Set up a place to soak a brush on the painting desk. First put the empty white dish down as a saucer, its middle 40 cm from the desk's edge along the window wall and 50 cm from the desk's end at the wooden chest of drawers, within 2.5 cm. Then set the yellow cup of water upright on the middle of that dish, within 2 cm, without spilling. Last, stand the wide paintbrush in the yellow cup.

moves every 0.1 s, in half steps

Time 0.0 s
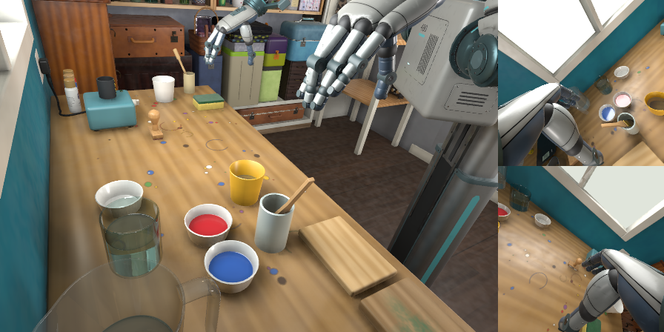C533 R494556461499600500407499463093t515490622i521603619m504605623r487605619l472601598e591468486 L533533344501600500593499537093t515510622i521397619m504395623r487394619l472398598e606459416

hold
L493504503
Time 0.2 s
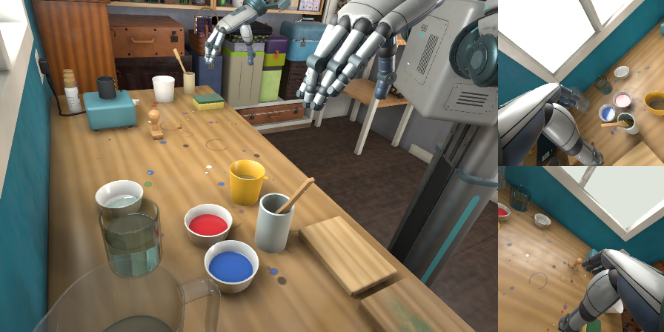C533 R494556461499600500407499463093t515490622i521603619m504605623r487605619l472601598e591468486 L533533344501600500593499537093t515510622i521397619m504395623r487394619l472398598e606459416

L482512505
L462524511
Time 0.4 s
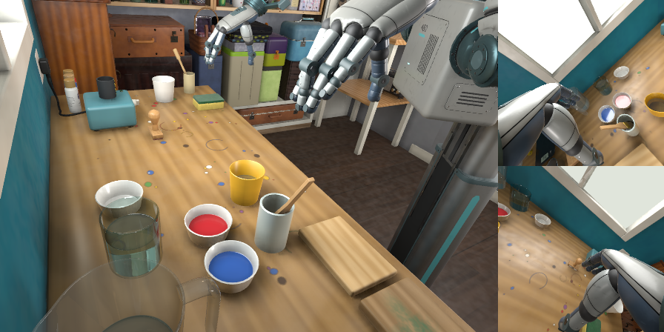C533 R494556461499600500407499463093t515490622i521603619m504605623r487605619l472601598e591468486 L531534345501600500593499537093t515510622i521397619m504395623r487394619l472398598e605459415

L442534517499500502500
L427544522498500503500
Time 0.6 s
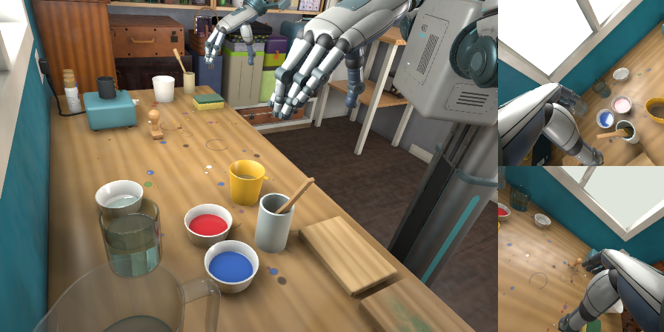C533 R494556461499600500407499463093t515490622i521603619m504605623r487605619l472601598e591468486 L524539347500600500593500537093t515510622i521397619m504395623r487394619l472398598e601460414

L418552524e444516491
L415554526498500503500e437522491
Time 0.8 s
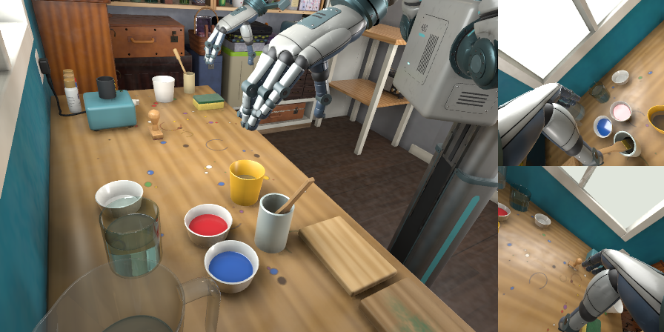C533 R494556461499600500407499463093t515490622i521603619m504605623r487605619l472601598e591468486 L514545350499600500593501537093t515510622i521397619m504395623r487394619l472398598e595461413

L415552526e440526490
L413552528500500504500e440530490
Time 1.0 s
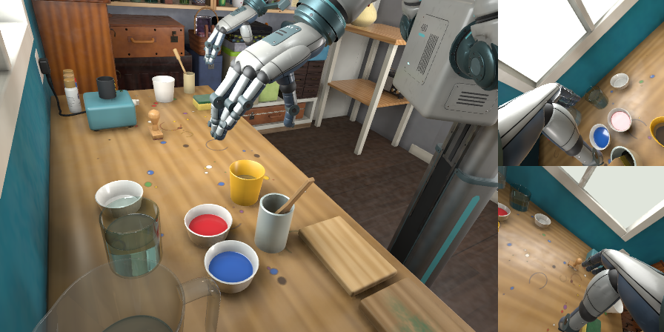C533 R494556461499600500407499463093t515490622i521603619m504605623r487605619l472601598e591468486 L507549353499600499593501537093t515510622i521397619m504395623r487394619l472398598e588464412

L415552526500500504500
L413554525498500503500
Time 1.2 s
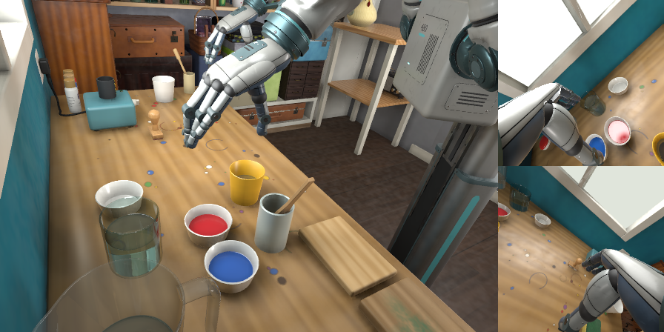C533 R494556461499600500407499463093t515490622i521603619m504605623r487605619l472601598e591468486 L498555356498600499593502537093t515510622i521397619m504395623r487394619l472398598e581468411

L413554525498500503500
L413552528500500504500
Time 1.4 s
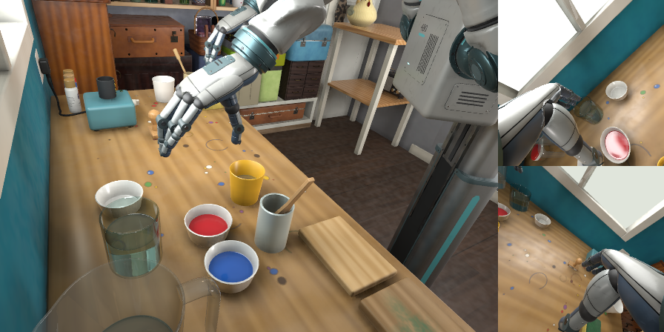C533 R494556461499600500407499463093t515490622i521603619m504605623r487605619l472601598e591468486 L486562359497600499593503537093t515510622i521397619m504395623r487394619l472398598e575473411

L413552528498500506500e442560506
L413552528
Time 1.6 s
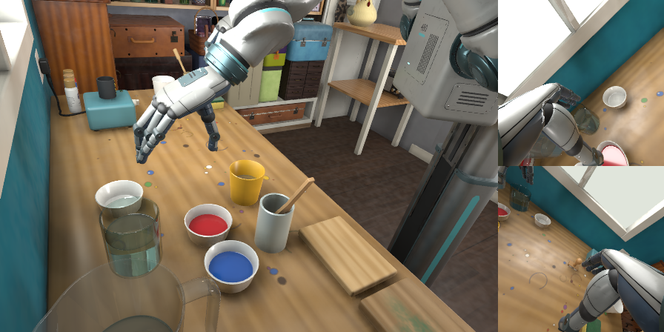C533 R494556461499600500407499463093t515490622i521603619m504605623r487605619l472601598e591468486 L477568362495600499593505537093t515510622i521397619m504395623r487394619l472398598e568480411

L413552528498500503500
L413552525497500505500
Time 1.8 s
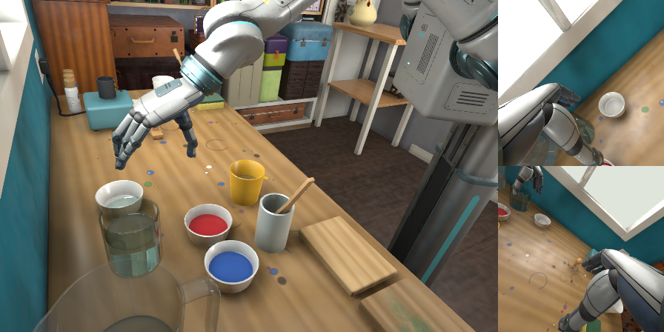C533 R494556461499600500407499463093t515490622i521603619m504605623r487605619l472601598e591468486 L470573364495600498593505537093t515510622i521397619m504395623r487394619l472398598e562488412

L412552527
L417550526
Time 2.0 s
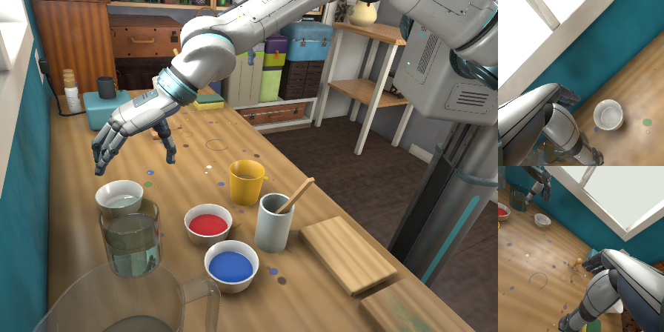C533 R494556461499600500407499463093t515490622i521603619m504605623r487605619l472601598e591468486 L460579367494600497593506537093t515510622i521397619m504395623r487394619l472398598e557498412

L426548524500500504500
L445544519
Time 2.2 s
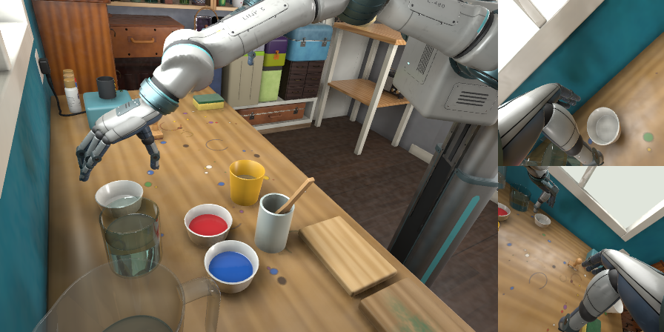C533 R494556461499600500407499463093t515490622i521603619m504605623r487605619l472601598e591468486 L451585370493600498593507537093t515510622i521397619m504395623r487394619l472398598e553508410

L469536511498502503500
L486520503
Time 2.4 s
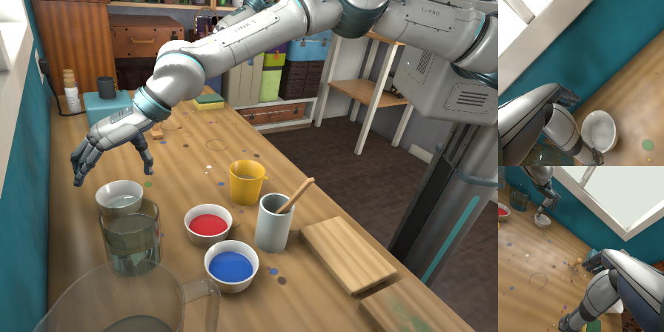C533 R494556461499600500407499463093t515490622i521603619m504605623r487605619l472601598e591468486 L448588371493600497593508537093t515510622i521397619m504395623r487394619l472398598e551513409

hold
L499500502
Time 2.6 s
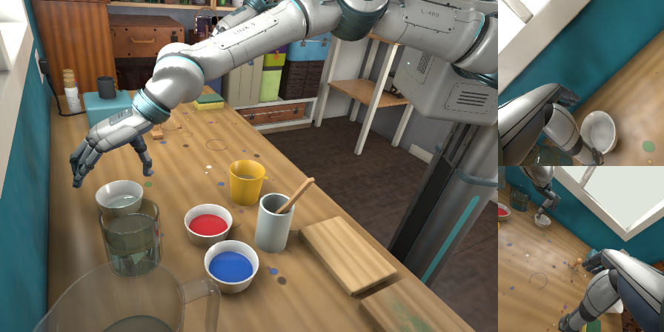C533 R494556461499600500407499463093t515490622i521603619m504605623r487605619l472601598e591468486 L448589371492600497593508536093t515510622i521397619m504395623r487394619l472398598e551514409

hold
hold
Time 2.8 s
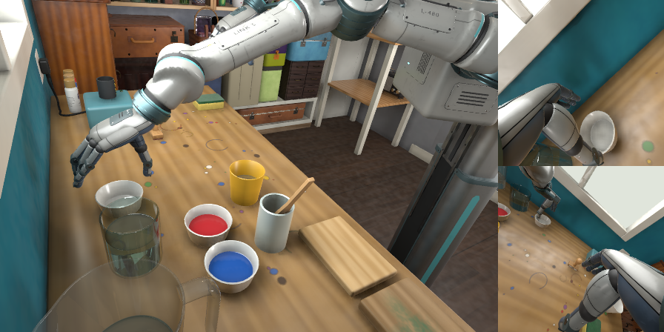C533 R494556461499600500407499463093t515490622i521603619m504605623r487605619l472601598e591468486 L448589371492600497593509536093t515510622i521397619m504395623r487394619l472398598e551514409

L500506500
L499518502
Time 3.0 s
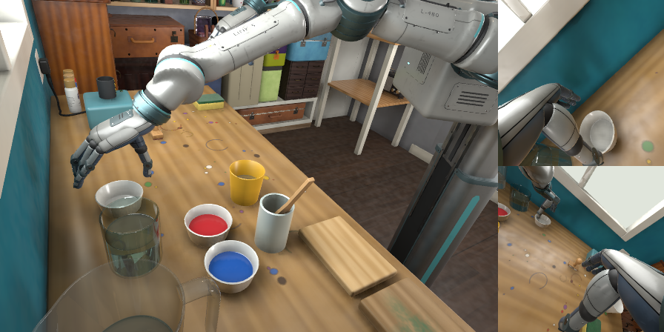C533 R494556461499600500407499463093t515490622i521603619m504605623r487605619l472601598e591468486 L448590371492600497593509536093t515510622i521397619m504395623r487394619l472398598e551514409

L501530503
L501538503
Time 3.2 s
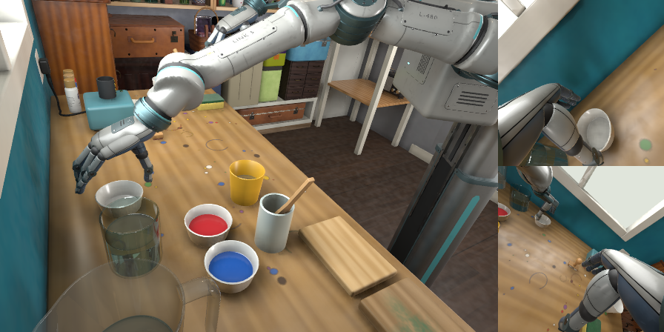C533 R494556461499600500407499463093t515490622i521603619m504605623r487605619l472601598e591468486 L448593372492600497593509536093t515510622i521397619m504395623r487394619l472398598e551516408

L499540502
L500540500t500499500i500501500m500501500r500501500l500501500e497530498
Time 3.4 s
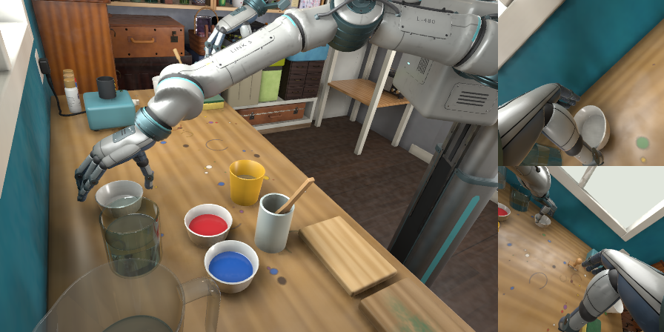C533 R494556461499600500407499463093t515490622i521603619m504605623r487605619l472601598e591468486 L448598372492600497593509536093t515510622i521397619m504395623r487394619l472398598e550519408

L500534500t500488500i500511503m500512500r500512500l500508504
L500530500
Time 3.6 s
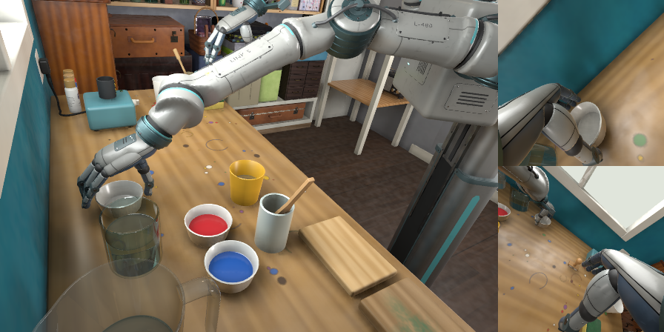C533 R494556461499600500407499463093t515490622i521603619m504605623r487605619l472601598e591468486 L448601372492600497593508536093t515507622i521400620m504398623r487398620l472401599e550522408

L500518500t500489500m500511500r500511500
Lt500496500i500509502m500510500r500509500l500505502
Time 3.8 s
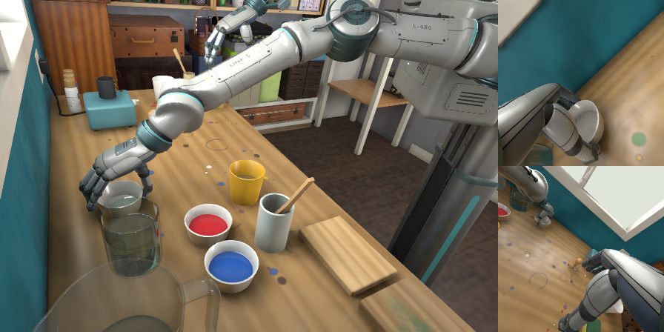C533 R494556461499600500407499463093t515490622i521603619m504605623r487605619l472601598e591468486 L448603372492600497593509536078t515500622i521405622m504407623r488406620l472406602e550524407

Lt500496501i500511502m500499500r500508500l501508503
Lt501488501i499514502m500499500
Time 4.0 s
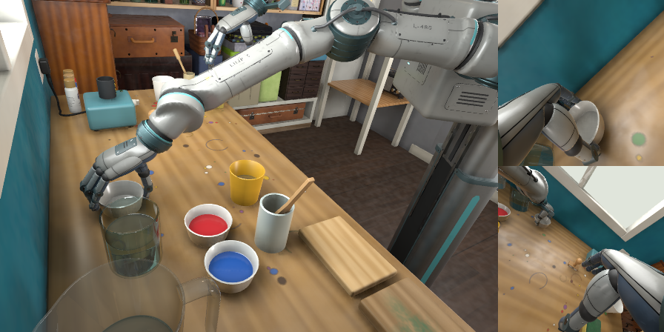C533 R494556461499600500407499463093t515490622i521603619m504605623r487605619l472601598e591468486 L448603372492600497593509536078t515501622i522409622m504409623r488413620l472411604e550524407

Lt501479500i499516501m500499500
Lt501477500i499513501m500503500
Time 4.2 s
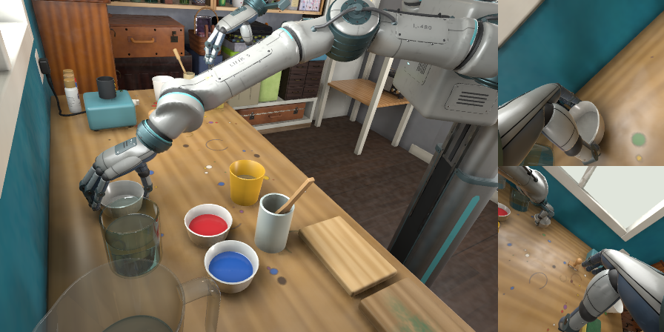C533 R494556461499600500407499463093t515490622i521603619m504605623r487605619l472601598e591468486 L448603372492600497593509536077t515501622i521409622m504408623r487414620l473414605e550524407

Lt501478500
Lt501480500r500502500
Lm500501500
hold
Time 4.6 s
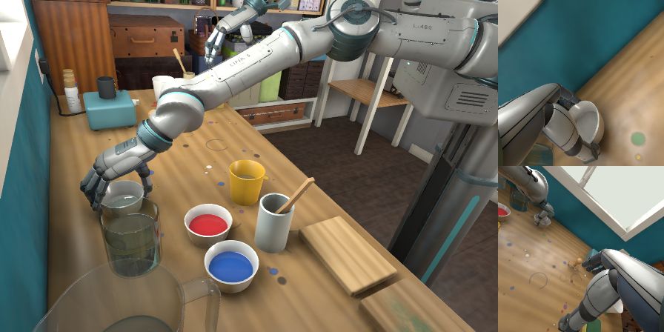C533 R494556461499600500407499463093t515490622i521603619m504605623r487605619l472601598e591468486 L448603372492600497593509536075t515500622i521409622m504409623r487413620l473414605e550524407

hold
L499488497
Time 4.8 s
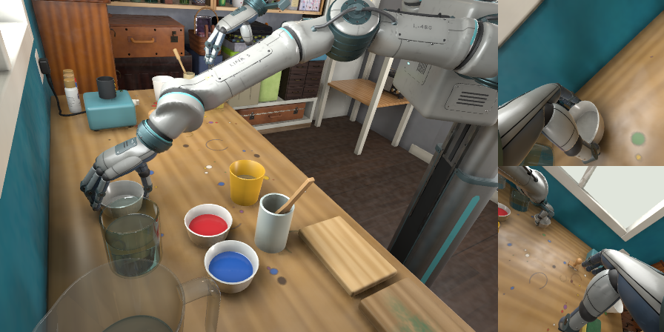C533 R494556461499600500407499463093t515490622i521603619m504605623r487605619l472601598e591468486 L448603372492600497593508536075t515500623i521409622m504409623r487414620l473414605e550524407

L502474501
L515464524500504500500
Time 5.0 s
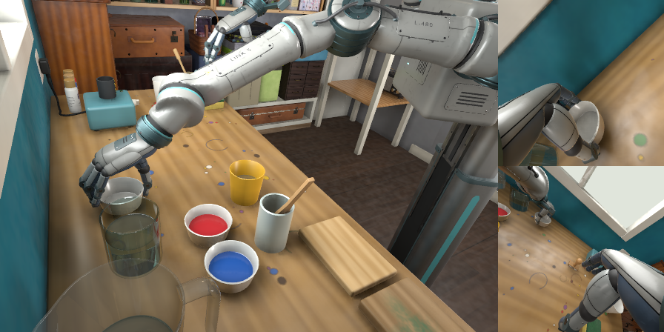C533 R494556460499600500407499463093t515490622i521603619m504605623r487605619l472601598e591468486 L448601372492600497593508536075t515500623i521409622m504409623r487414620l473414605e550521408

L534462548500510500500
L549474569500516500500
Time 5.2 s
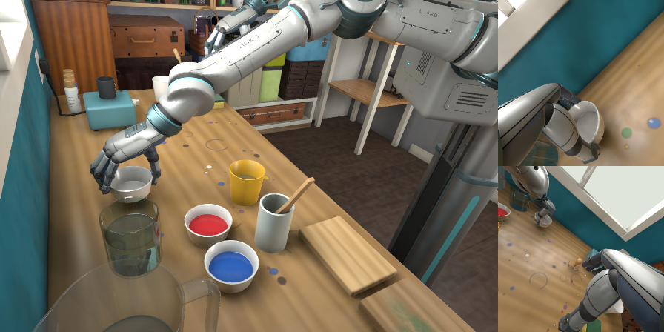C533 R494556460499600500407499463093t515490622i521603619m504605623r487605619l472601598e591468486 L451597377492600497594509533075t515500623i521409622m504409623r487414620l473414605e552514412

L560490581500520500500e529416525
L562500585500520500500
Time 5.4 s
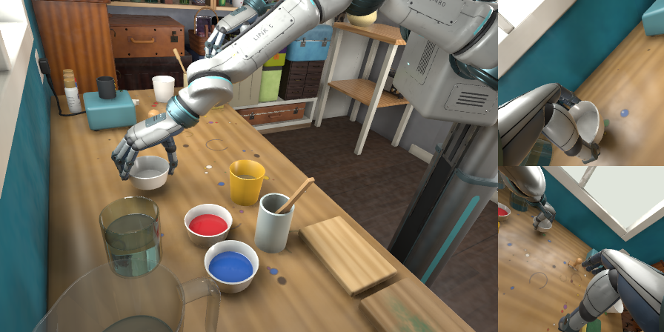C533 R494556461499600500407499463093t515490622i521603619m504605623r487605619l472601598e591468486 L460596388491600498597510524075t515500623i521409622m504409623r487414620l473414605e555504415

L563504580499520497500
L563504580500520496500
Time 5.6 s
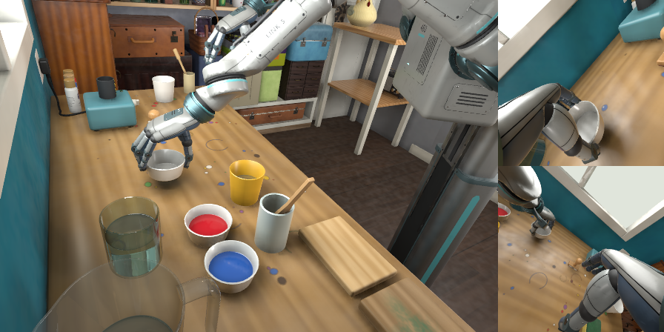C533 R494556461499600500407499463093t515490622i521603619m504605623r487605619l472601598e591468486 L466596397491600498598509517075t515500623i521409622m504409623r487414620l473414605e558495411

L562500582502520497500
L560496585503522499500
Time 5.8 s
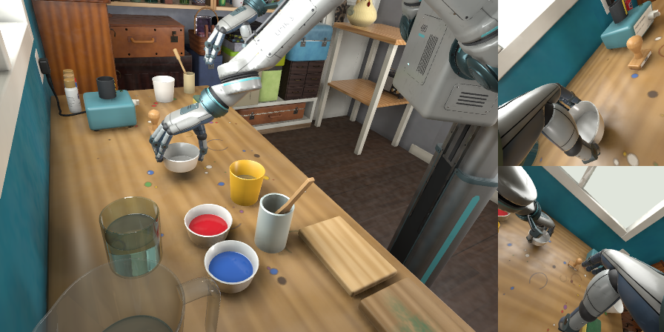C533 R494556460499600500407499463093t515490622i521603619m504605623r487605619l472601598e591468486 L473595406491600499599509510075t515500623i521409622m504409623r487414620l473414605e560488400

L560498585500522500500
L560498588500520500500t502480499
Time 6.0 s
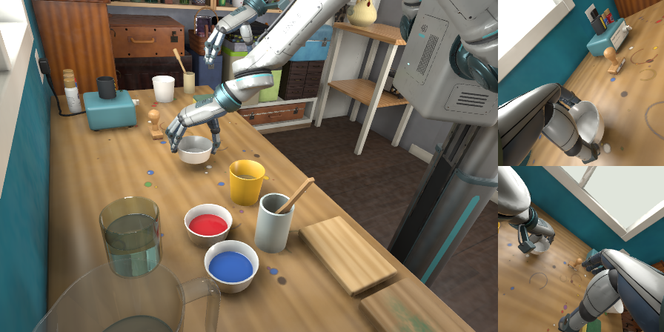C533 R494556460499600500407499463093t515490622i521603619m504605623r487605619l472601598e591468486 L479595416491600499600509502075t515500623i521409622m504409623r487414620l473414605e562485396

L560498588501520498500
L557500581501520498500
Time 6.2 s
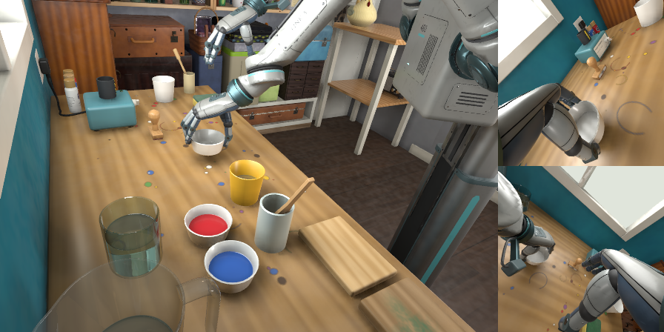C533 R494556461499600500407499463093t515490622i521603619m504605623r487605619l472601598e591468486 L484595423491600500599509496075t515499623i521409622m504409623r487414620l473414605e563483396

L552504571501518498500
L538510552501512498500
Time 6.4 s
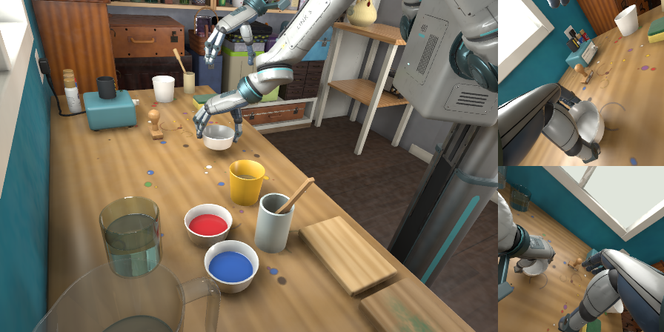C533 R494556461499600500407499463093t515490622i521603619m504605623r487605619l472601598e591468486 L491595433491600501599509488075t516499623i521408622m504409623r487414620l473414605e564482397

L521516530501508498500e490510494
L510514514e489512488
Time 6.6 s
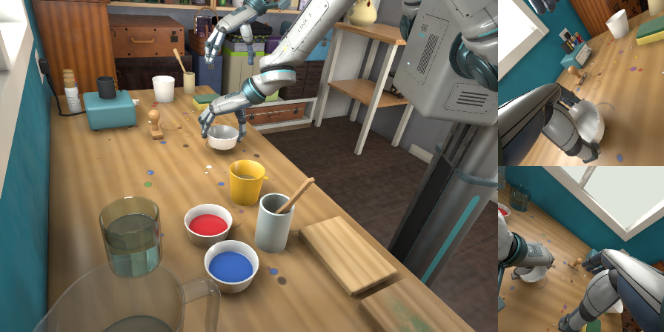C533 R494556461499600500407499463093t515490622i521603619m504605623r487605619l472601598e591468486 L493597435492600501599508485075t516499623i521408622m504409623r487414620l473414605e563483397

L502506501e496506495
hold
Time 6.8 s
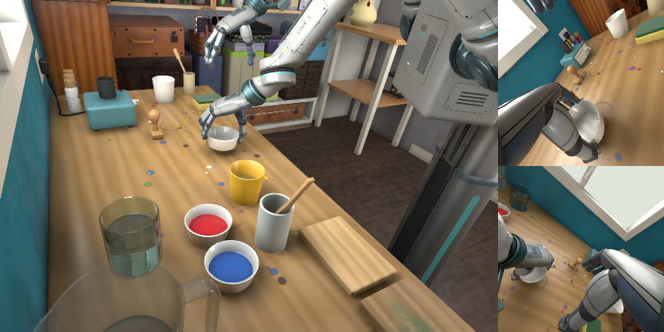C533 R494556460499600500407499463093t515490622i521603619m504605623r487605619l472601598e591468486 L493598435492600501599508485075t516499623i521408622m504409623r487414620l473414605e563484397

hold
L500504504
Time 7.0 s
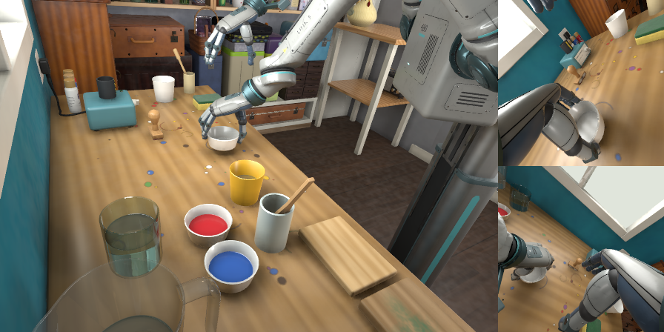C533 R494556461499600500407499463093t515490622i521603619m504605623r487605619l472601598e591468486 L493598435492600501599508485075t516499623i521408622m504409623r487414620l473414605e563484397

L500512507
L500516507
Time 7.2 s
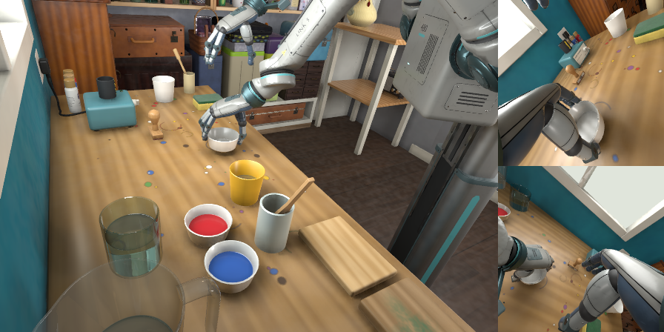C533 R494556461499600500407499463093t515490622i521603619m504605623r487605619l472601598e591468486 L493599436492600501599508485075t516499623i521408622m504409623r487414620l473414605e562485397

L498516506
L500514504t500481499
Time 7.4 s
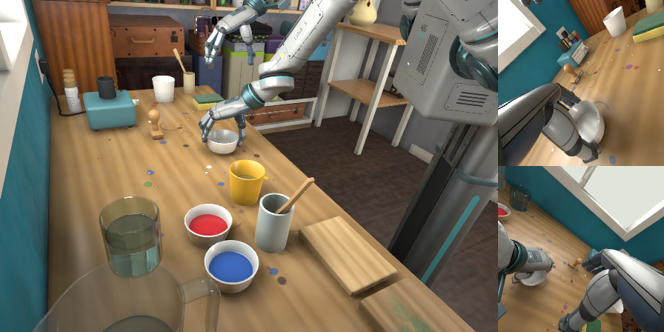C533 R494556461499600500407499463093t515490622i521603619m504605623r487605619l472601598e591468486 L493601437492600501599508485075t516499623i521408622m504409623r487414620l473414605e561486398

L502510501t500486500i499510501
Lt500495500i500503500m500501500r500501500
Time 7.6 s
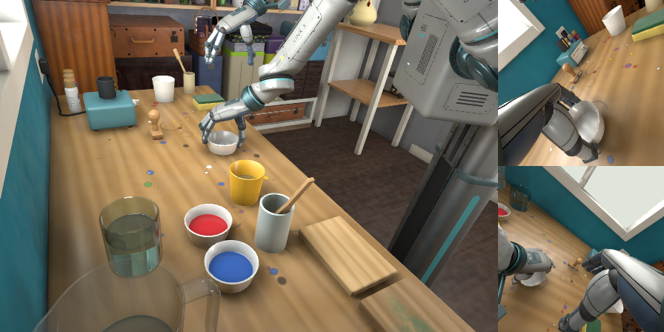C533 R494556461499600500407499463093t515490622i521603619m504605623r487605619l472601598e591468486 L493602437492600501599508485075t515499623i521408622m504409623r487414620l473414605e560487398

Lt500501500i500499500m500499500r500499500l500499500
L500500500t500503500i500497500m500497500r500497500l500497499
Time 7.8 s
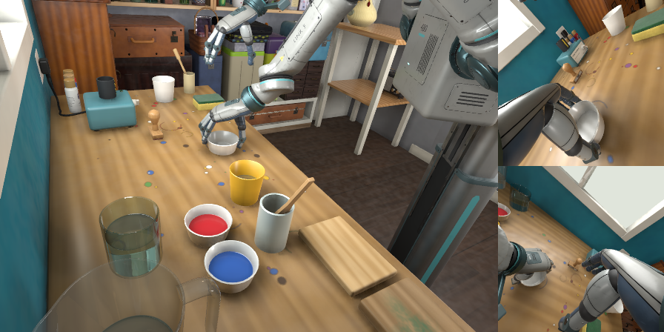C533 R494556461499600500407499463093t515490622i521603619m504605623r487605619l472601598e591468486 L493602437492600501599508485078t516500623i521406622m504409623r487413620l473413605e560487397

Lt500505500i500496499m500494500r500495500l500495498
Lt500512499i500487496m500487500r500484500l500489495
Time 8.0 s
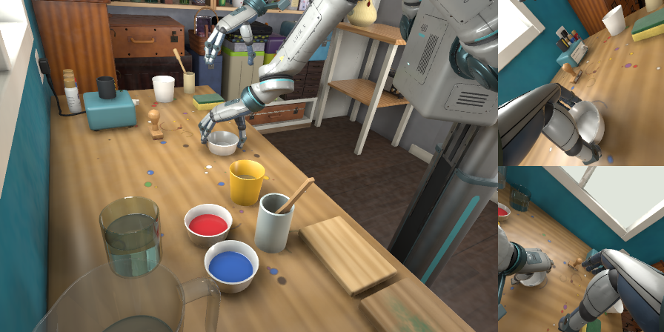C533 R494556461499600500407499463093t515490622i521603619m504605623r487605619l472601598e591468486 L493602437492600501599508485084t516504623i521404621m504405623r487409620l473410604e560487397

Lt500510499i500490497r500486500l499490495
Lt499505499i500494498l499491496
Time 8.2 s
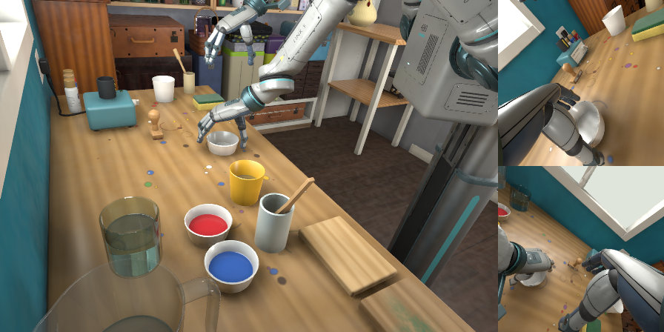C533 R494556461499600500407499463093t515490622i521603619m504605623r487605619l472601598e591468486 L493602437492600501599508485093t516511622i521396619m504397623r487399620l473403601e560487397

hold
Lt500499500i500501500r500498500
Lt500499500r500498500l500499499
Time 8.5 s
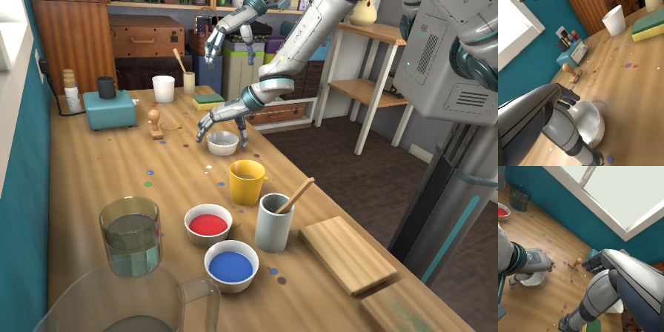C533 R494556461499600500407499463093t515490622i521603619m504605623r487605619l472601598e591468486 L493602437492600501599508485093t515511622i521396619m504395623r487396620l472399599e560487397

hold
hold
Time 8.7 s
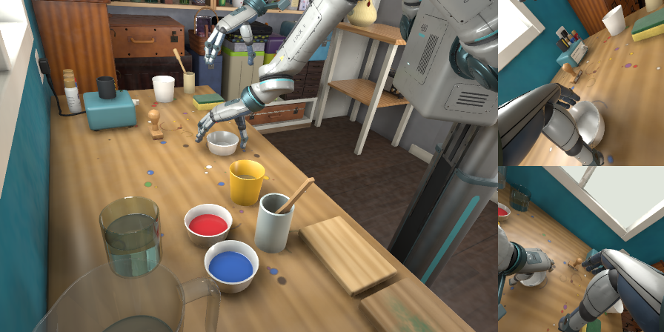C533 R494556461499600500407499463093t515490622i521603619m504605623r487605619l472601598e591468486 L493602437492600501599508485093t515510622i521396619m504395623r487395620l472399599e560487397

L500486500
L501468498t500495501i500504502m500504500r501504500l500503501
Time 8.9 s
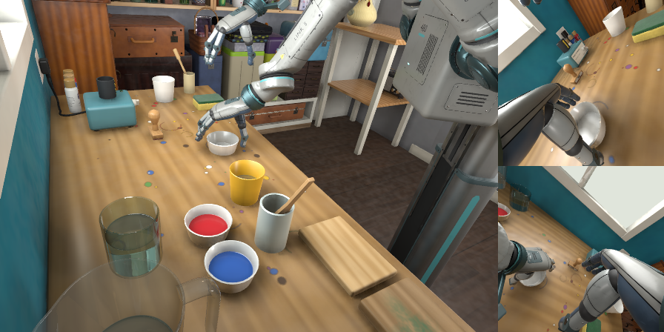C533 R494556461499600500407499463093t515490622i521603619m504605623r487605619l472601598e591468486 L493600437492600501599508485093t515510622i521396619m504395623r487395620l472399599e561486398

L504444486t500493501i500503501m500501500
L509432470t500496500i500503501m500503500l500502501
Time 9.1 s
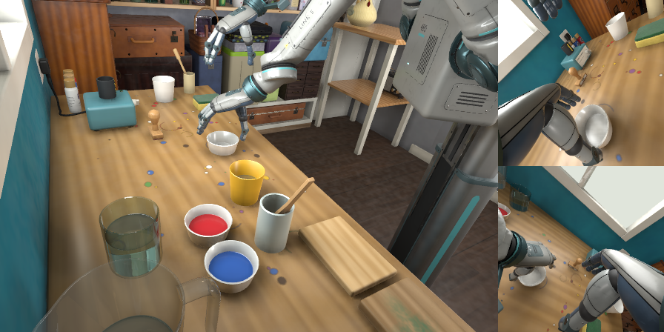C533 R494556461499600500407499463093t515490622i521603619m504605623r487605619l472601598e591468486 L494593435491600501599509485092t515505622i521399620m504397623r488398620l472401600e564482397

L518446438499500497500t500494501m500501500
L526470410499500494500t500501500m500502500
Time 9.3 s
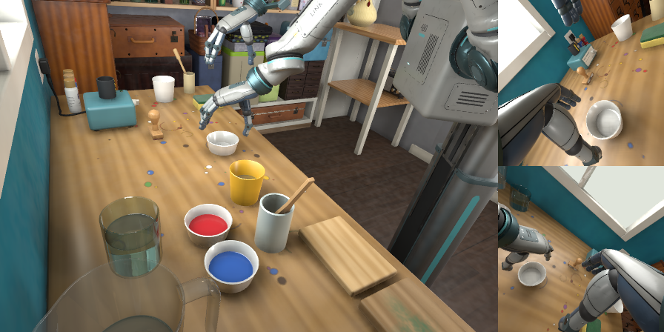C533 R494556461499600500407499463093t515490622i521603619m504605623r487605619l472601598e591468486 L496588427493600501599507485089t515503623i521400620m504398623r488399620l472401600e569476394

L530482401500500493500t500495501i500501501m500501500
L531484399500500493500t500489500i500504501m500502500
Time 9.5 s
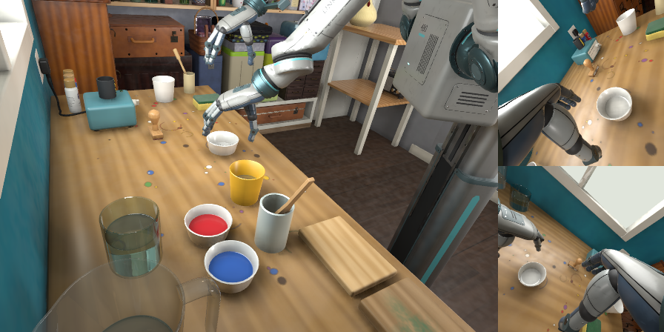C533 R494556460499600500407499463093t515490622i521603619m504605623r487605619l472601598e591468486 L500586416495600501599505485087t515502623i521401620m504399623r488399620l472401600e573473386

L532482397499500494500t500485501i500506502m500503501
L533482400499500494500t500506499i500499500m500500499
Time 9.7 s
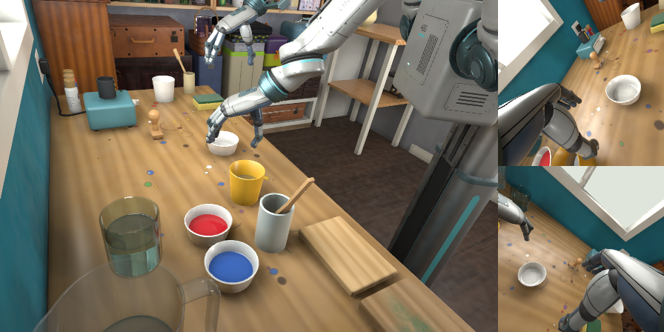C533 R494556461499600500407499463093t515490622i521603619m504605623r487605619l472601598e591468486 L502585407496600500599504485077t515494623i521404621m504400623r488399620l472401600e578471378

L531482403499498494500m500499500
L527484413499498494500
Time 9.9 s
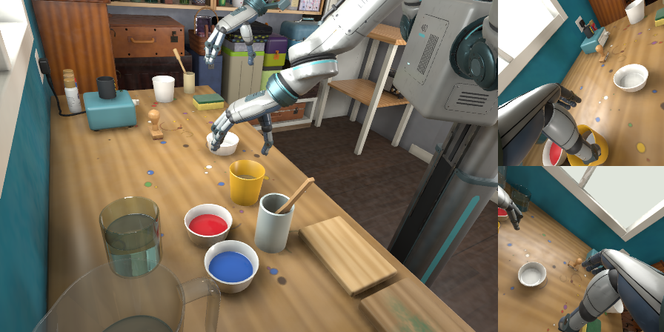C533 R494556461499600500407499463093t515490622i521603619m504605623r487605619l472601598e591468486 L506582394498600500599502486087t515503623i521401621m504400623r488399620l472401600e583469373

L519488436500500496500
L511492460
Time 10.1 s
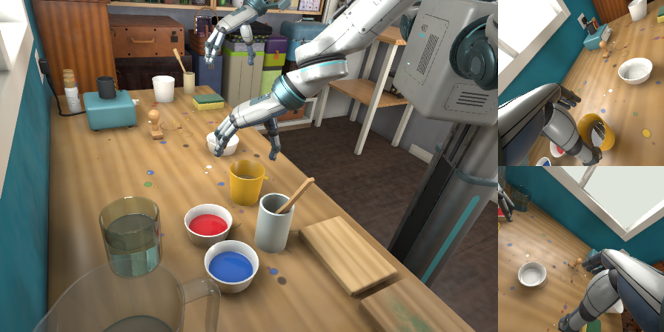C533 R494556461499600500407499463093t515490622i521603619m504605623r487605619l472601598e591468486 L508581388499600501599501485090t515505622i521401620m504399623r488399620l472401600e587468370

L506498480t500501500
hold
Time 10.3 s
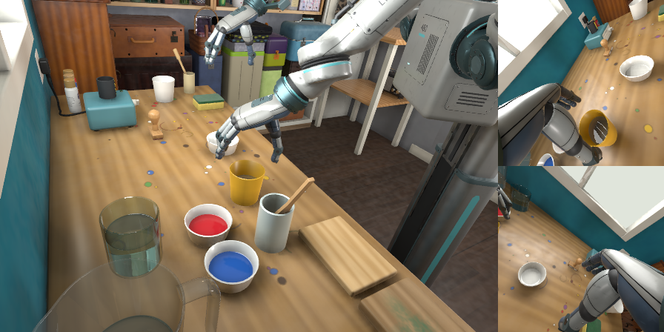C533 R494556461499600500407499463093t515490622i521603619m504605623r487605619l472601598e591468486 L509581386500600501599500485090t515505622i521401620m504399623r488399620l472401600e588468368

L500500500498500499500
hold
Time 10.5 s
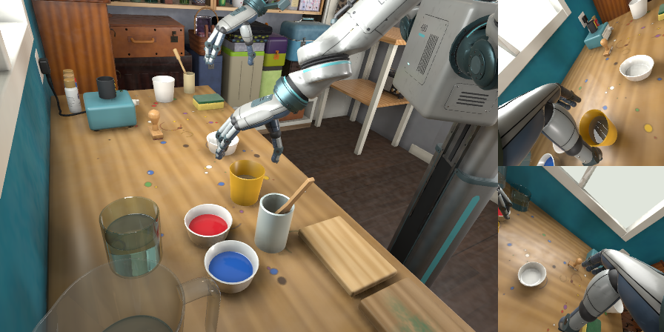C533 R494556461499600500407499463093t515490622i521603619m504605623r487605619l472601598e591468486 L509581386500600500599500485091t515506622i521401620m504399623r488399620l472401600e588468369

hold
L502516501
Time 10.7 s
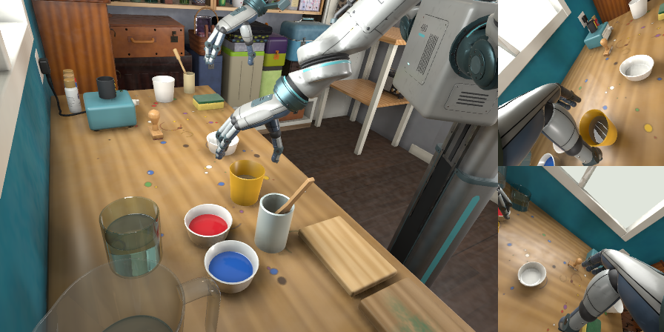C533 R494556461499600500407499463093t515490622i521603619m504605623r487605619l472601598e591468486 L509581386500600500599500485091t515506622i521401620m504399623r488399620l472401600e588468369

L502530501
L502538501
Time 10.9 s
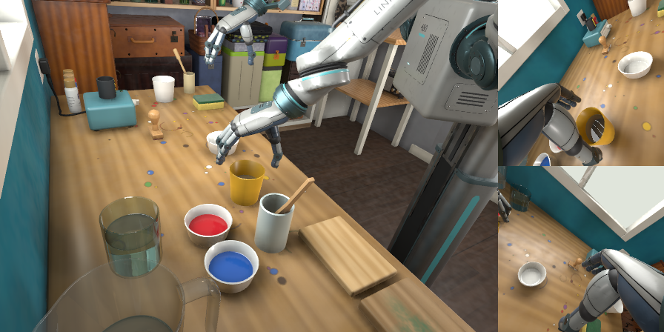C533 R494556461499600500407499463093t515490622i521603619m504605623r487605619l472601598e591468486 L509585386500600500599500485091t515506622i521401620m504399623r488399620l472401600e586470367

L500538500t500495500i500505502m500505500r500505500l500501501
L499536502t500489500i500511503m500511500r500511500l500505503e483532468
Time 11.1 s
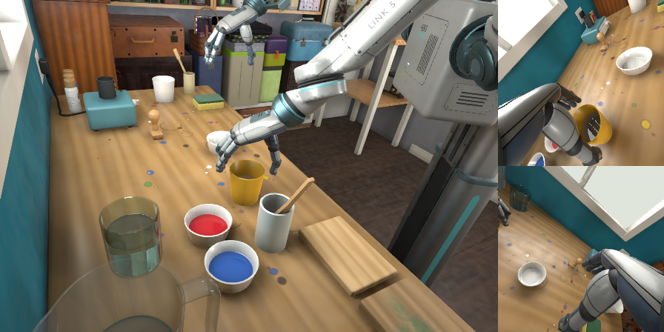C533 R494556461499600500407499463093t515490622i521603619m504605623r487605619l472601598e591468486 L509589387500600500599500485085t515503622i521403621m504402623r488402620l472402600e584473364

L500530500t500489500i500511503m500511500r500511500l500506503e487528473
L500516500t500489499i500512501m500511499r500511500l500508504e494516484
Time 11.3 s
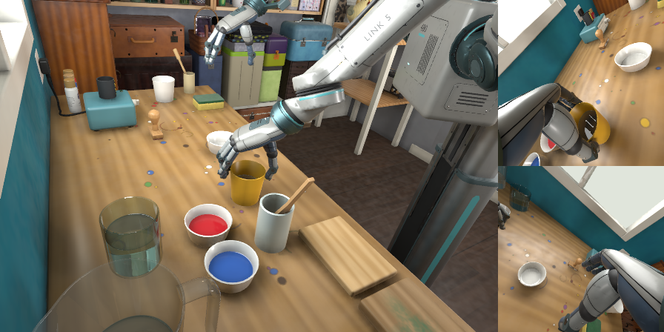C533 R494556461499600500407499463093t515490622i521603619m504605623r487605619l472601598e591468486 L509592386500600500599500485071t515496622i521410623m504410623r488410620l472406603e582476361

L500504500t500491500i500499500m500510500r500510500l500510504
L502502501t500496500i500502500m500499499r500504500l500506502
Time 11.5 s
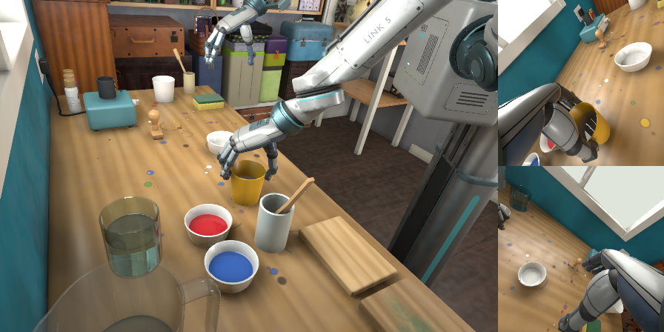C533 R494556461499600500407499463093t515490622i521603619m504605623r487605619l472601598e591468486 L509592386500600500599500485068t515495622i521410623m504414623r488416620l472413605e582477360

Lt501489501i500505501m500498500
Lt501484499i499511501m500501499
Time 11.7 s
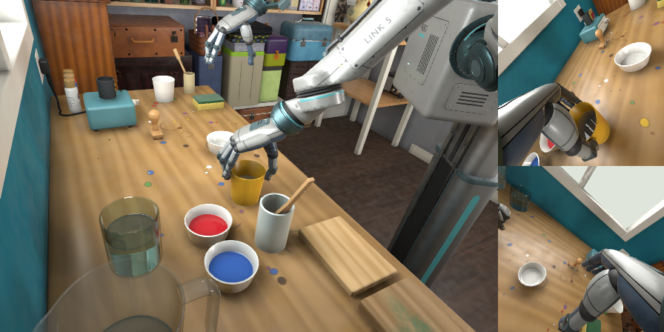C533 R494556461499600500407499463093t515490622i521603619m504605623r487605619l472601598e591468486 L509592387500600500599500485068t515494622i521410623m504412623r488415620l472414605e582477360

Lm500503500
Lt502481498i499515501m500507500r500503500l500503501
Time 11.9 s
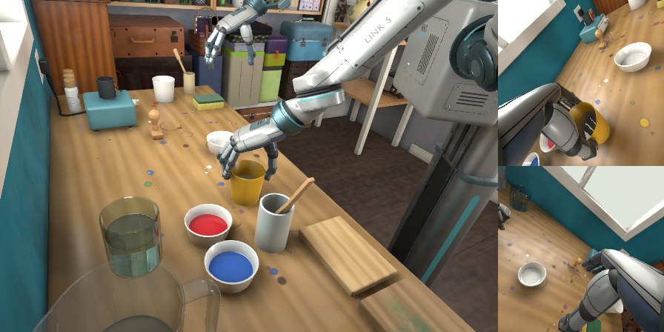C533 R494556461499600500407499463093t515490622i521603619m504605623r487605619l472601598e591468486 L509592387500600500599500485067t515494622i521411623m504412623r488415620l472414605e582477360

Lt502481498r500504500l500504501
hold
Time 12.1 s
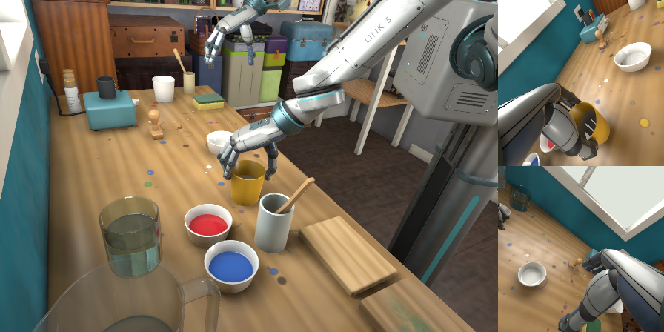C533 R494556461499600500407499463093t515490622i521603619m504605623r487605619l472601598e591468486 L509592387500600500599500485066t515494622i521411623m504413623r488417620l472416606e582477360

hold
L500490500
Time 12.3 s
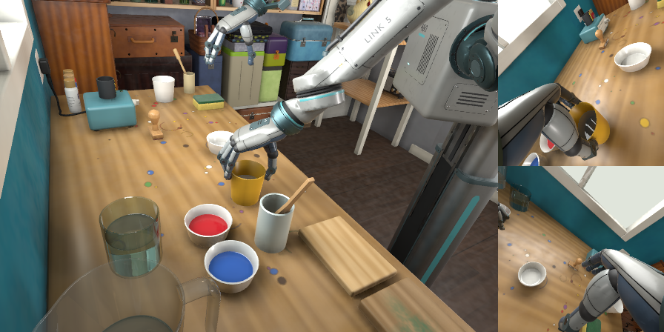C533 R494556461499600500407499463093t515490622i521603619m504605623r487605619l472601598e591468486 L509592387500600500599500485066t515494622i521411623m504413623r488418620l472418606e582477360

L500476500
L496456507
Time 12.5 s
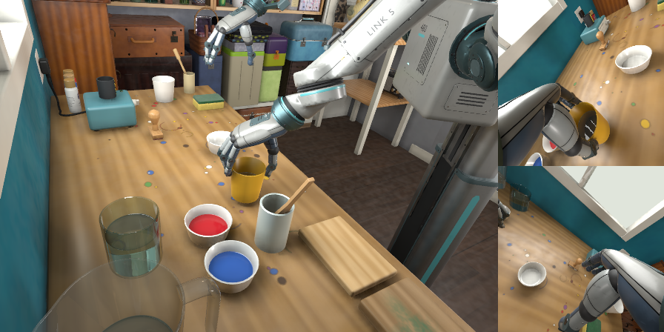C533 R494556460499600500407499463093t515490622i521603619m504605623r487605619l472601598e591468486 L509589387500600500599500485066t515494623i521411623m504413623r488418620l472418606e583475362

L493444519500502500500
L485452545500508500500
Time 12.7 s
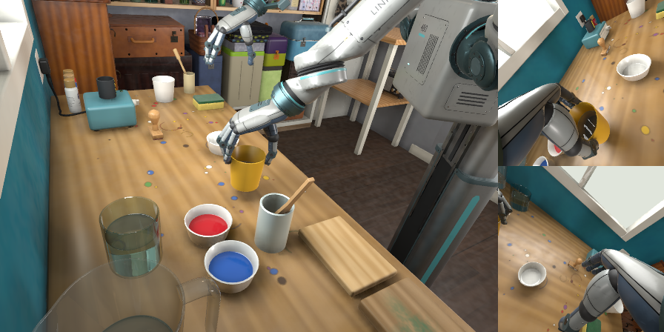C533 R494556461499600500407499463093t515490622i521603619m504605623r487605619l472601598e591468486 L508583390500600500599500484066t515494623i521411623m504413623r488418620l472418606e586470367

L478468569500512500500
L472482582500512500500
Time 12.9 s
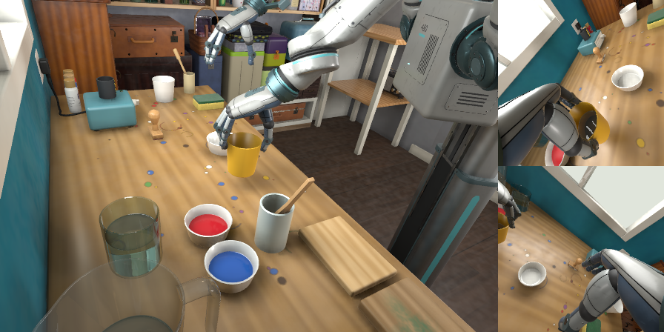C533 R494556461499600500407499463093t515490622i521603619m504605623r487605619l472601598e591468486 L505580398500600500598500479066t515494623i521411623m504413623r488418620l472418606e585468375

L471490586500512500500
L472494584500514500500
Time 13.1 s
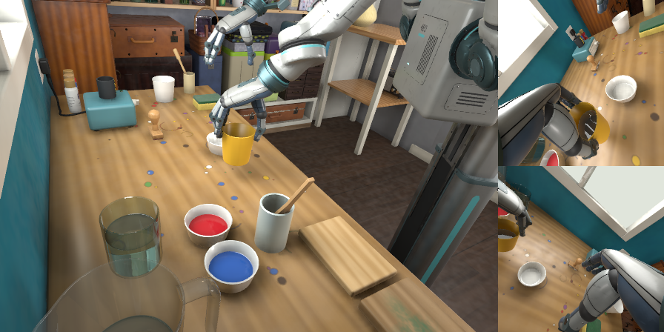C533 R494556461499600500407499463093t515490622i521603619m504605623r487605619l472601598e591468486 L502579408500600500597500474066t516494623i521411623m504413623r488418620l472418606e582467382

L472494584500514500500
L472496584500512500500
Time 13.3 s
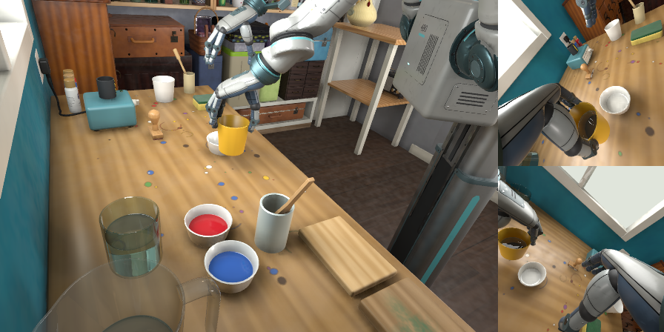C533 R494556461499600500407499463093t515490622i521603619m504605623r487605619l472601598e591468486 L500579415500600500596499471066t516494623i521411623m504413623r488418620l472418606e579468390

L473498583500512500500
L476498575502512501500
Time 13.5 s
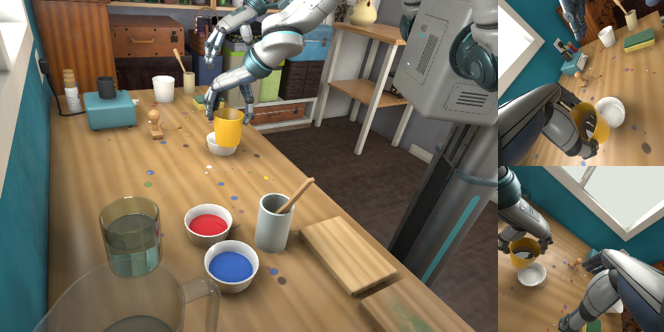C533 R494556461499600500407499463093t515490622i521603619m504605623r487605619l472601598e591468486 L497579426501600500594499465066t516494623i521411623m504413623r488418620l472418606e577469398

L480498565501510503500
L484498547501508503500
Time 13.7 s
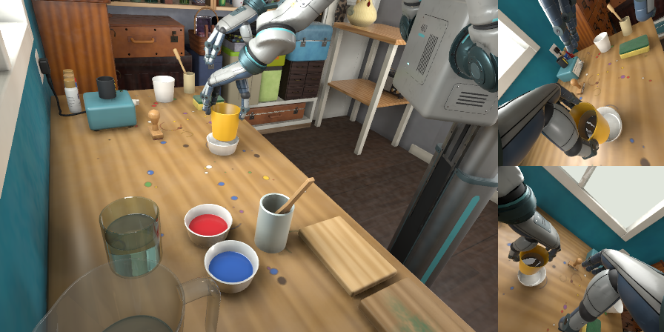C533 R494556461499600500407499463093t515490622i521603619m504605623r487605619l472601598e591468486 L495579433500600500592500462066t516494623i521411623m504413623r488418620l472418606e576471403

L490498531
L496498514500502500500t500481497
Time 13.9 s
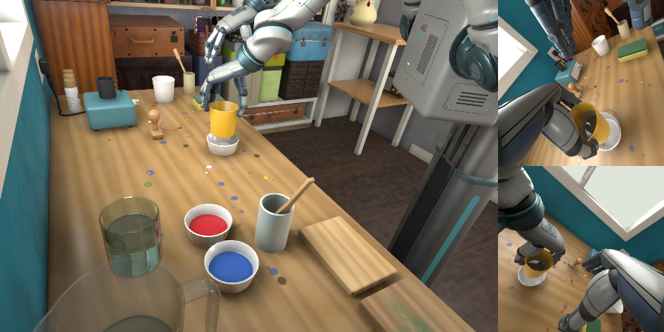C533 R494556461499600500407499463093t515490622i521603619m504605623r487605619l472601598e591468486 L494579436500600500592500461066t516494623i521411623m504413623r488418620l472418606e575472405

L500498504
hold
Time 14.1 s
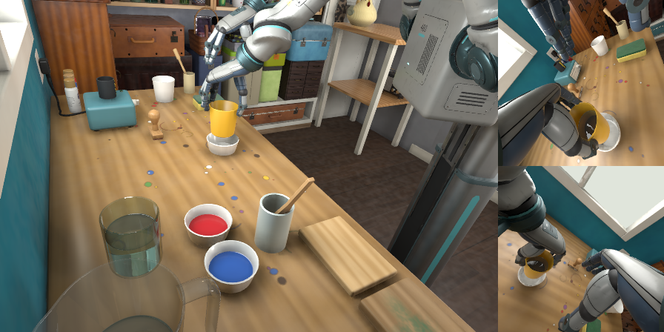C533 R494556461499600500407499463093t515490622i521603619m504605623r487605619l472601598e591468486 L494579436500600500592500460066t515493623i521411623m504413623r488418620l472418606e575472406

Li500515500r500502500
hold
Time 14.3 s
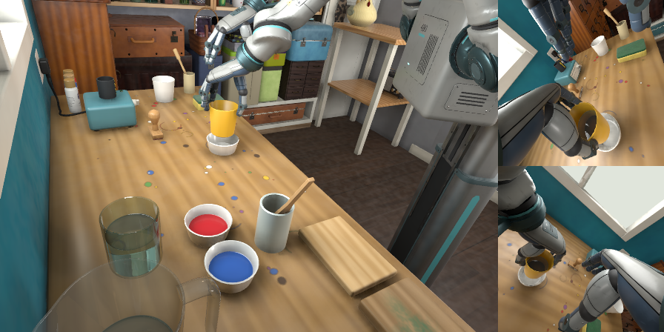C533 R494556461499600500407499463093t515490622i521603619m504605623r487605619l472601598e591468486 L494579436500600500592500460066t515493623i521411623m504413623r488418620l472418606e575472406

hold
L502510501
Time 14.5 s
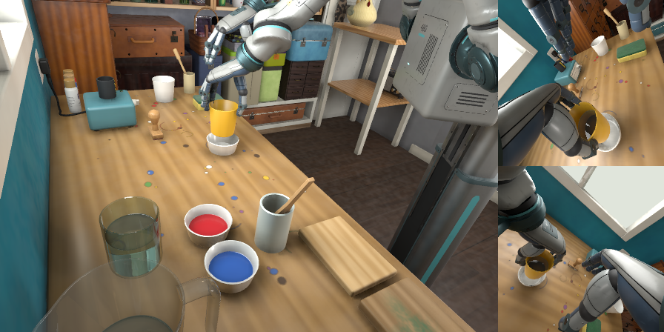C533 R494556461499600500407499463093t515490622i521603619m504605623r487605619l472601598e591468486 L494579436500600500592500460065t515493623i521413623m504413623r488419620l472418606e575472406

L505520503
L505532503
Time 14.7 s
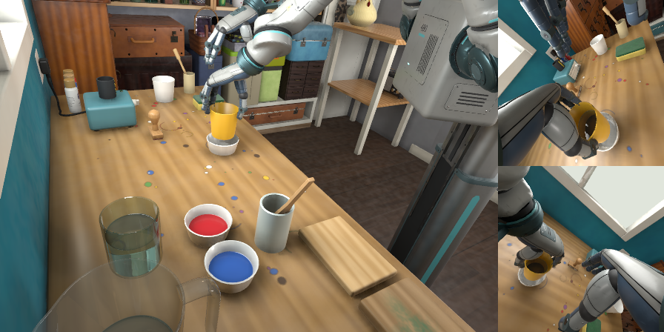C533 R494556461499600500407499463093t515490622i521603619m504605623r487605619l472601598e591468486 L494582436500600500592500460065t515493623i521413623m504413623r488419620l472418606e574473405

L502538501
L500536500
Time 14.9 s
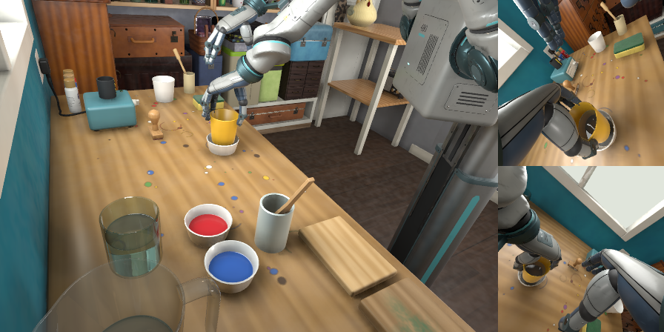C533 R494556461499600500407499463093t515490622i521603619m504605623r487605619l472601598e591468486 L494586436500600500592500460065t515493623i521413623m504413623r488419620l472418606e571475403

L500532500
L502526501
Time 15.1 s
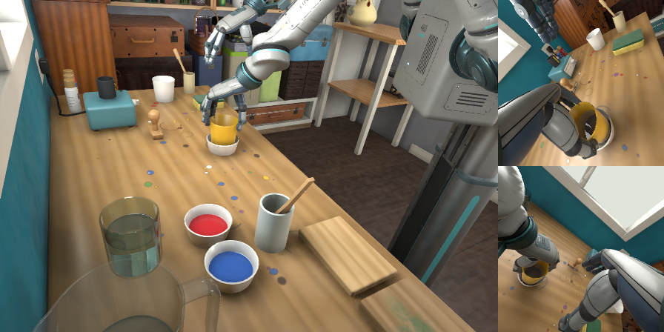C533 R494556461499600500407499463093t515490622i521603619m504605623r487605619l472601598e591468486 L494589436500600500592500460065t515493623i521413623m504413623r488419620l472418606e569477401

L502516501t500486499i500509501m500504500
L500506500t500495500i500503500m500501500r500501500
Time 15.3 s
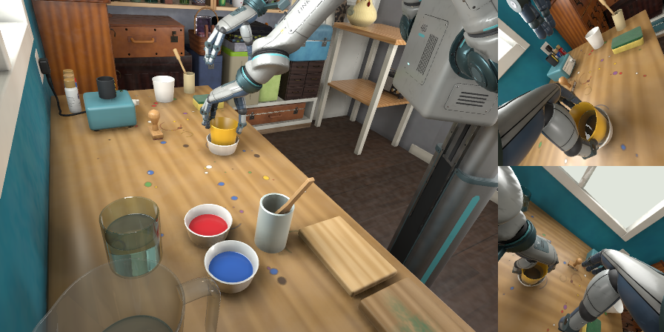C533 R494556461499600500407499463093t515490622i521603619m504605623r487605619l472601598e591468486 L495591436500600500592500460066t515493623i522412623m504413623r488419620l472418606e567478400

Lt500501500i500499500m500499500r500499500l500499500
Lt500503500i500497500m500497500r500496500l500497499
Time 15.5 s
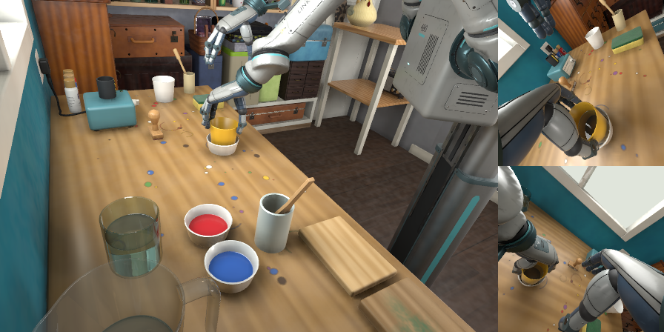C533 R494556461499600500407499463093t515490622i521603619m504605623r487605619l472601598e591468486 L495591436500600500592500460069t515495623i522410622m504412623r488418620l472417606e567478400

Lt500505500i500496500m500495500r500494500l500495499
Lt500512499i500489497m500487500r500486500l500490497
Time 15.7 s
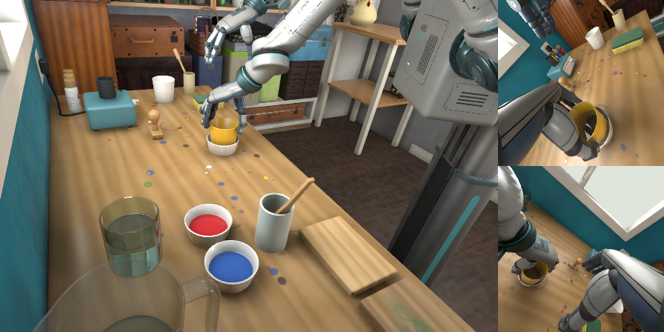C533 R494556461499600500407499463093t515490622i521603619m504605623r487605619l472601598e591468486 L495591436500600500592500460075t515498623i522407622m504409623r488414620l472414605e567478400

Lt500509499i499490497m500491500r500488500l500491497
Lt500504499i500495498r500491499l500493497
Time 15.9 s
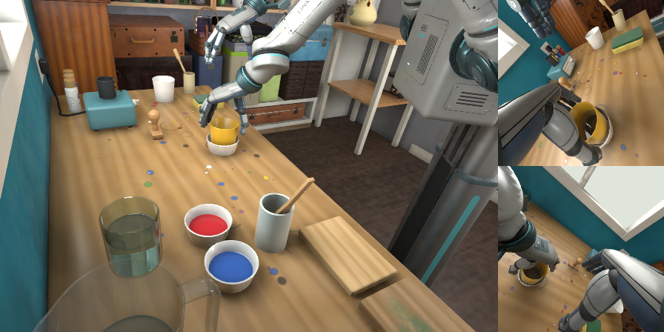C533 R494556461499600500407499463093t515490622i521603619m504605623r487605619l472601598e591468486 L495591436500600500592500460090t515505622i521400620m504401623r488405620l472407603e567478400

Li500501500r500494499l500494497
hold
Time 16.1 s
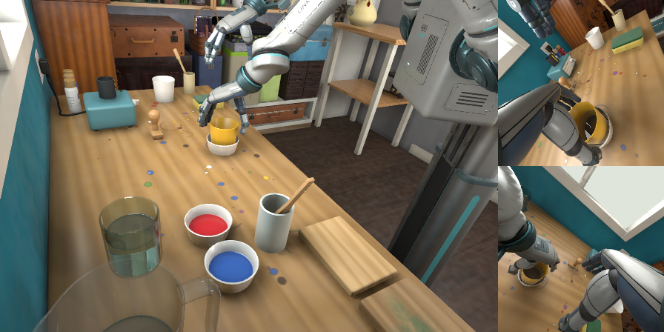C533 R494556461499600500407499463093t515490622i521603619m504605623r487605619l472601598e591468486 L495591436500600500592500460088t515504622i521401620m504401623r488402619l472404601e567478400

Lr500498500
hold
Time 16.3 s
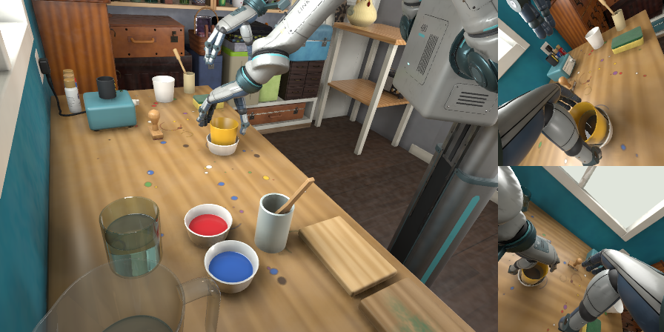C533 R494556461499600500407499463093t515490622i521603619m504605623r487605619l472601598e591468486 L495591436500600500592500460088t515504622i521402620m504401623r488400619l472402601e567478400

hold
L500492500
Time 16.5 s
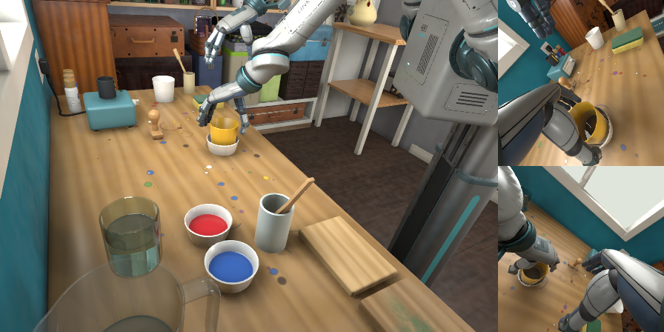C533 R494556461499600500407499463093t515490622i521603619m504605623r487605619l472601598e591468486 L495591436500600500592500460088t515504622i521402620m504401623r488400619l472402601e567478400

L500480500
L500464500
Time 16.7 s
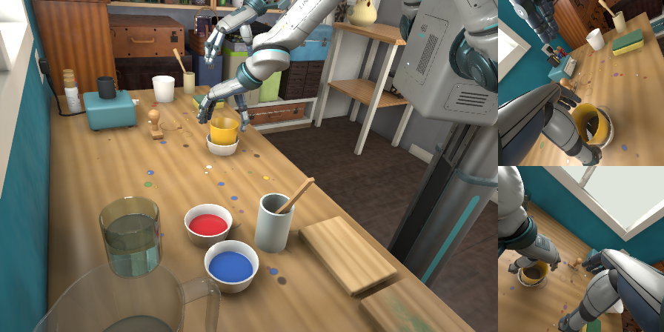C533 R494556461499600500407499463093t515490622i521603619m504605623r487605619l472601598e591468486 L495589436500600500592500460088t515504622i521402620m504401623r488400619l472402601e569477401

L500456500
L500462500
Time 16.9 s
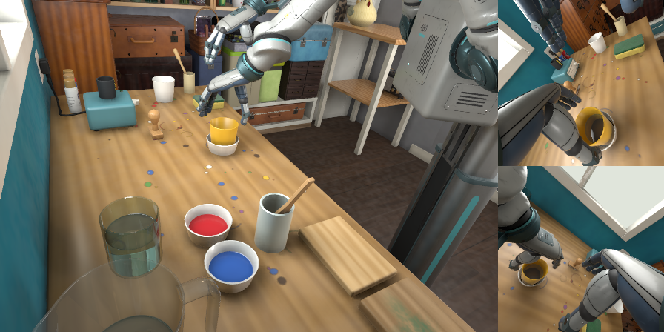C533 R494556461499600500407499463093t515490622i521603619m504605623r487605619l472601598e591468486 L495583436500600500592500460088t515504622i521402620m504401623r488400619l472402601e572474403

L500474500
L500488500
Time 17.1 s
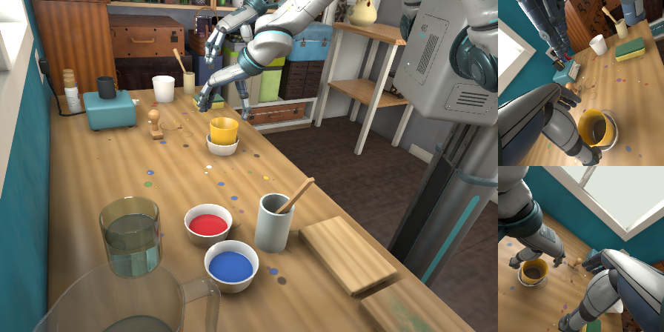C533 R494556461499600500407499463093t515490622i521603619m504605623r487605619l472601598e591468486 L495580436500600500592500460088t515504622i521402620m504401623r488400619l472402601e574473404

hold
L500500500
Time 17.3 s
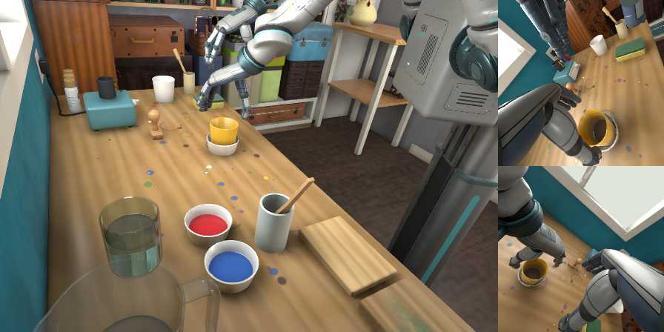C533 R494556461499600500407499463093t515490622i521603619m504605623r487605619l472601598e591468486 L495581436500600500592500460088t515504622i521402620m504401623r488400619l472402601e574472405

hold
hold
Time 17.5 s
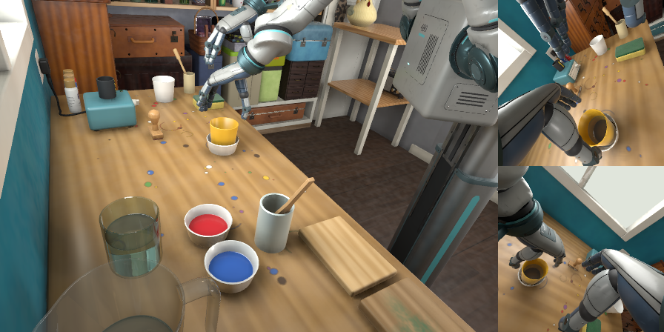C533 R494556461499600500407499463093t515490622i521603619m504605623r487605619l472601598e591468486 L495580436500600500592500460088t515504622i521402620m504401623r488400619l472402601e574472405

Li499499500m500502500
Lt500501500i498498499m500517499r500510501l500503501
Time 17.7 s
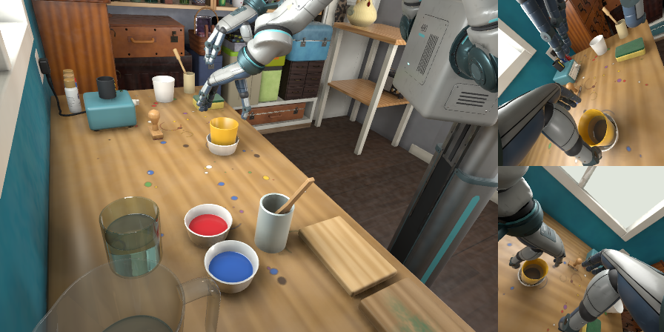C533 R494556461499600500407499463093t515490622i521603619m504605623r487605619l472601598e591468486 L495580436500600500592500460088t515504622i521401620m504402623r488401619l472402601e574472405

Lt500504501i496497499m501539490r500531497l501521505
Lt500505500i496496498m502550477r502557478l505545499
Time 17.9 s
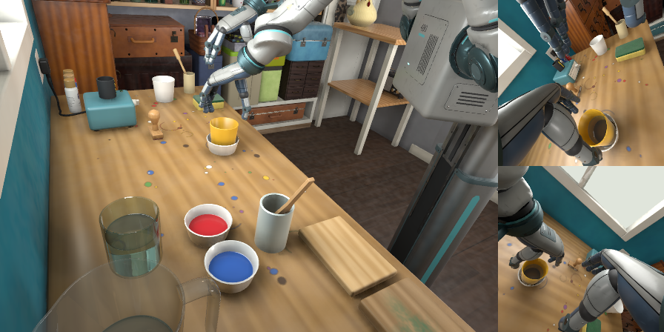C533 R494556461499600500407499463093t515490622i521603619m504605623r487605619l472601598e591468486 L495580436500600500592500460078t515507622i518399620m504429619r487422619l473415605e574472405

Lt500504500i497497499m502543467r503553465l508556479
Li498498499r503535463l508542467
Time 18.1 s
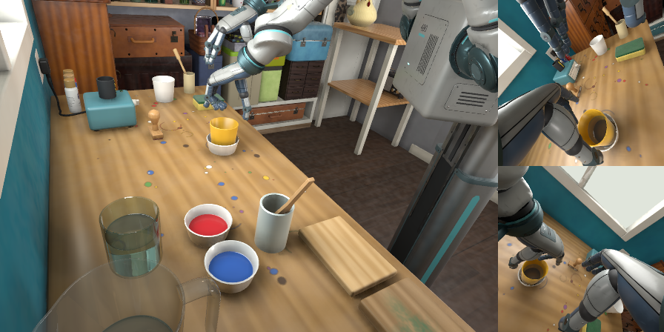C533 R494556461499600500407499463093t515490622i521603619m504605623r487605619l472601598e591468486 L495580436500600500592500460067t515509622i516397619m506458597r490461594l478456593e574472405

Lr502513478l505521472
Lm500503494l502505489
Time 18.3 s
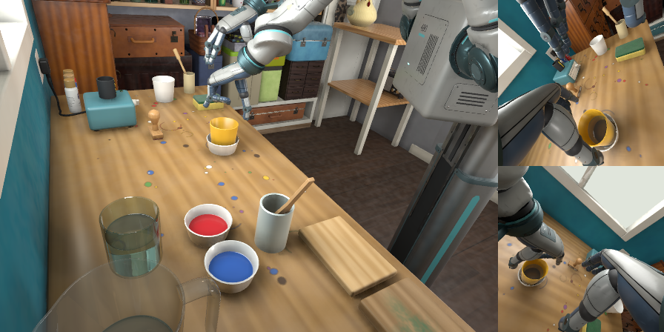C533 R494556461499600500407499463093t515490622i521603619m504605623r487605619l472601598e591468486 L495580436500600500592500460065t515510622i516397619m506462589r491468580l480467574e574472405

Lt500498500i500502501r501501497l502501494
L500492496502502501500t500488500i500511503
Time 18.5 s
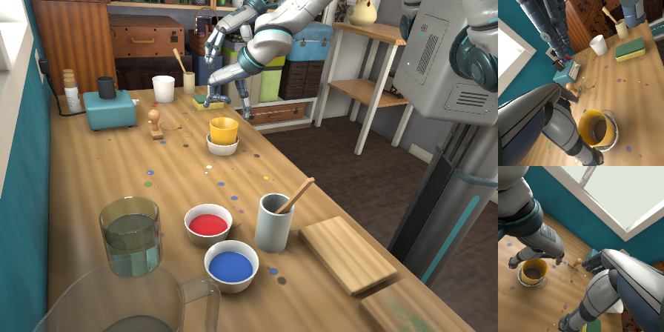C533 R494556461499600500407499463093t515490622i521603619m504605623r487605619l472601598e591468486 L495580436500600500592500460063t515508622i516398619m506463587r491469579l481467572e574472405

L505478489502504501500t500488500r500500498
L510454478503508502500t500489500i500510503
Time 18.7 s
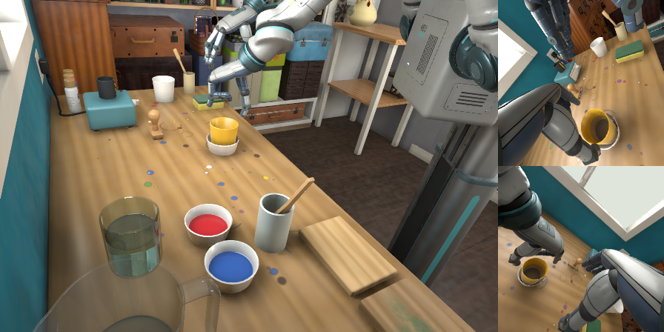C533 R494556461499600500407499463093t515490622i521603619m504605623r487605619l472601598e591468486 L495577435499600501591501458049t515499622i516406621m506463587r491469578l481467571e575471403

L513430465506512506500t500488500i499508502e541466450
L518418457507514507500t500489500i499509501
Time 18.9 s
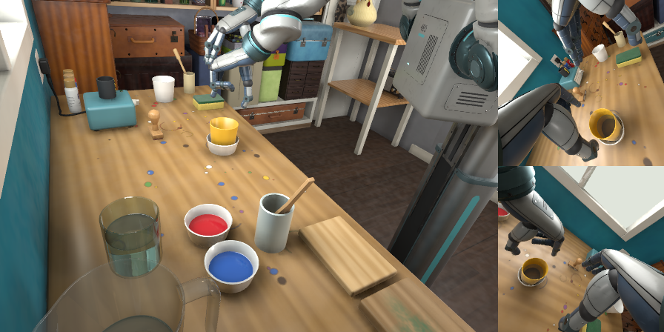C533 R494556461499600500407499463093t515490622i521603619m504605623r487605619l472601598e591468486 L497568431496600503589505454040t515493622i515411622m506463587r491468578l481467571e580467397

L521414449507516507500t500491500i500511501
L524418437509518508500t500494500i500512501
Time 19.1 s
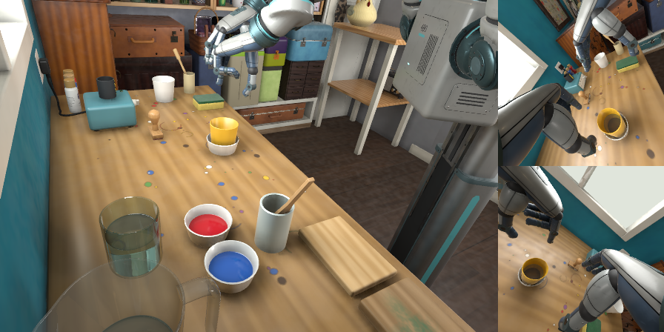C533 R494556461499600500407499463093t515490622i521603619m504605623r487605619l472601598e591468486 L499559425493600506585509448031t515487622i515418623m506463587r491468578l481467571e586463389

L527432425509520508500t500496500i500514500
L524456432507516504500t500496500
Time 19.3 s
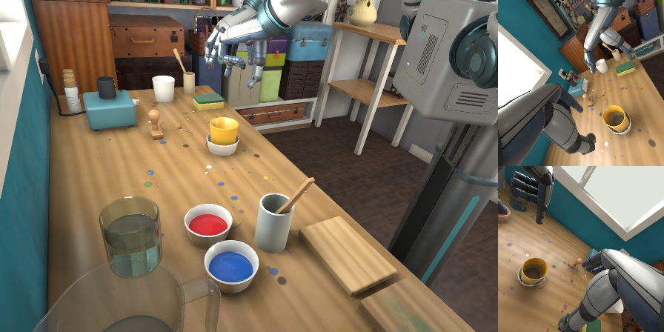C533 R494556461499600500407499463093t515490622i521603619m504605623r487605619l472601598e591468486 L502552416490599510581514443024t515484622i515427623m506463587r491468578l481467570e593462379

L517484454503510502500t500495500
L512494470502506501500t500493500
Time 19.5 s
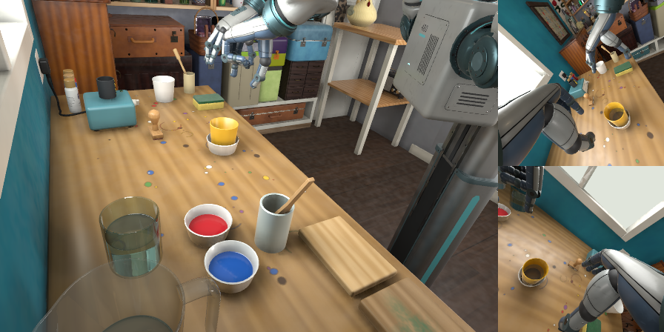C533 R494556460499600500407499463093t515490622i521603619m504605623r487605619l472601598e591468486 L503551412490599512579515441020t515482622i515430623m506463587r491468578l481467570e596462373

L510496473502506501500t500496500i500499500
L511496471502506501500t500498499i500506500m500501499r500501499l501501499e513502480
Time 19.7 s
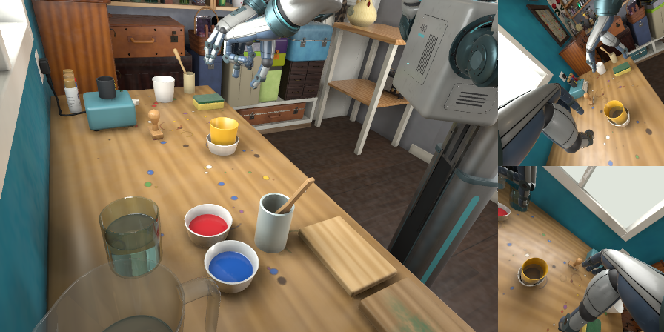C533 R494556461499600500407499463093t515490622i521603619m504605623r487605619l472601598e591468486 L504550409489599513577516439017t515478622i515430623m506463587r491468578l481467570e598463370

L515502469503506499500t500499499i500499500m501500500r500501500l501500500e509488520
L514498466502506501500t500492498i500506499m500501499r500500499l501500499e503474570
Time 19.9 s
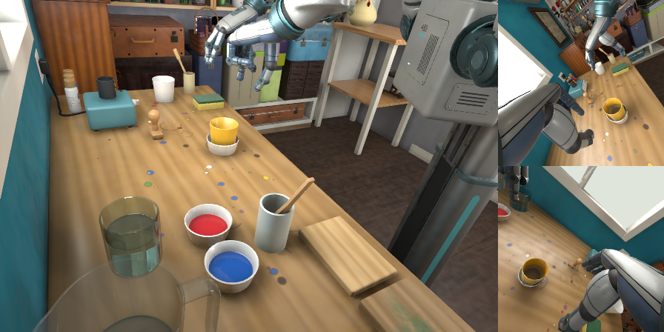C533 R494556460499600500407499463093t515490622i521603619m504605623r487605619l472601598e591468486 L506550405490599514576517437015t515478622i515432623m506464586r491469578l482468570e599462371

L517494447504508505500t500497500i500498500m500500501r500499500l500500501e504480562
L525494419506512509500e506494520
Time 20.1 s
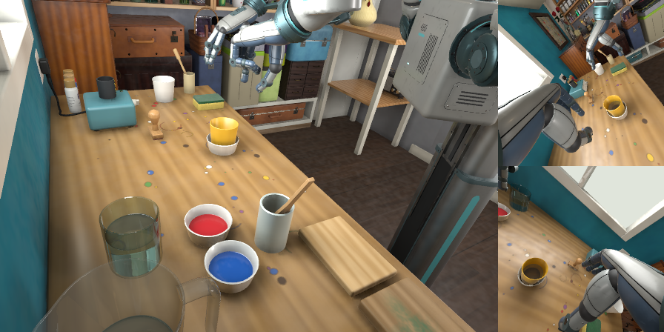C533 R494556461499600500407499463093t515490622i521603619m504605623r487605619l472601598e591468486 L508549399488598516573520435010t515474621i515433623m506464587r491468578l482468570e600459378

L534498398508516510500e503502488
L538502392509518508500e495508478
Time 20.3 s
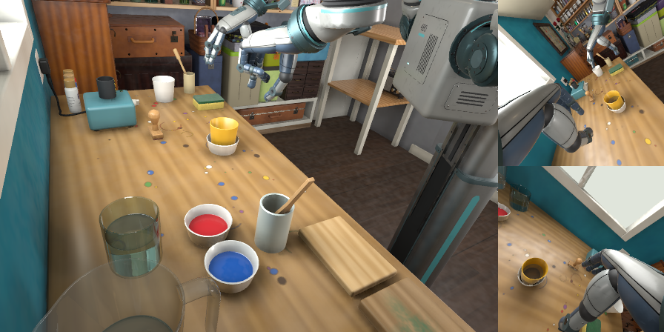C533 R494556461499600500407499463093t515490622i521603619m504605623r487605619l472601598e591468486 L512549387485597520568525431012t515475622i515431623m506464587r491468578l481468570e601459377

L537502398508518505500e485512479
L536502402507516507500r500501500e477514481
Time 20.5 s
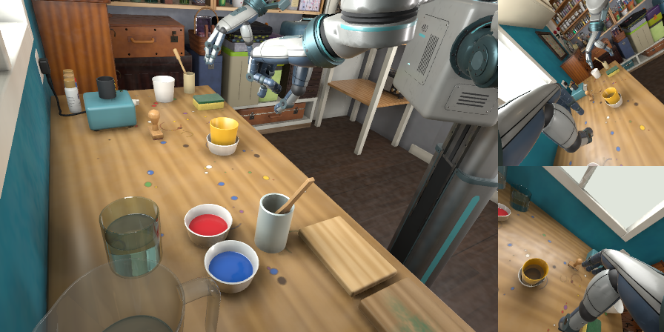C533 R494556460499600500407499463093t515490622i521603619m504605623r487605619l472601598e591468486 L516549376484596524562529427013t515475622i515431623m506464587r491468578l481468571e599461375

L537502400507516507500e471518475
L539504394507518507500e465526469
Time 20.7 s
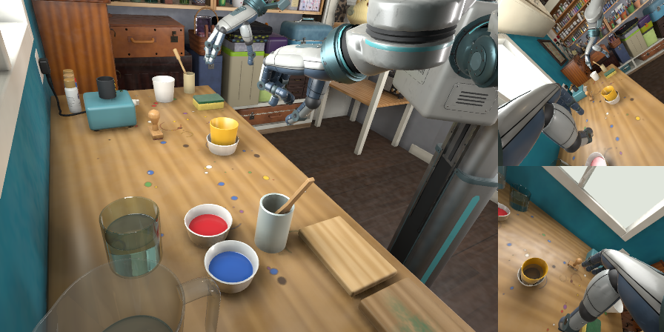C533 R494556461499600500407499463093t515490622i521603619m504605623r487605619l472601598e591468486 L520549366482594528557533424013t515475622i515431623m506464587r491469578l481468571e597462372

L538508396507518504500e463532462
L538512396507518504500e468540446
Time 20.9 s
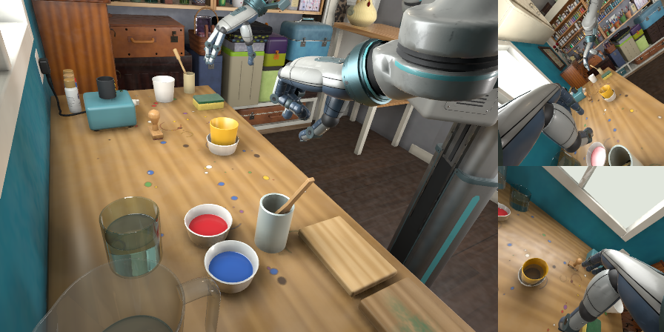C533 R494556460499600500407499463093t515490622i521603619m504605623r487605619l472601598e591468486 L524550354481593531550537422013t515475622i515431623m506464587r491469579l481468571e593466368

L535518404507516504500e485546431
L531526413507516504500e496550424
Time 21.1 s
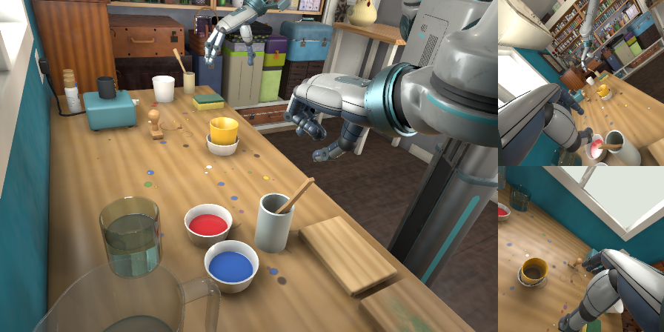C533 R494556461499600500407499463093t515490622i521603619m504605623r487605619l472601598e591468486 L528551344481592535545540420013t515475622i515431623m506464587r491469578l481468571e591471361

L520530442505512503500
L510532473503506502500
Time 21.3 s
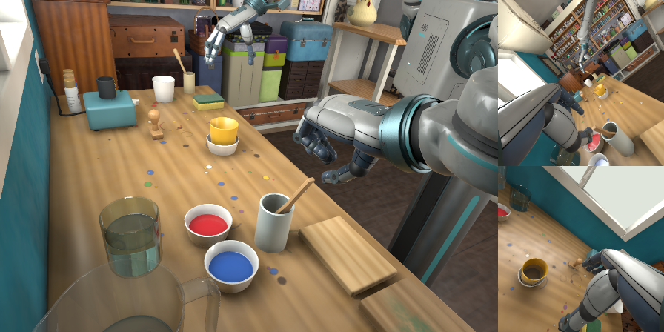C533 R494556460499600500407499463093t515490622i521603619m504605623r487605619l472601598e591468486 L530554339481591537541542419013t515475622i515431623m506464587r491469578l481468571e591475354

L502520494
hold
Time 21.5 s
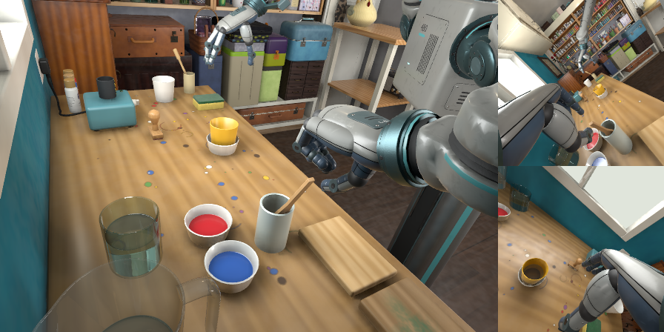C533 R494556460499600500407499463093t515490622i521603619m504605623r487605619l472601598e591468486 L530557338481590538540543419013t515475622i515431623m506464587r491469578l481468571e590477352

hold
hold
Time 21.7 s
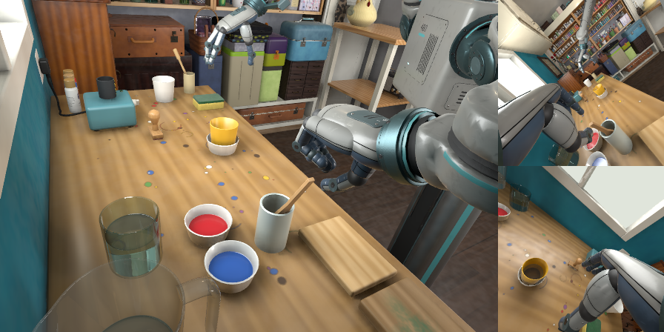C533 R494556461499600500407499463093t515490622i521603619m504605623r487605619l472601598e591468486 L530556338481591538540542419013t515475622i515431623m506464587r491469578l481468571e590477352

L502510501
L500520504500498500500t500497500i500502500
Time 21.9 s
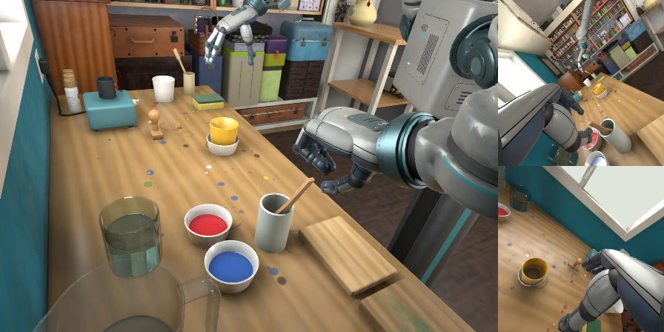C533 R494556461499600500407499463093t515490622i521603619m504605623r487605619l472601598e591468486 L530558338481591538541542419013t515475622i515431623m506464587r491469578l481468571e590477352

L497526508t500496499i500504499m500500499r500500499l501500500
L495528511t500496500i500503500
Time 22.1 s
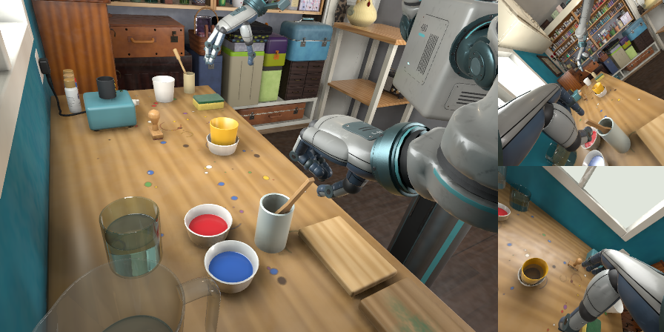C533 R494556461499600500407499463093t515490622i521603619m504605623r487605619l472601598e591468486 L530561339481591538541542419008t515472621i515434622m506464587r491469578l482468570e589478352

L495528511t500497501i500503500
L494528510t500497501i500501500
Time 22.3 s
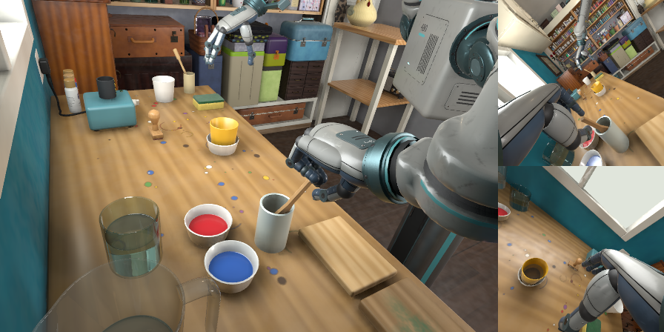C533 R494556461499600500407499463093t515490622i521603619m504605623r487605619l472601598e591468486 L529564340481591538541542419006t515471622i515435623m506464586r492469578l482468570e588479351

L494524510t499496500i500503499e483508504
L497520508t500495500i501504500
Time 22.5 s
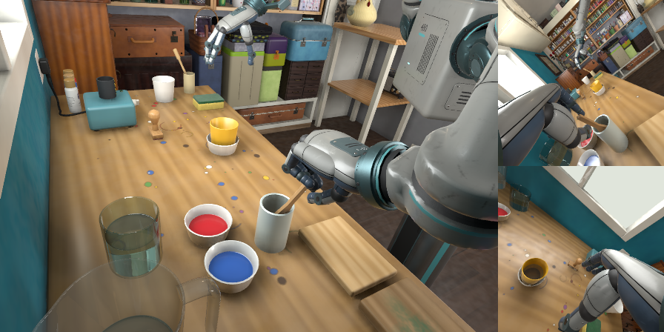C533 R494556461499600500407499463093t515490622i521603619m504605623r487605619l472601598e591468486 L529567341481591538541542419003t515468622i516437622m506464586r492469578l482468570e586480351

L497510505t500495500i500502500
Lt500496500i500499500
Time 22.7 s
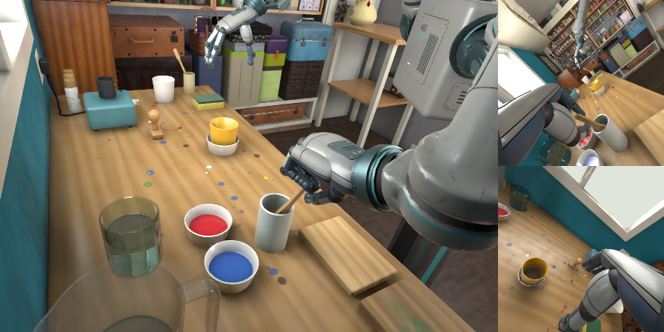C533 R494556461499600500407499463093t515490622i521603619m504605623r487605619l472601598e591468486 L528568342481591538541542419000t515465622i516438622m506464586r492469578l482468570e585481352

Lt500496500i500503500
Lt500496500i500501500
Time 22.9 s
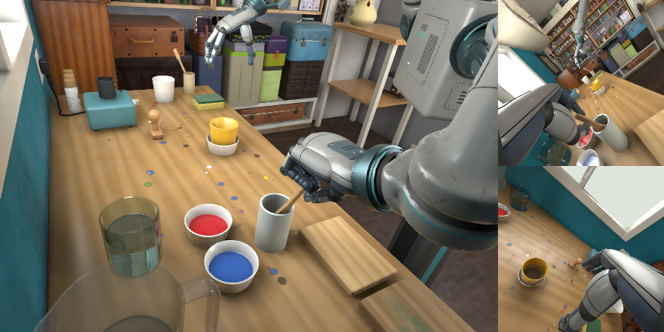C533 R494556461499600500407499463093t515490622i521603619m504605623r487605619l472601598e591468486 L528568342481591538541542419000t515464622i516438622m506464586r492469578l482468570e585481352

Lt500496500i500499500
Lt500496500i501503499
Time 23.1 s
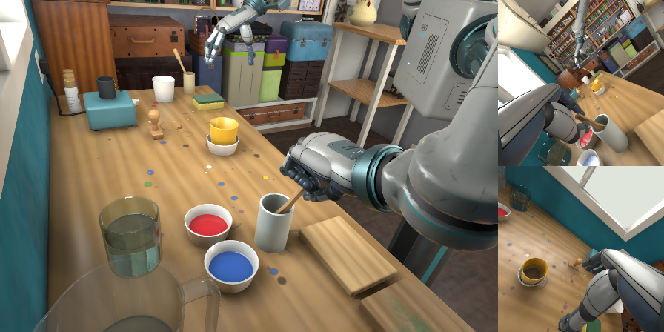C533 R494556461499600500407499463093t515490622i521603619m504605623r487605619l472601598e591468486 L528567342481591538541542419000t515461622i516438622m506464586r492469578l482468570e585481352

Lt500495500i501504499
Li500503500
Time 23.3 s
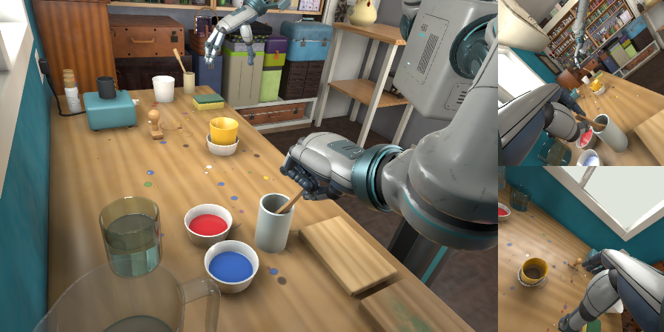C533 R494556461499600500407499463093t515490622i521603619m504605623r487605619l472601598e591468486 L528567342481591538541542419000t516460623i517441621m506463587r492469578l482468570e585481352

Lt500497499i499491501
Lt500492496i499498500m500501499r500500499l500500499
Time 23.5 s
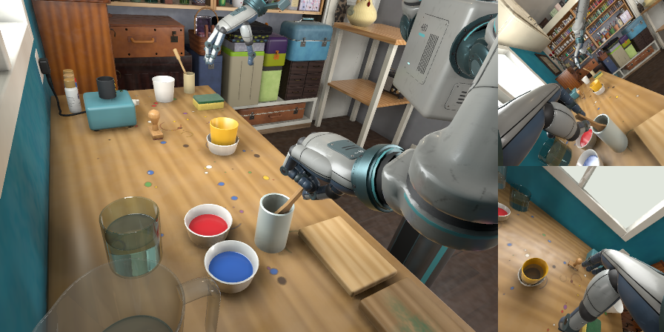C533 R494556461499600500407499463093t515490622i521603619m504605623r487605619l472601598e591468486 L528567342481591538541542419000t516460623i516437622m506463587r492469578l482468570e586481352

Lt501482493i501510497m500502496r500501496l501500497
Lt502479491i503519495m500502496l502501496
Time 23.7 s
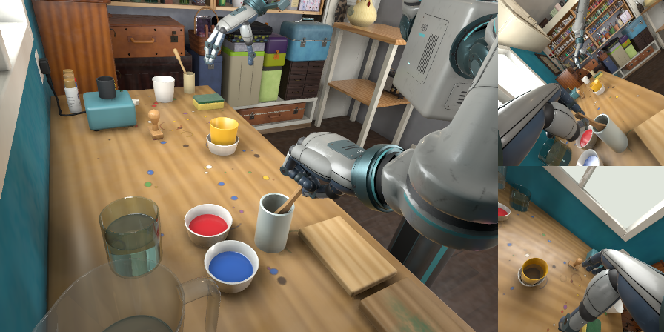C533 R494556461499600500407499463093t515490622i521603619m504605623r487605619l472601598e591468486 L528567342481591538541542419000t516457621i516439622m506463586r492469577l482468569e586481352

Lt501481492i502515496m500502496r500501496l502500496
Lm501502496r500501496l502500496
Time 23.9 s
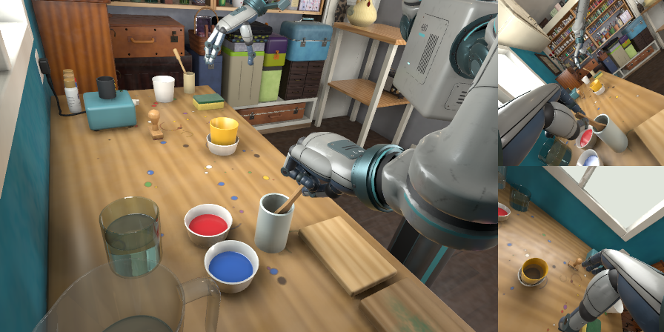C533 R494556461499600500407499463093t515490622i521603619m504605623r487605619l472601598e591468486 L528567342481591538541542419000t517455621i516440622m506463585r492470574l483469565e586481352

Lm501502496r500501496l501501496
Lr500501496l501501496
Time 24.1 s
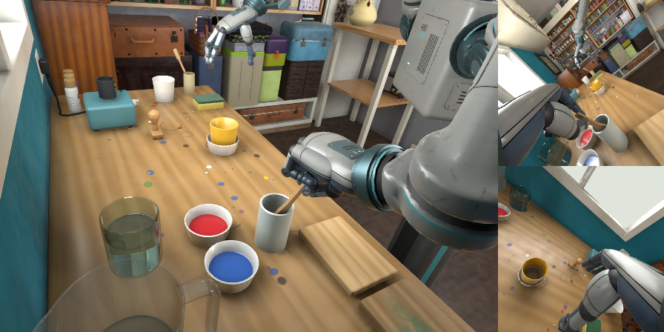C533 R494556461499600500407499463093t515490622i521603619m504605623r487605619l472601598e591468486 L528567342481591538541542419000t517455621i516440622m506463584r492471572l483469563e586481352

Li502515496m500502496r500501496l500501496
Lr500501496
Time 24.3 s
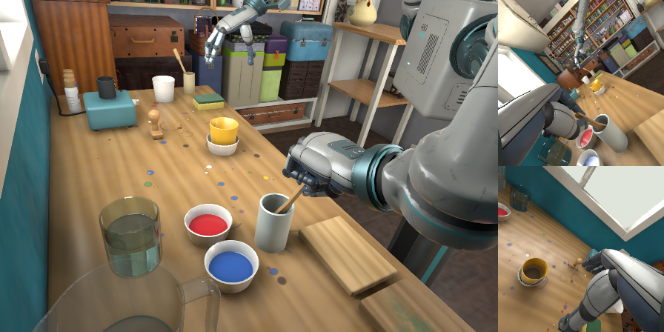C533 R494556461499600500407499463093t515490622i521603619m504605623r487605619l472601598e591468486 L528567342481591538541542419000t517456622i516440622m506463584r492471570l483470560e586481352

Lm500502496r500501496l500500497
Lm500502496r500501496
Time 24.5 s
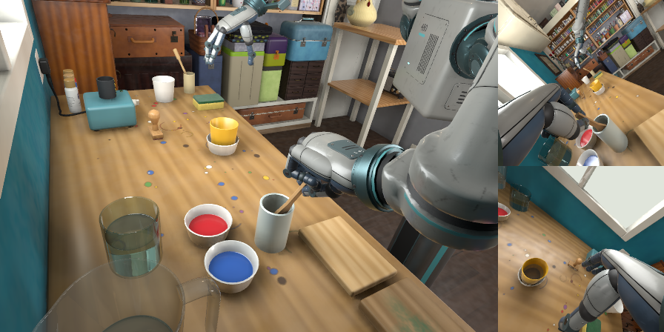C533 R494556461499600500407499463093t515490622i521603619m504605623r487605619l472601598e591468486 L528567342481591538541542419000t517456622i516440622m506463583r492472568l483470558e586481352

L500498500
L502486497m501501496r500500497l501499499
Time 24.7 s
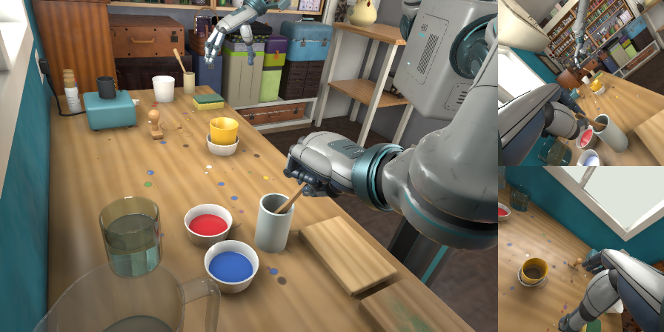C533 R494556461499600500407499463093t515490622i521603619m504605623r487605619l472601598e591468486 L528567342481591538541542419000t517456622i516440622m506464582r492472566l483470558e586481352

L504468493
L508440488t501481491m501501496
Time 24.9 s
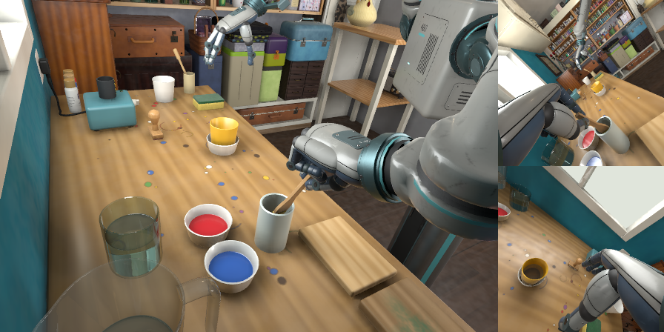C533 R494556461499600500407499463093t515490622i521603619m504605623r487605619l472601598e591468486 L529562341481591538541542419000t517456622i516440622m507463581r492472565l484469557e587479352

L509418487e529470514
L504414500502500501500e517466530
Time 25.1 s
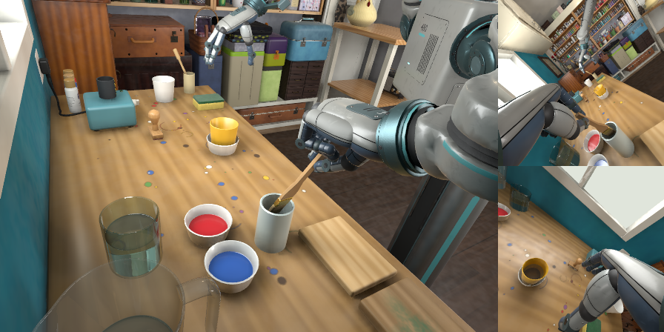C533 R494556460499600500407499463093t515490622i521603619m504605623r487605619l472601598e591468486 L530553339481591537541542419000t517456622i516440622m507463581r492472565l484469557e591476353

L495422523m500501496r500499498e500466548
L479456560503500502500e483470560
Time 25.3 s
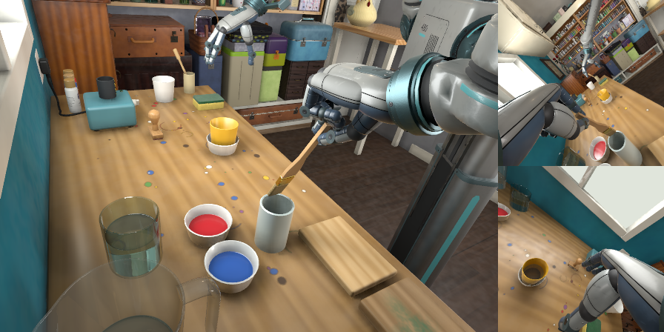C533 R494556460499600500407499463093t515490622i521603619m504605623r487605619l472601598e591468486 L529546342480590538541543419000t517456622i516440622m507463580r492472565l484469557e591472359

L466490590506500502500e479478560
L463504602506500502500m500501496e485482554
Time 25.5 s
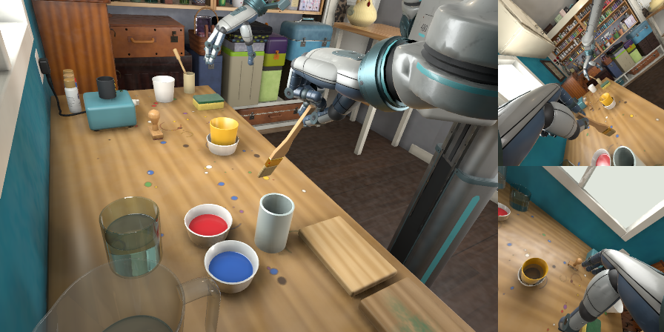C533 R494556461499600500407499463093t515490622i521603619m504605623r487605619l472601598e591468486 L525545354480589540541545420000t516456622i516440622m506464578r492471564l484469556e589469366

L465506603505502503500e488484552
L465504603505502503500e488486552
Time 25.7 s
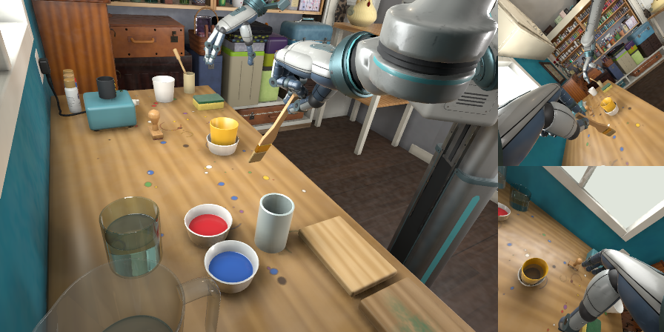C533 R494556461499600500407499463093t515490622i521603619m504605623r487605619l472601598e591468486 L522545363479589541540546421000t516456622i516440622m506464576r492471564l484469556e587467372

L463502602505500503500m500501497e490488548
L463504602505500503500e492490547
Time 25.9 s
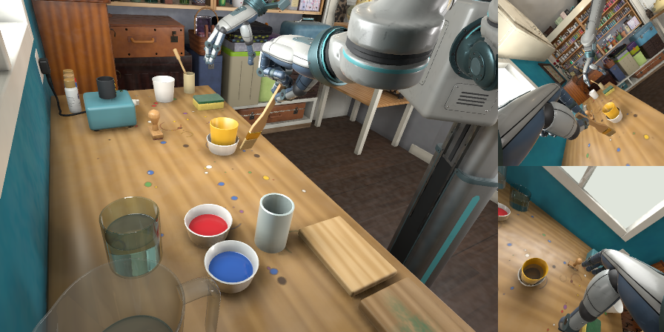C533 R494556461499600500407499463093t515490622i521603619m504605623r487605619l472601598e591468486 L517546377478588543539548422000t516455622i516440622m506464575r492471564l484469556e586466377

L464504605505500503500e492494547
L463504602506500502500m501501498e492496547
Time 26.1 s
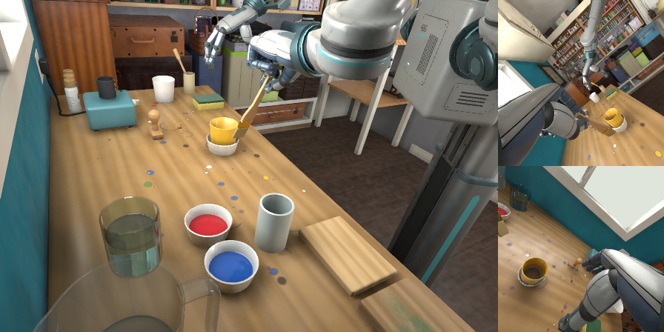C533 R494556461499600500407499463093t515490622i521603619m504605623r487605619l472601598e591468486 L513546389478587545539550423000t516455622i516440622m506465574r492471564l484469556e585465382

L463502602e491498544
L466502594505500503500e491500540
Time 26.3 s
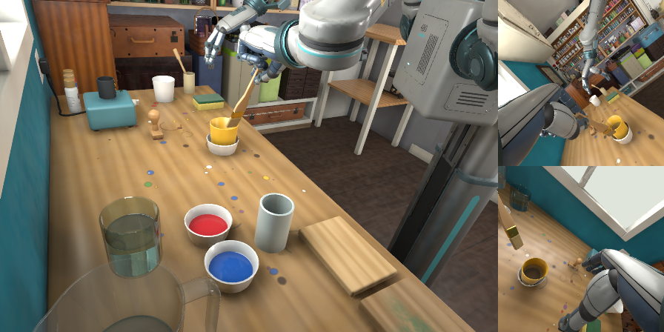C533 R494556461499600500407499463093t515490622i521603619m504605623r487605619l472601598e591468486 L509546400478586546538551423000t516455622i516440622m507465573r492471564l484469556e584465388

L471502586i502514496m500502498e492502535
L478502564503500502500e493502526
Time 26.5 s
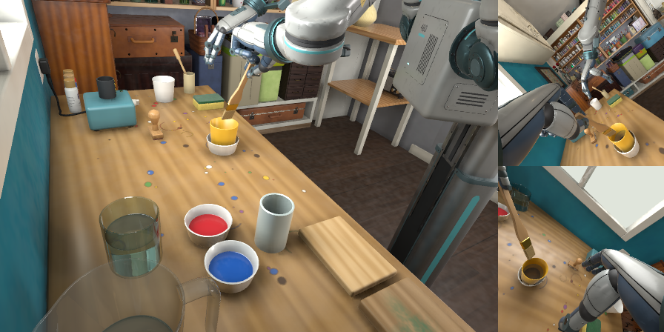C533 R494556461499600500407499463093t515490622i521603619m504605623r487605619l472601598e591468486 L506547410477585547538553424000t516456622i516440622m507466573r492471564l484469556e583465392

L486502541
L494500517m500501497
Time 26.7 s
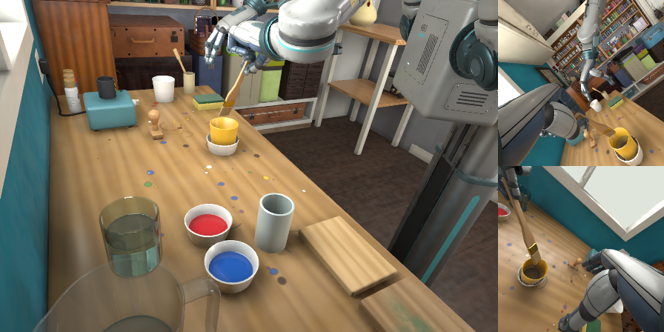C533 R494556461499600500407499463093t515490622i521603619m504605623r487605619l472601598e591468486 L505547413477585548538553424000t516456622i516440622m507466573r492471564l484469556e582465394

hold
hold
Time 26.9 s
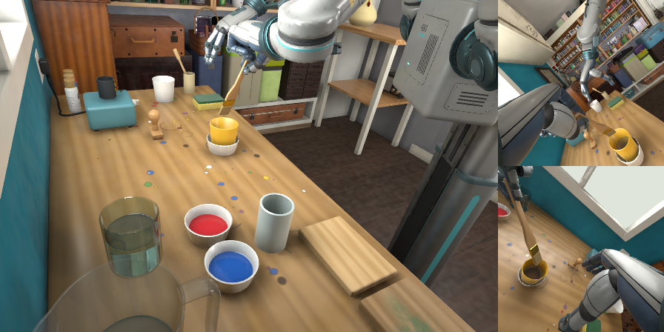C533 R494556461499600500407499463093t515490622i521603619m504605623r487605619l472601598e591468486 L505547413477585548538553424000t516456622i516440622m507466572r492471564l484469556e582465394

hold
L503510499502498501500
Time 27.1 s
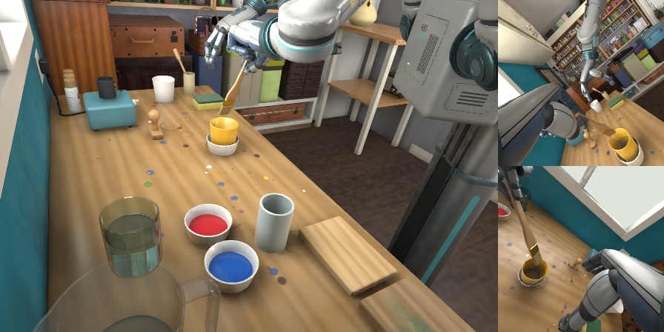C533 R494556461499600500407499463093t515490622i521603619m504605623r487605619l472601598e591468486 L505547413476585548538553424000t516455622i516440622m507466572r492471564l484469556e582465394

L506524502503496499500
L507536504501496498500
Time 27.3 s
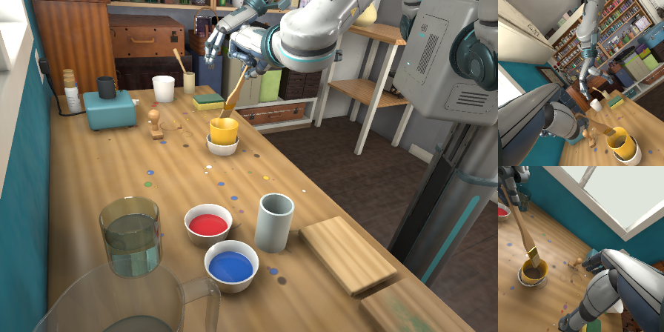C533 R494556461499600500407499463093t515490622i521603619m504605623r487605619l472601598e591468486 L506550413476584548539554426000t516455622i516440622m507466572r492471564l484469556e581466393

L503544507
L499550509501498498500e472520503
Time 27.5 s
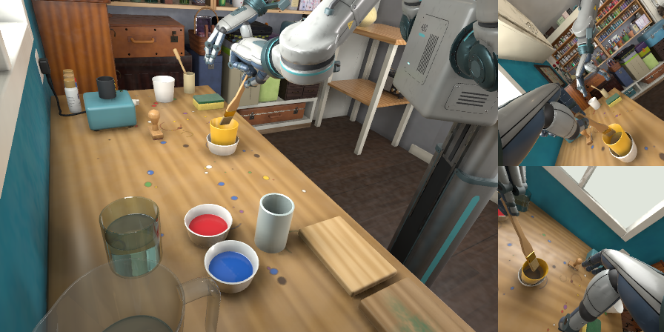C533 R494556461499600500407499463093t515490622i521603619m504605623r487605619l472601598e591468486 L506555414476584548540554426000t516455622i516440622m507466572r492471564l484469556e579467393

L495552511
L494552513
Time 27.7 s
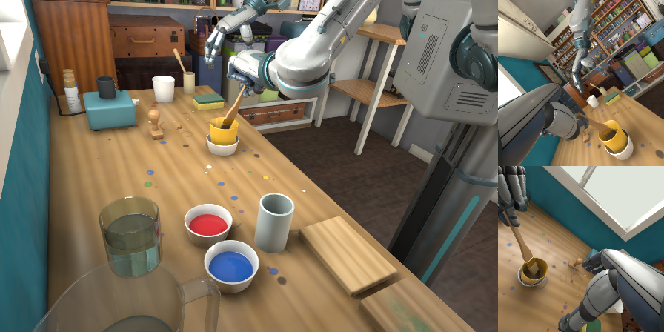C533 R494556461499600500407499463093t515490622i521603619m504605623r487605619l472601598e591468486 L506560415476584548541554426000t516455622i516440622m507466572r492471564l484469556e576470394

L492548512
L495538508
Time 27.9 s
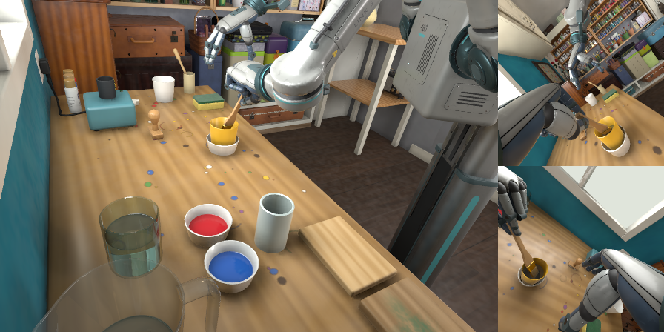C533 R494556461499600500407499463093t515490622i521603619m504605623r487605619l472601598e591468486 L505567417476584549541554426000t516455622i516440622m507466572r492471564l484469556e572473393

L496528507
L498518506
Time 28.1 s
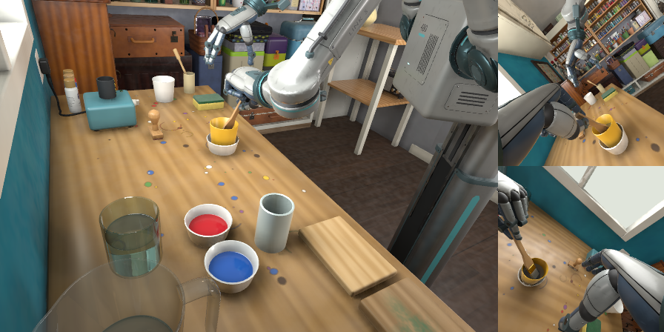C533 R494556461499600500407499463093t515490622i521603619m504605623r487605619l472601598e591468486 L504569418476584549541554426000t516455622i516440622m507466572r492471564l484469556e570475393

L500514504t501485493i501510497
Lt500495498i500503499m500500499r500500499
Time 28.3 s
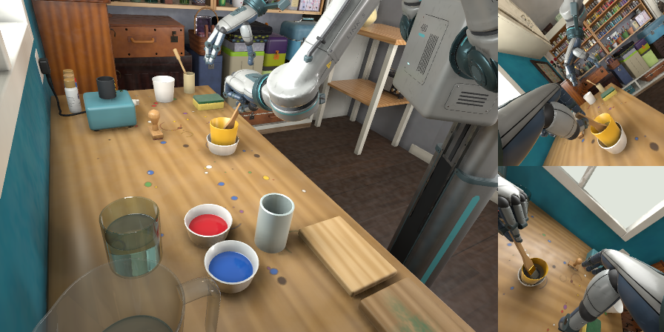C533 R494556461499600500407499463093t515490622i521603619m504605623r487605619l472601598e591468486 L504571418476584549541554426000t516455621i516439622m507466572r492471564l484469556e570476393

Lt500501500i500499500m500500501r500501500
Lt500504500i500498500m500501500r499500500
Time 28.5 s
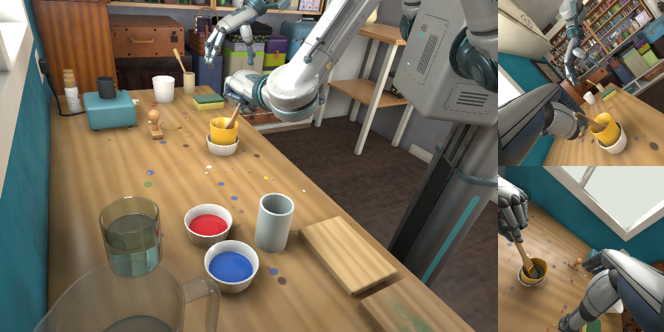C533 R494556461499600500407499463093t515490622i521603619m504605623r487605619l472601598e591468486 L504571418476584549541554426000t516456622i516438622m507466572r493471565l484469556e569476393

L500500500t500506500i499497500m500500499r500499500
Lt499516500i499491501m500499503r499499505l499500506
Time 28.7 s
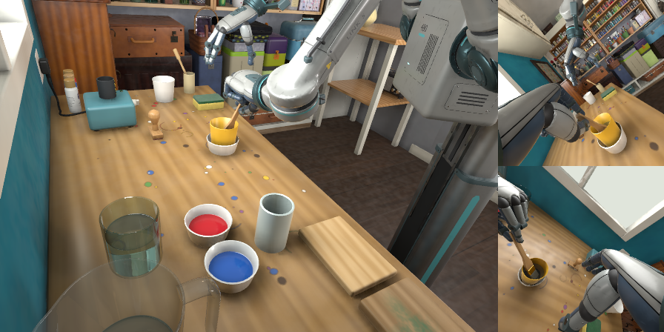C533 R494556461499600500407499463093t515490622i521603619m504605623r487605619l472601598e591468486 L504571418476584548541554426000t516460622i516436622m507467572r492471565l484469557e569476393

Lt499514500i499494501m500500508r500499506l499500505
Lt499509500i500498500m500499507r499500504l499500509
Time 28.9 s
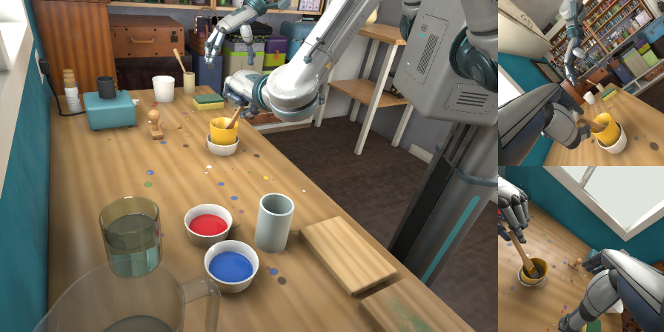C533 R494556461499600500407499463093t515490622i521603619m504605623r487605619l472601598e591468486 L504571418476584548541554426005t515469622i515431623m507466575r492471569l483469560e569476393

Li500502500m500500508r500499503l500500504
Lm500499506r499498507l500499508
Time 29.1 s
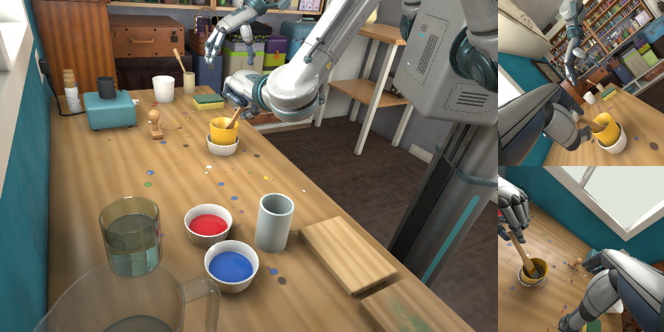C533 R494556461499600500407499463093t515490622i521603619m504605623r487605619l472601598e591468486 L504571418476584548541554426007t515472622i515432623m507466581r492470572l482469564e569476393

Lm500499505
Lr500499503
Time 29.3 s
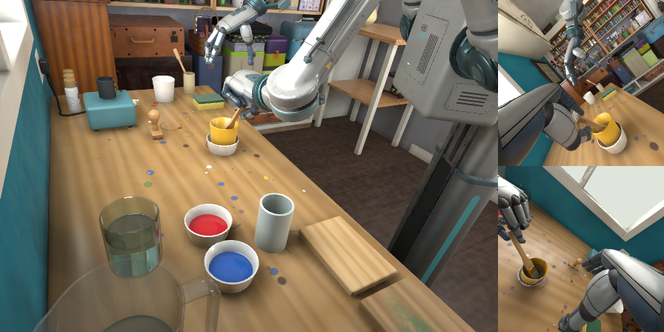C533 R494556461499600500407499463093t515490622i521603619m504605623r487605619l472601598e591468486 L504571418476584548541554426008t515472622i515433623m507465584r491469577l482468569e569476393

Lm499498503r500500501l500499502
L501498498t500506500i500494500
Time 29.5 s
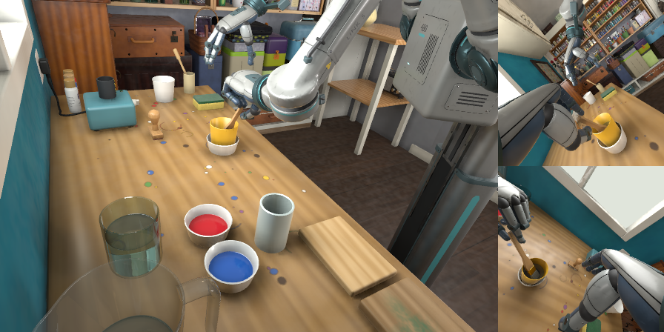C533 R494556461499600500407499463093t515490622i521603619m504605623r487605619l472601598e591468486 L504571418476584548541554426008t515472622i515433623m506464586r491469578l482468570e569476393

L503492495t500518500i500483500
L506480490t500520500i500481499e511488505
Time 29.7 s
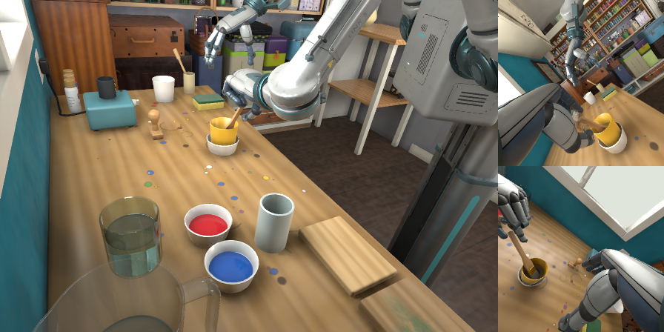C533 R494556461499600500407499463093t515490622i521603619m504605623r487605619l472601598e591468486 L505569417476584548541554426024t515482622i515422623m506463587r491469578l482468570e570475392

L512464481e523478505
L521450475
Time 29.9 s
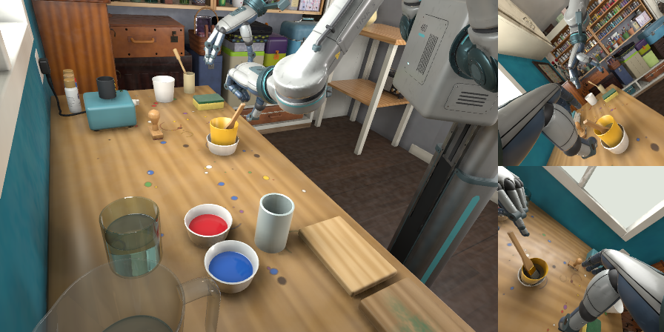C533 R494556461499600500407499463093t515490622i521603619m504605623r487605619l472601598e591468486 L506565415476584548541554426038t515492622i515414622m506463587r491469578l482468570e572473393

L539442475t500502500i500498500
L554438478
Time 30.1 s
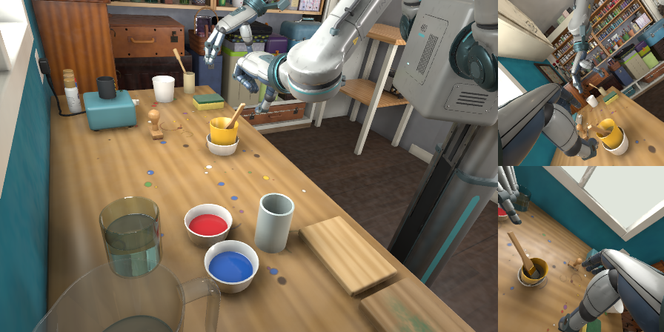C533 R494556461499600500407499463093t515490622i521603619m504605623r487605619l472601598e591468486 L511558412476584548541554426040t515492622i515412622m506463587r491469578l482468570e578469392

L559446485
L553456491e555468511
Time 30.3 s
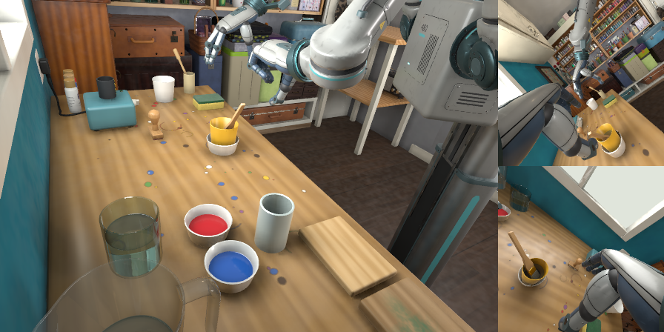C533 R494556461499600500407499463093t515490622i521603619m504605623r487605619l472601598e591468486 L517552410475584548541554426040t515492622i515412622m506463587r491469578l482468570e585464392

L537468495
L521482497
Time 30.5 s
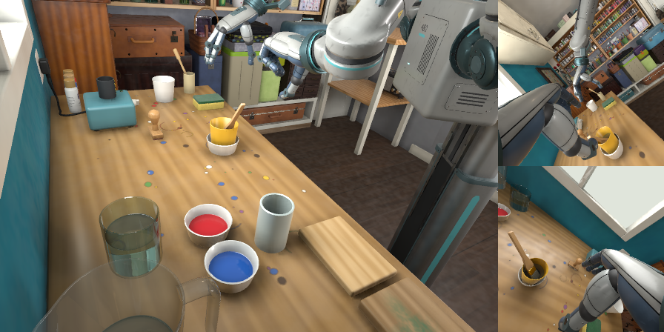C533 R494556461499600500407499463093t515490622i521603619m504605623r487605619l472601598e591468486 L521549410475584548541554426040t515492622i515412622m506463587r491469578l482468570e590461394

L509492496
hold
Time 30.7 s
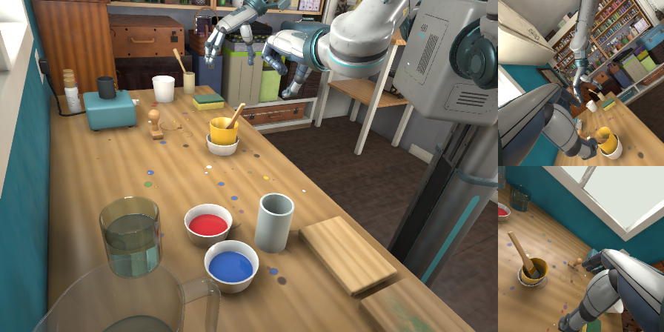C533 R494556461499600500407499463093t515490622i521603619m504605623r487605619l472601598e591468486 L522549410476584548541554426040t515492622i515412622m506463587r491469578l482468570e591461394

hold
hold
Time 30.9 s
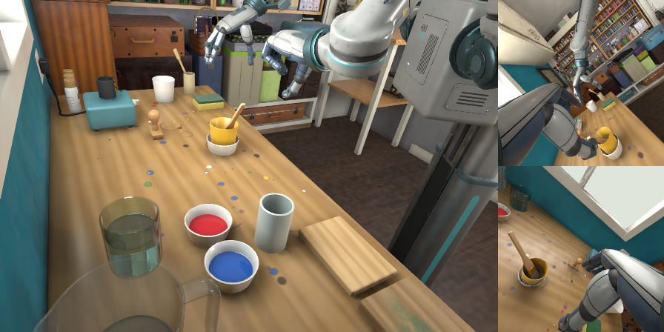C533 R494556461499600500407499463093t515490622i521603619m504605623r487605619l472601598e591468486 L522549410476584548541554426040t515492622i515412622m506463587r491469578l482468570e591461394

hold
hold
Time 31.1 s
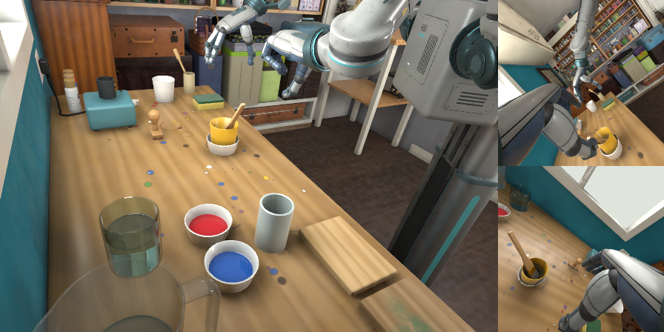C533 R494556461499600500407499463093t515490622i521603619m504605623r487605619l472601598e591468486 L522549410476584548541554426040t515492622i515412622m506463587r491469578l482468570e591461394

hold
hold
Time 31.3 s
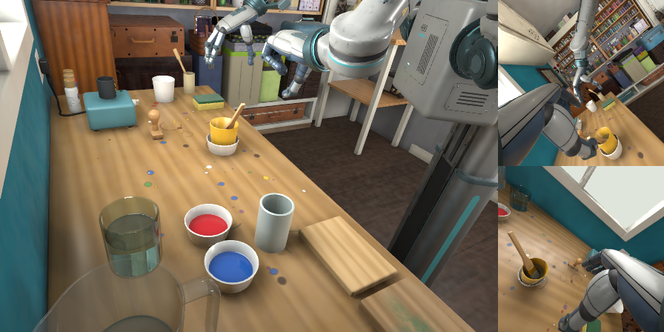C533 R494556461499600500407499463093t515490622i521603619m504605623r487605619l472601598e591468486 L522549410476584548541554426040t515492622i515412622m506463587r491469578l482468570e591461394

hold
hold
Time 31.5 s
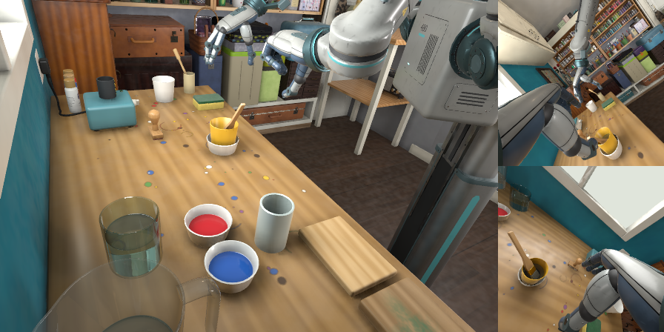C533 R494556461499600500407499463093t515490622i521603619m504605623r487605619l472601598e591468486 L522549410476584548541554426040t515492622i515412622m506463587r491469578l482468570e591461394

hold
hold
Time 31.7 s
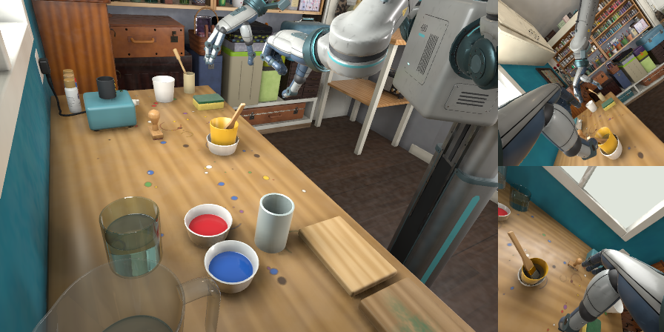C533 R494556461499600500407499463093t515490622i521603619m504605623r487605619l472601598e591468486 L522549410476584548541554426040t515492622i515412622m506463587r491469578l482468570e591461394

hold
hold
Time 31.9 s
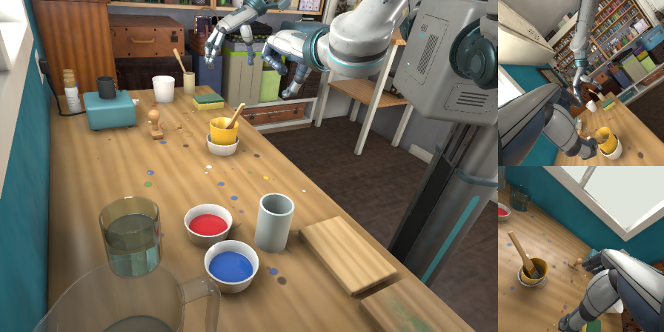C533 R494556461499600500407499463093t515490622i521603619m504605623r487605619l472601598e591468486 L522549410476584548541554426040t515492622i515412622m506463587r491469578l482468570e591461394

hold
hold
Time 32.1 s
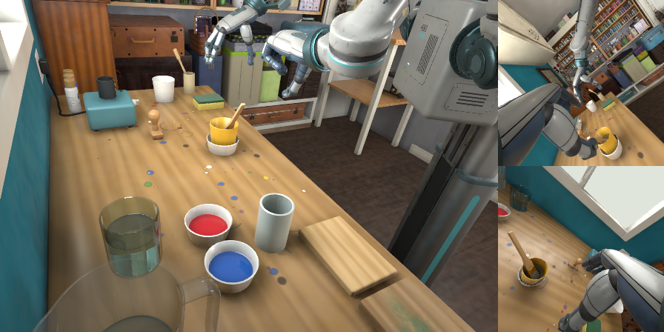C533 R494556461499600500407499463093t515490622i521603619m504605623r487605619l472601598e591468486 L522549410476584548541554426040t515492622i515412622m506463587r491469578l482468570e591461394

done
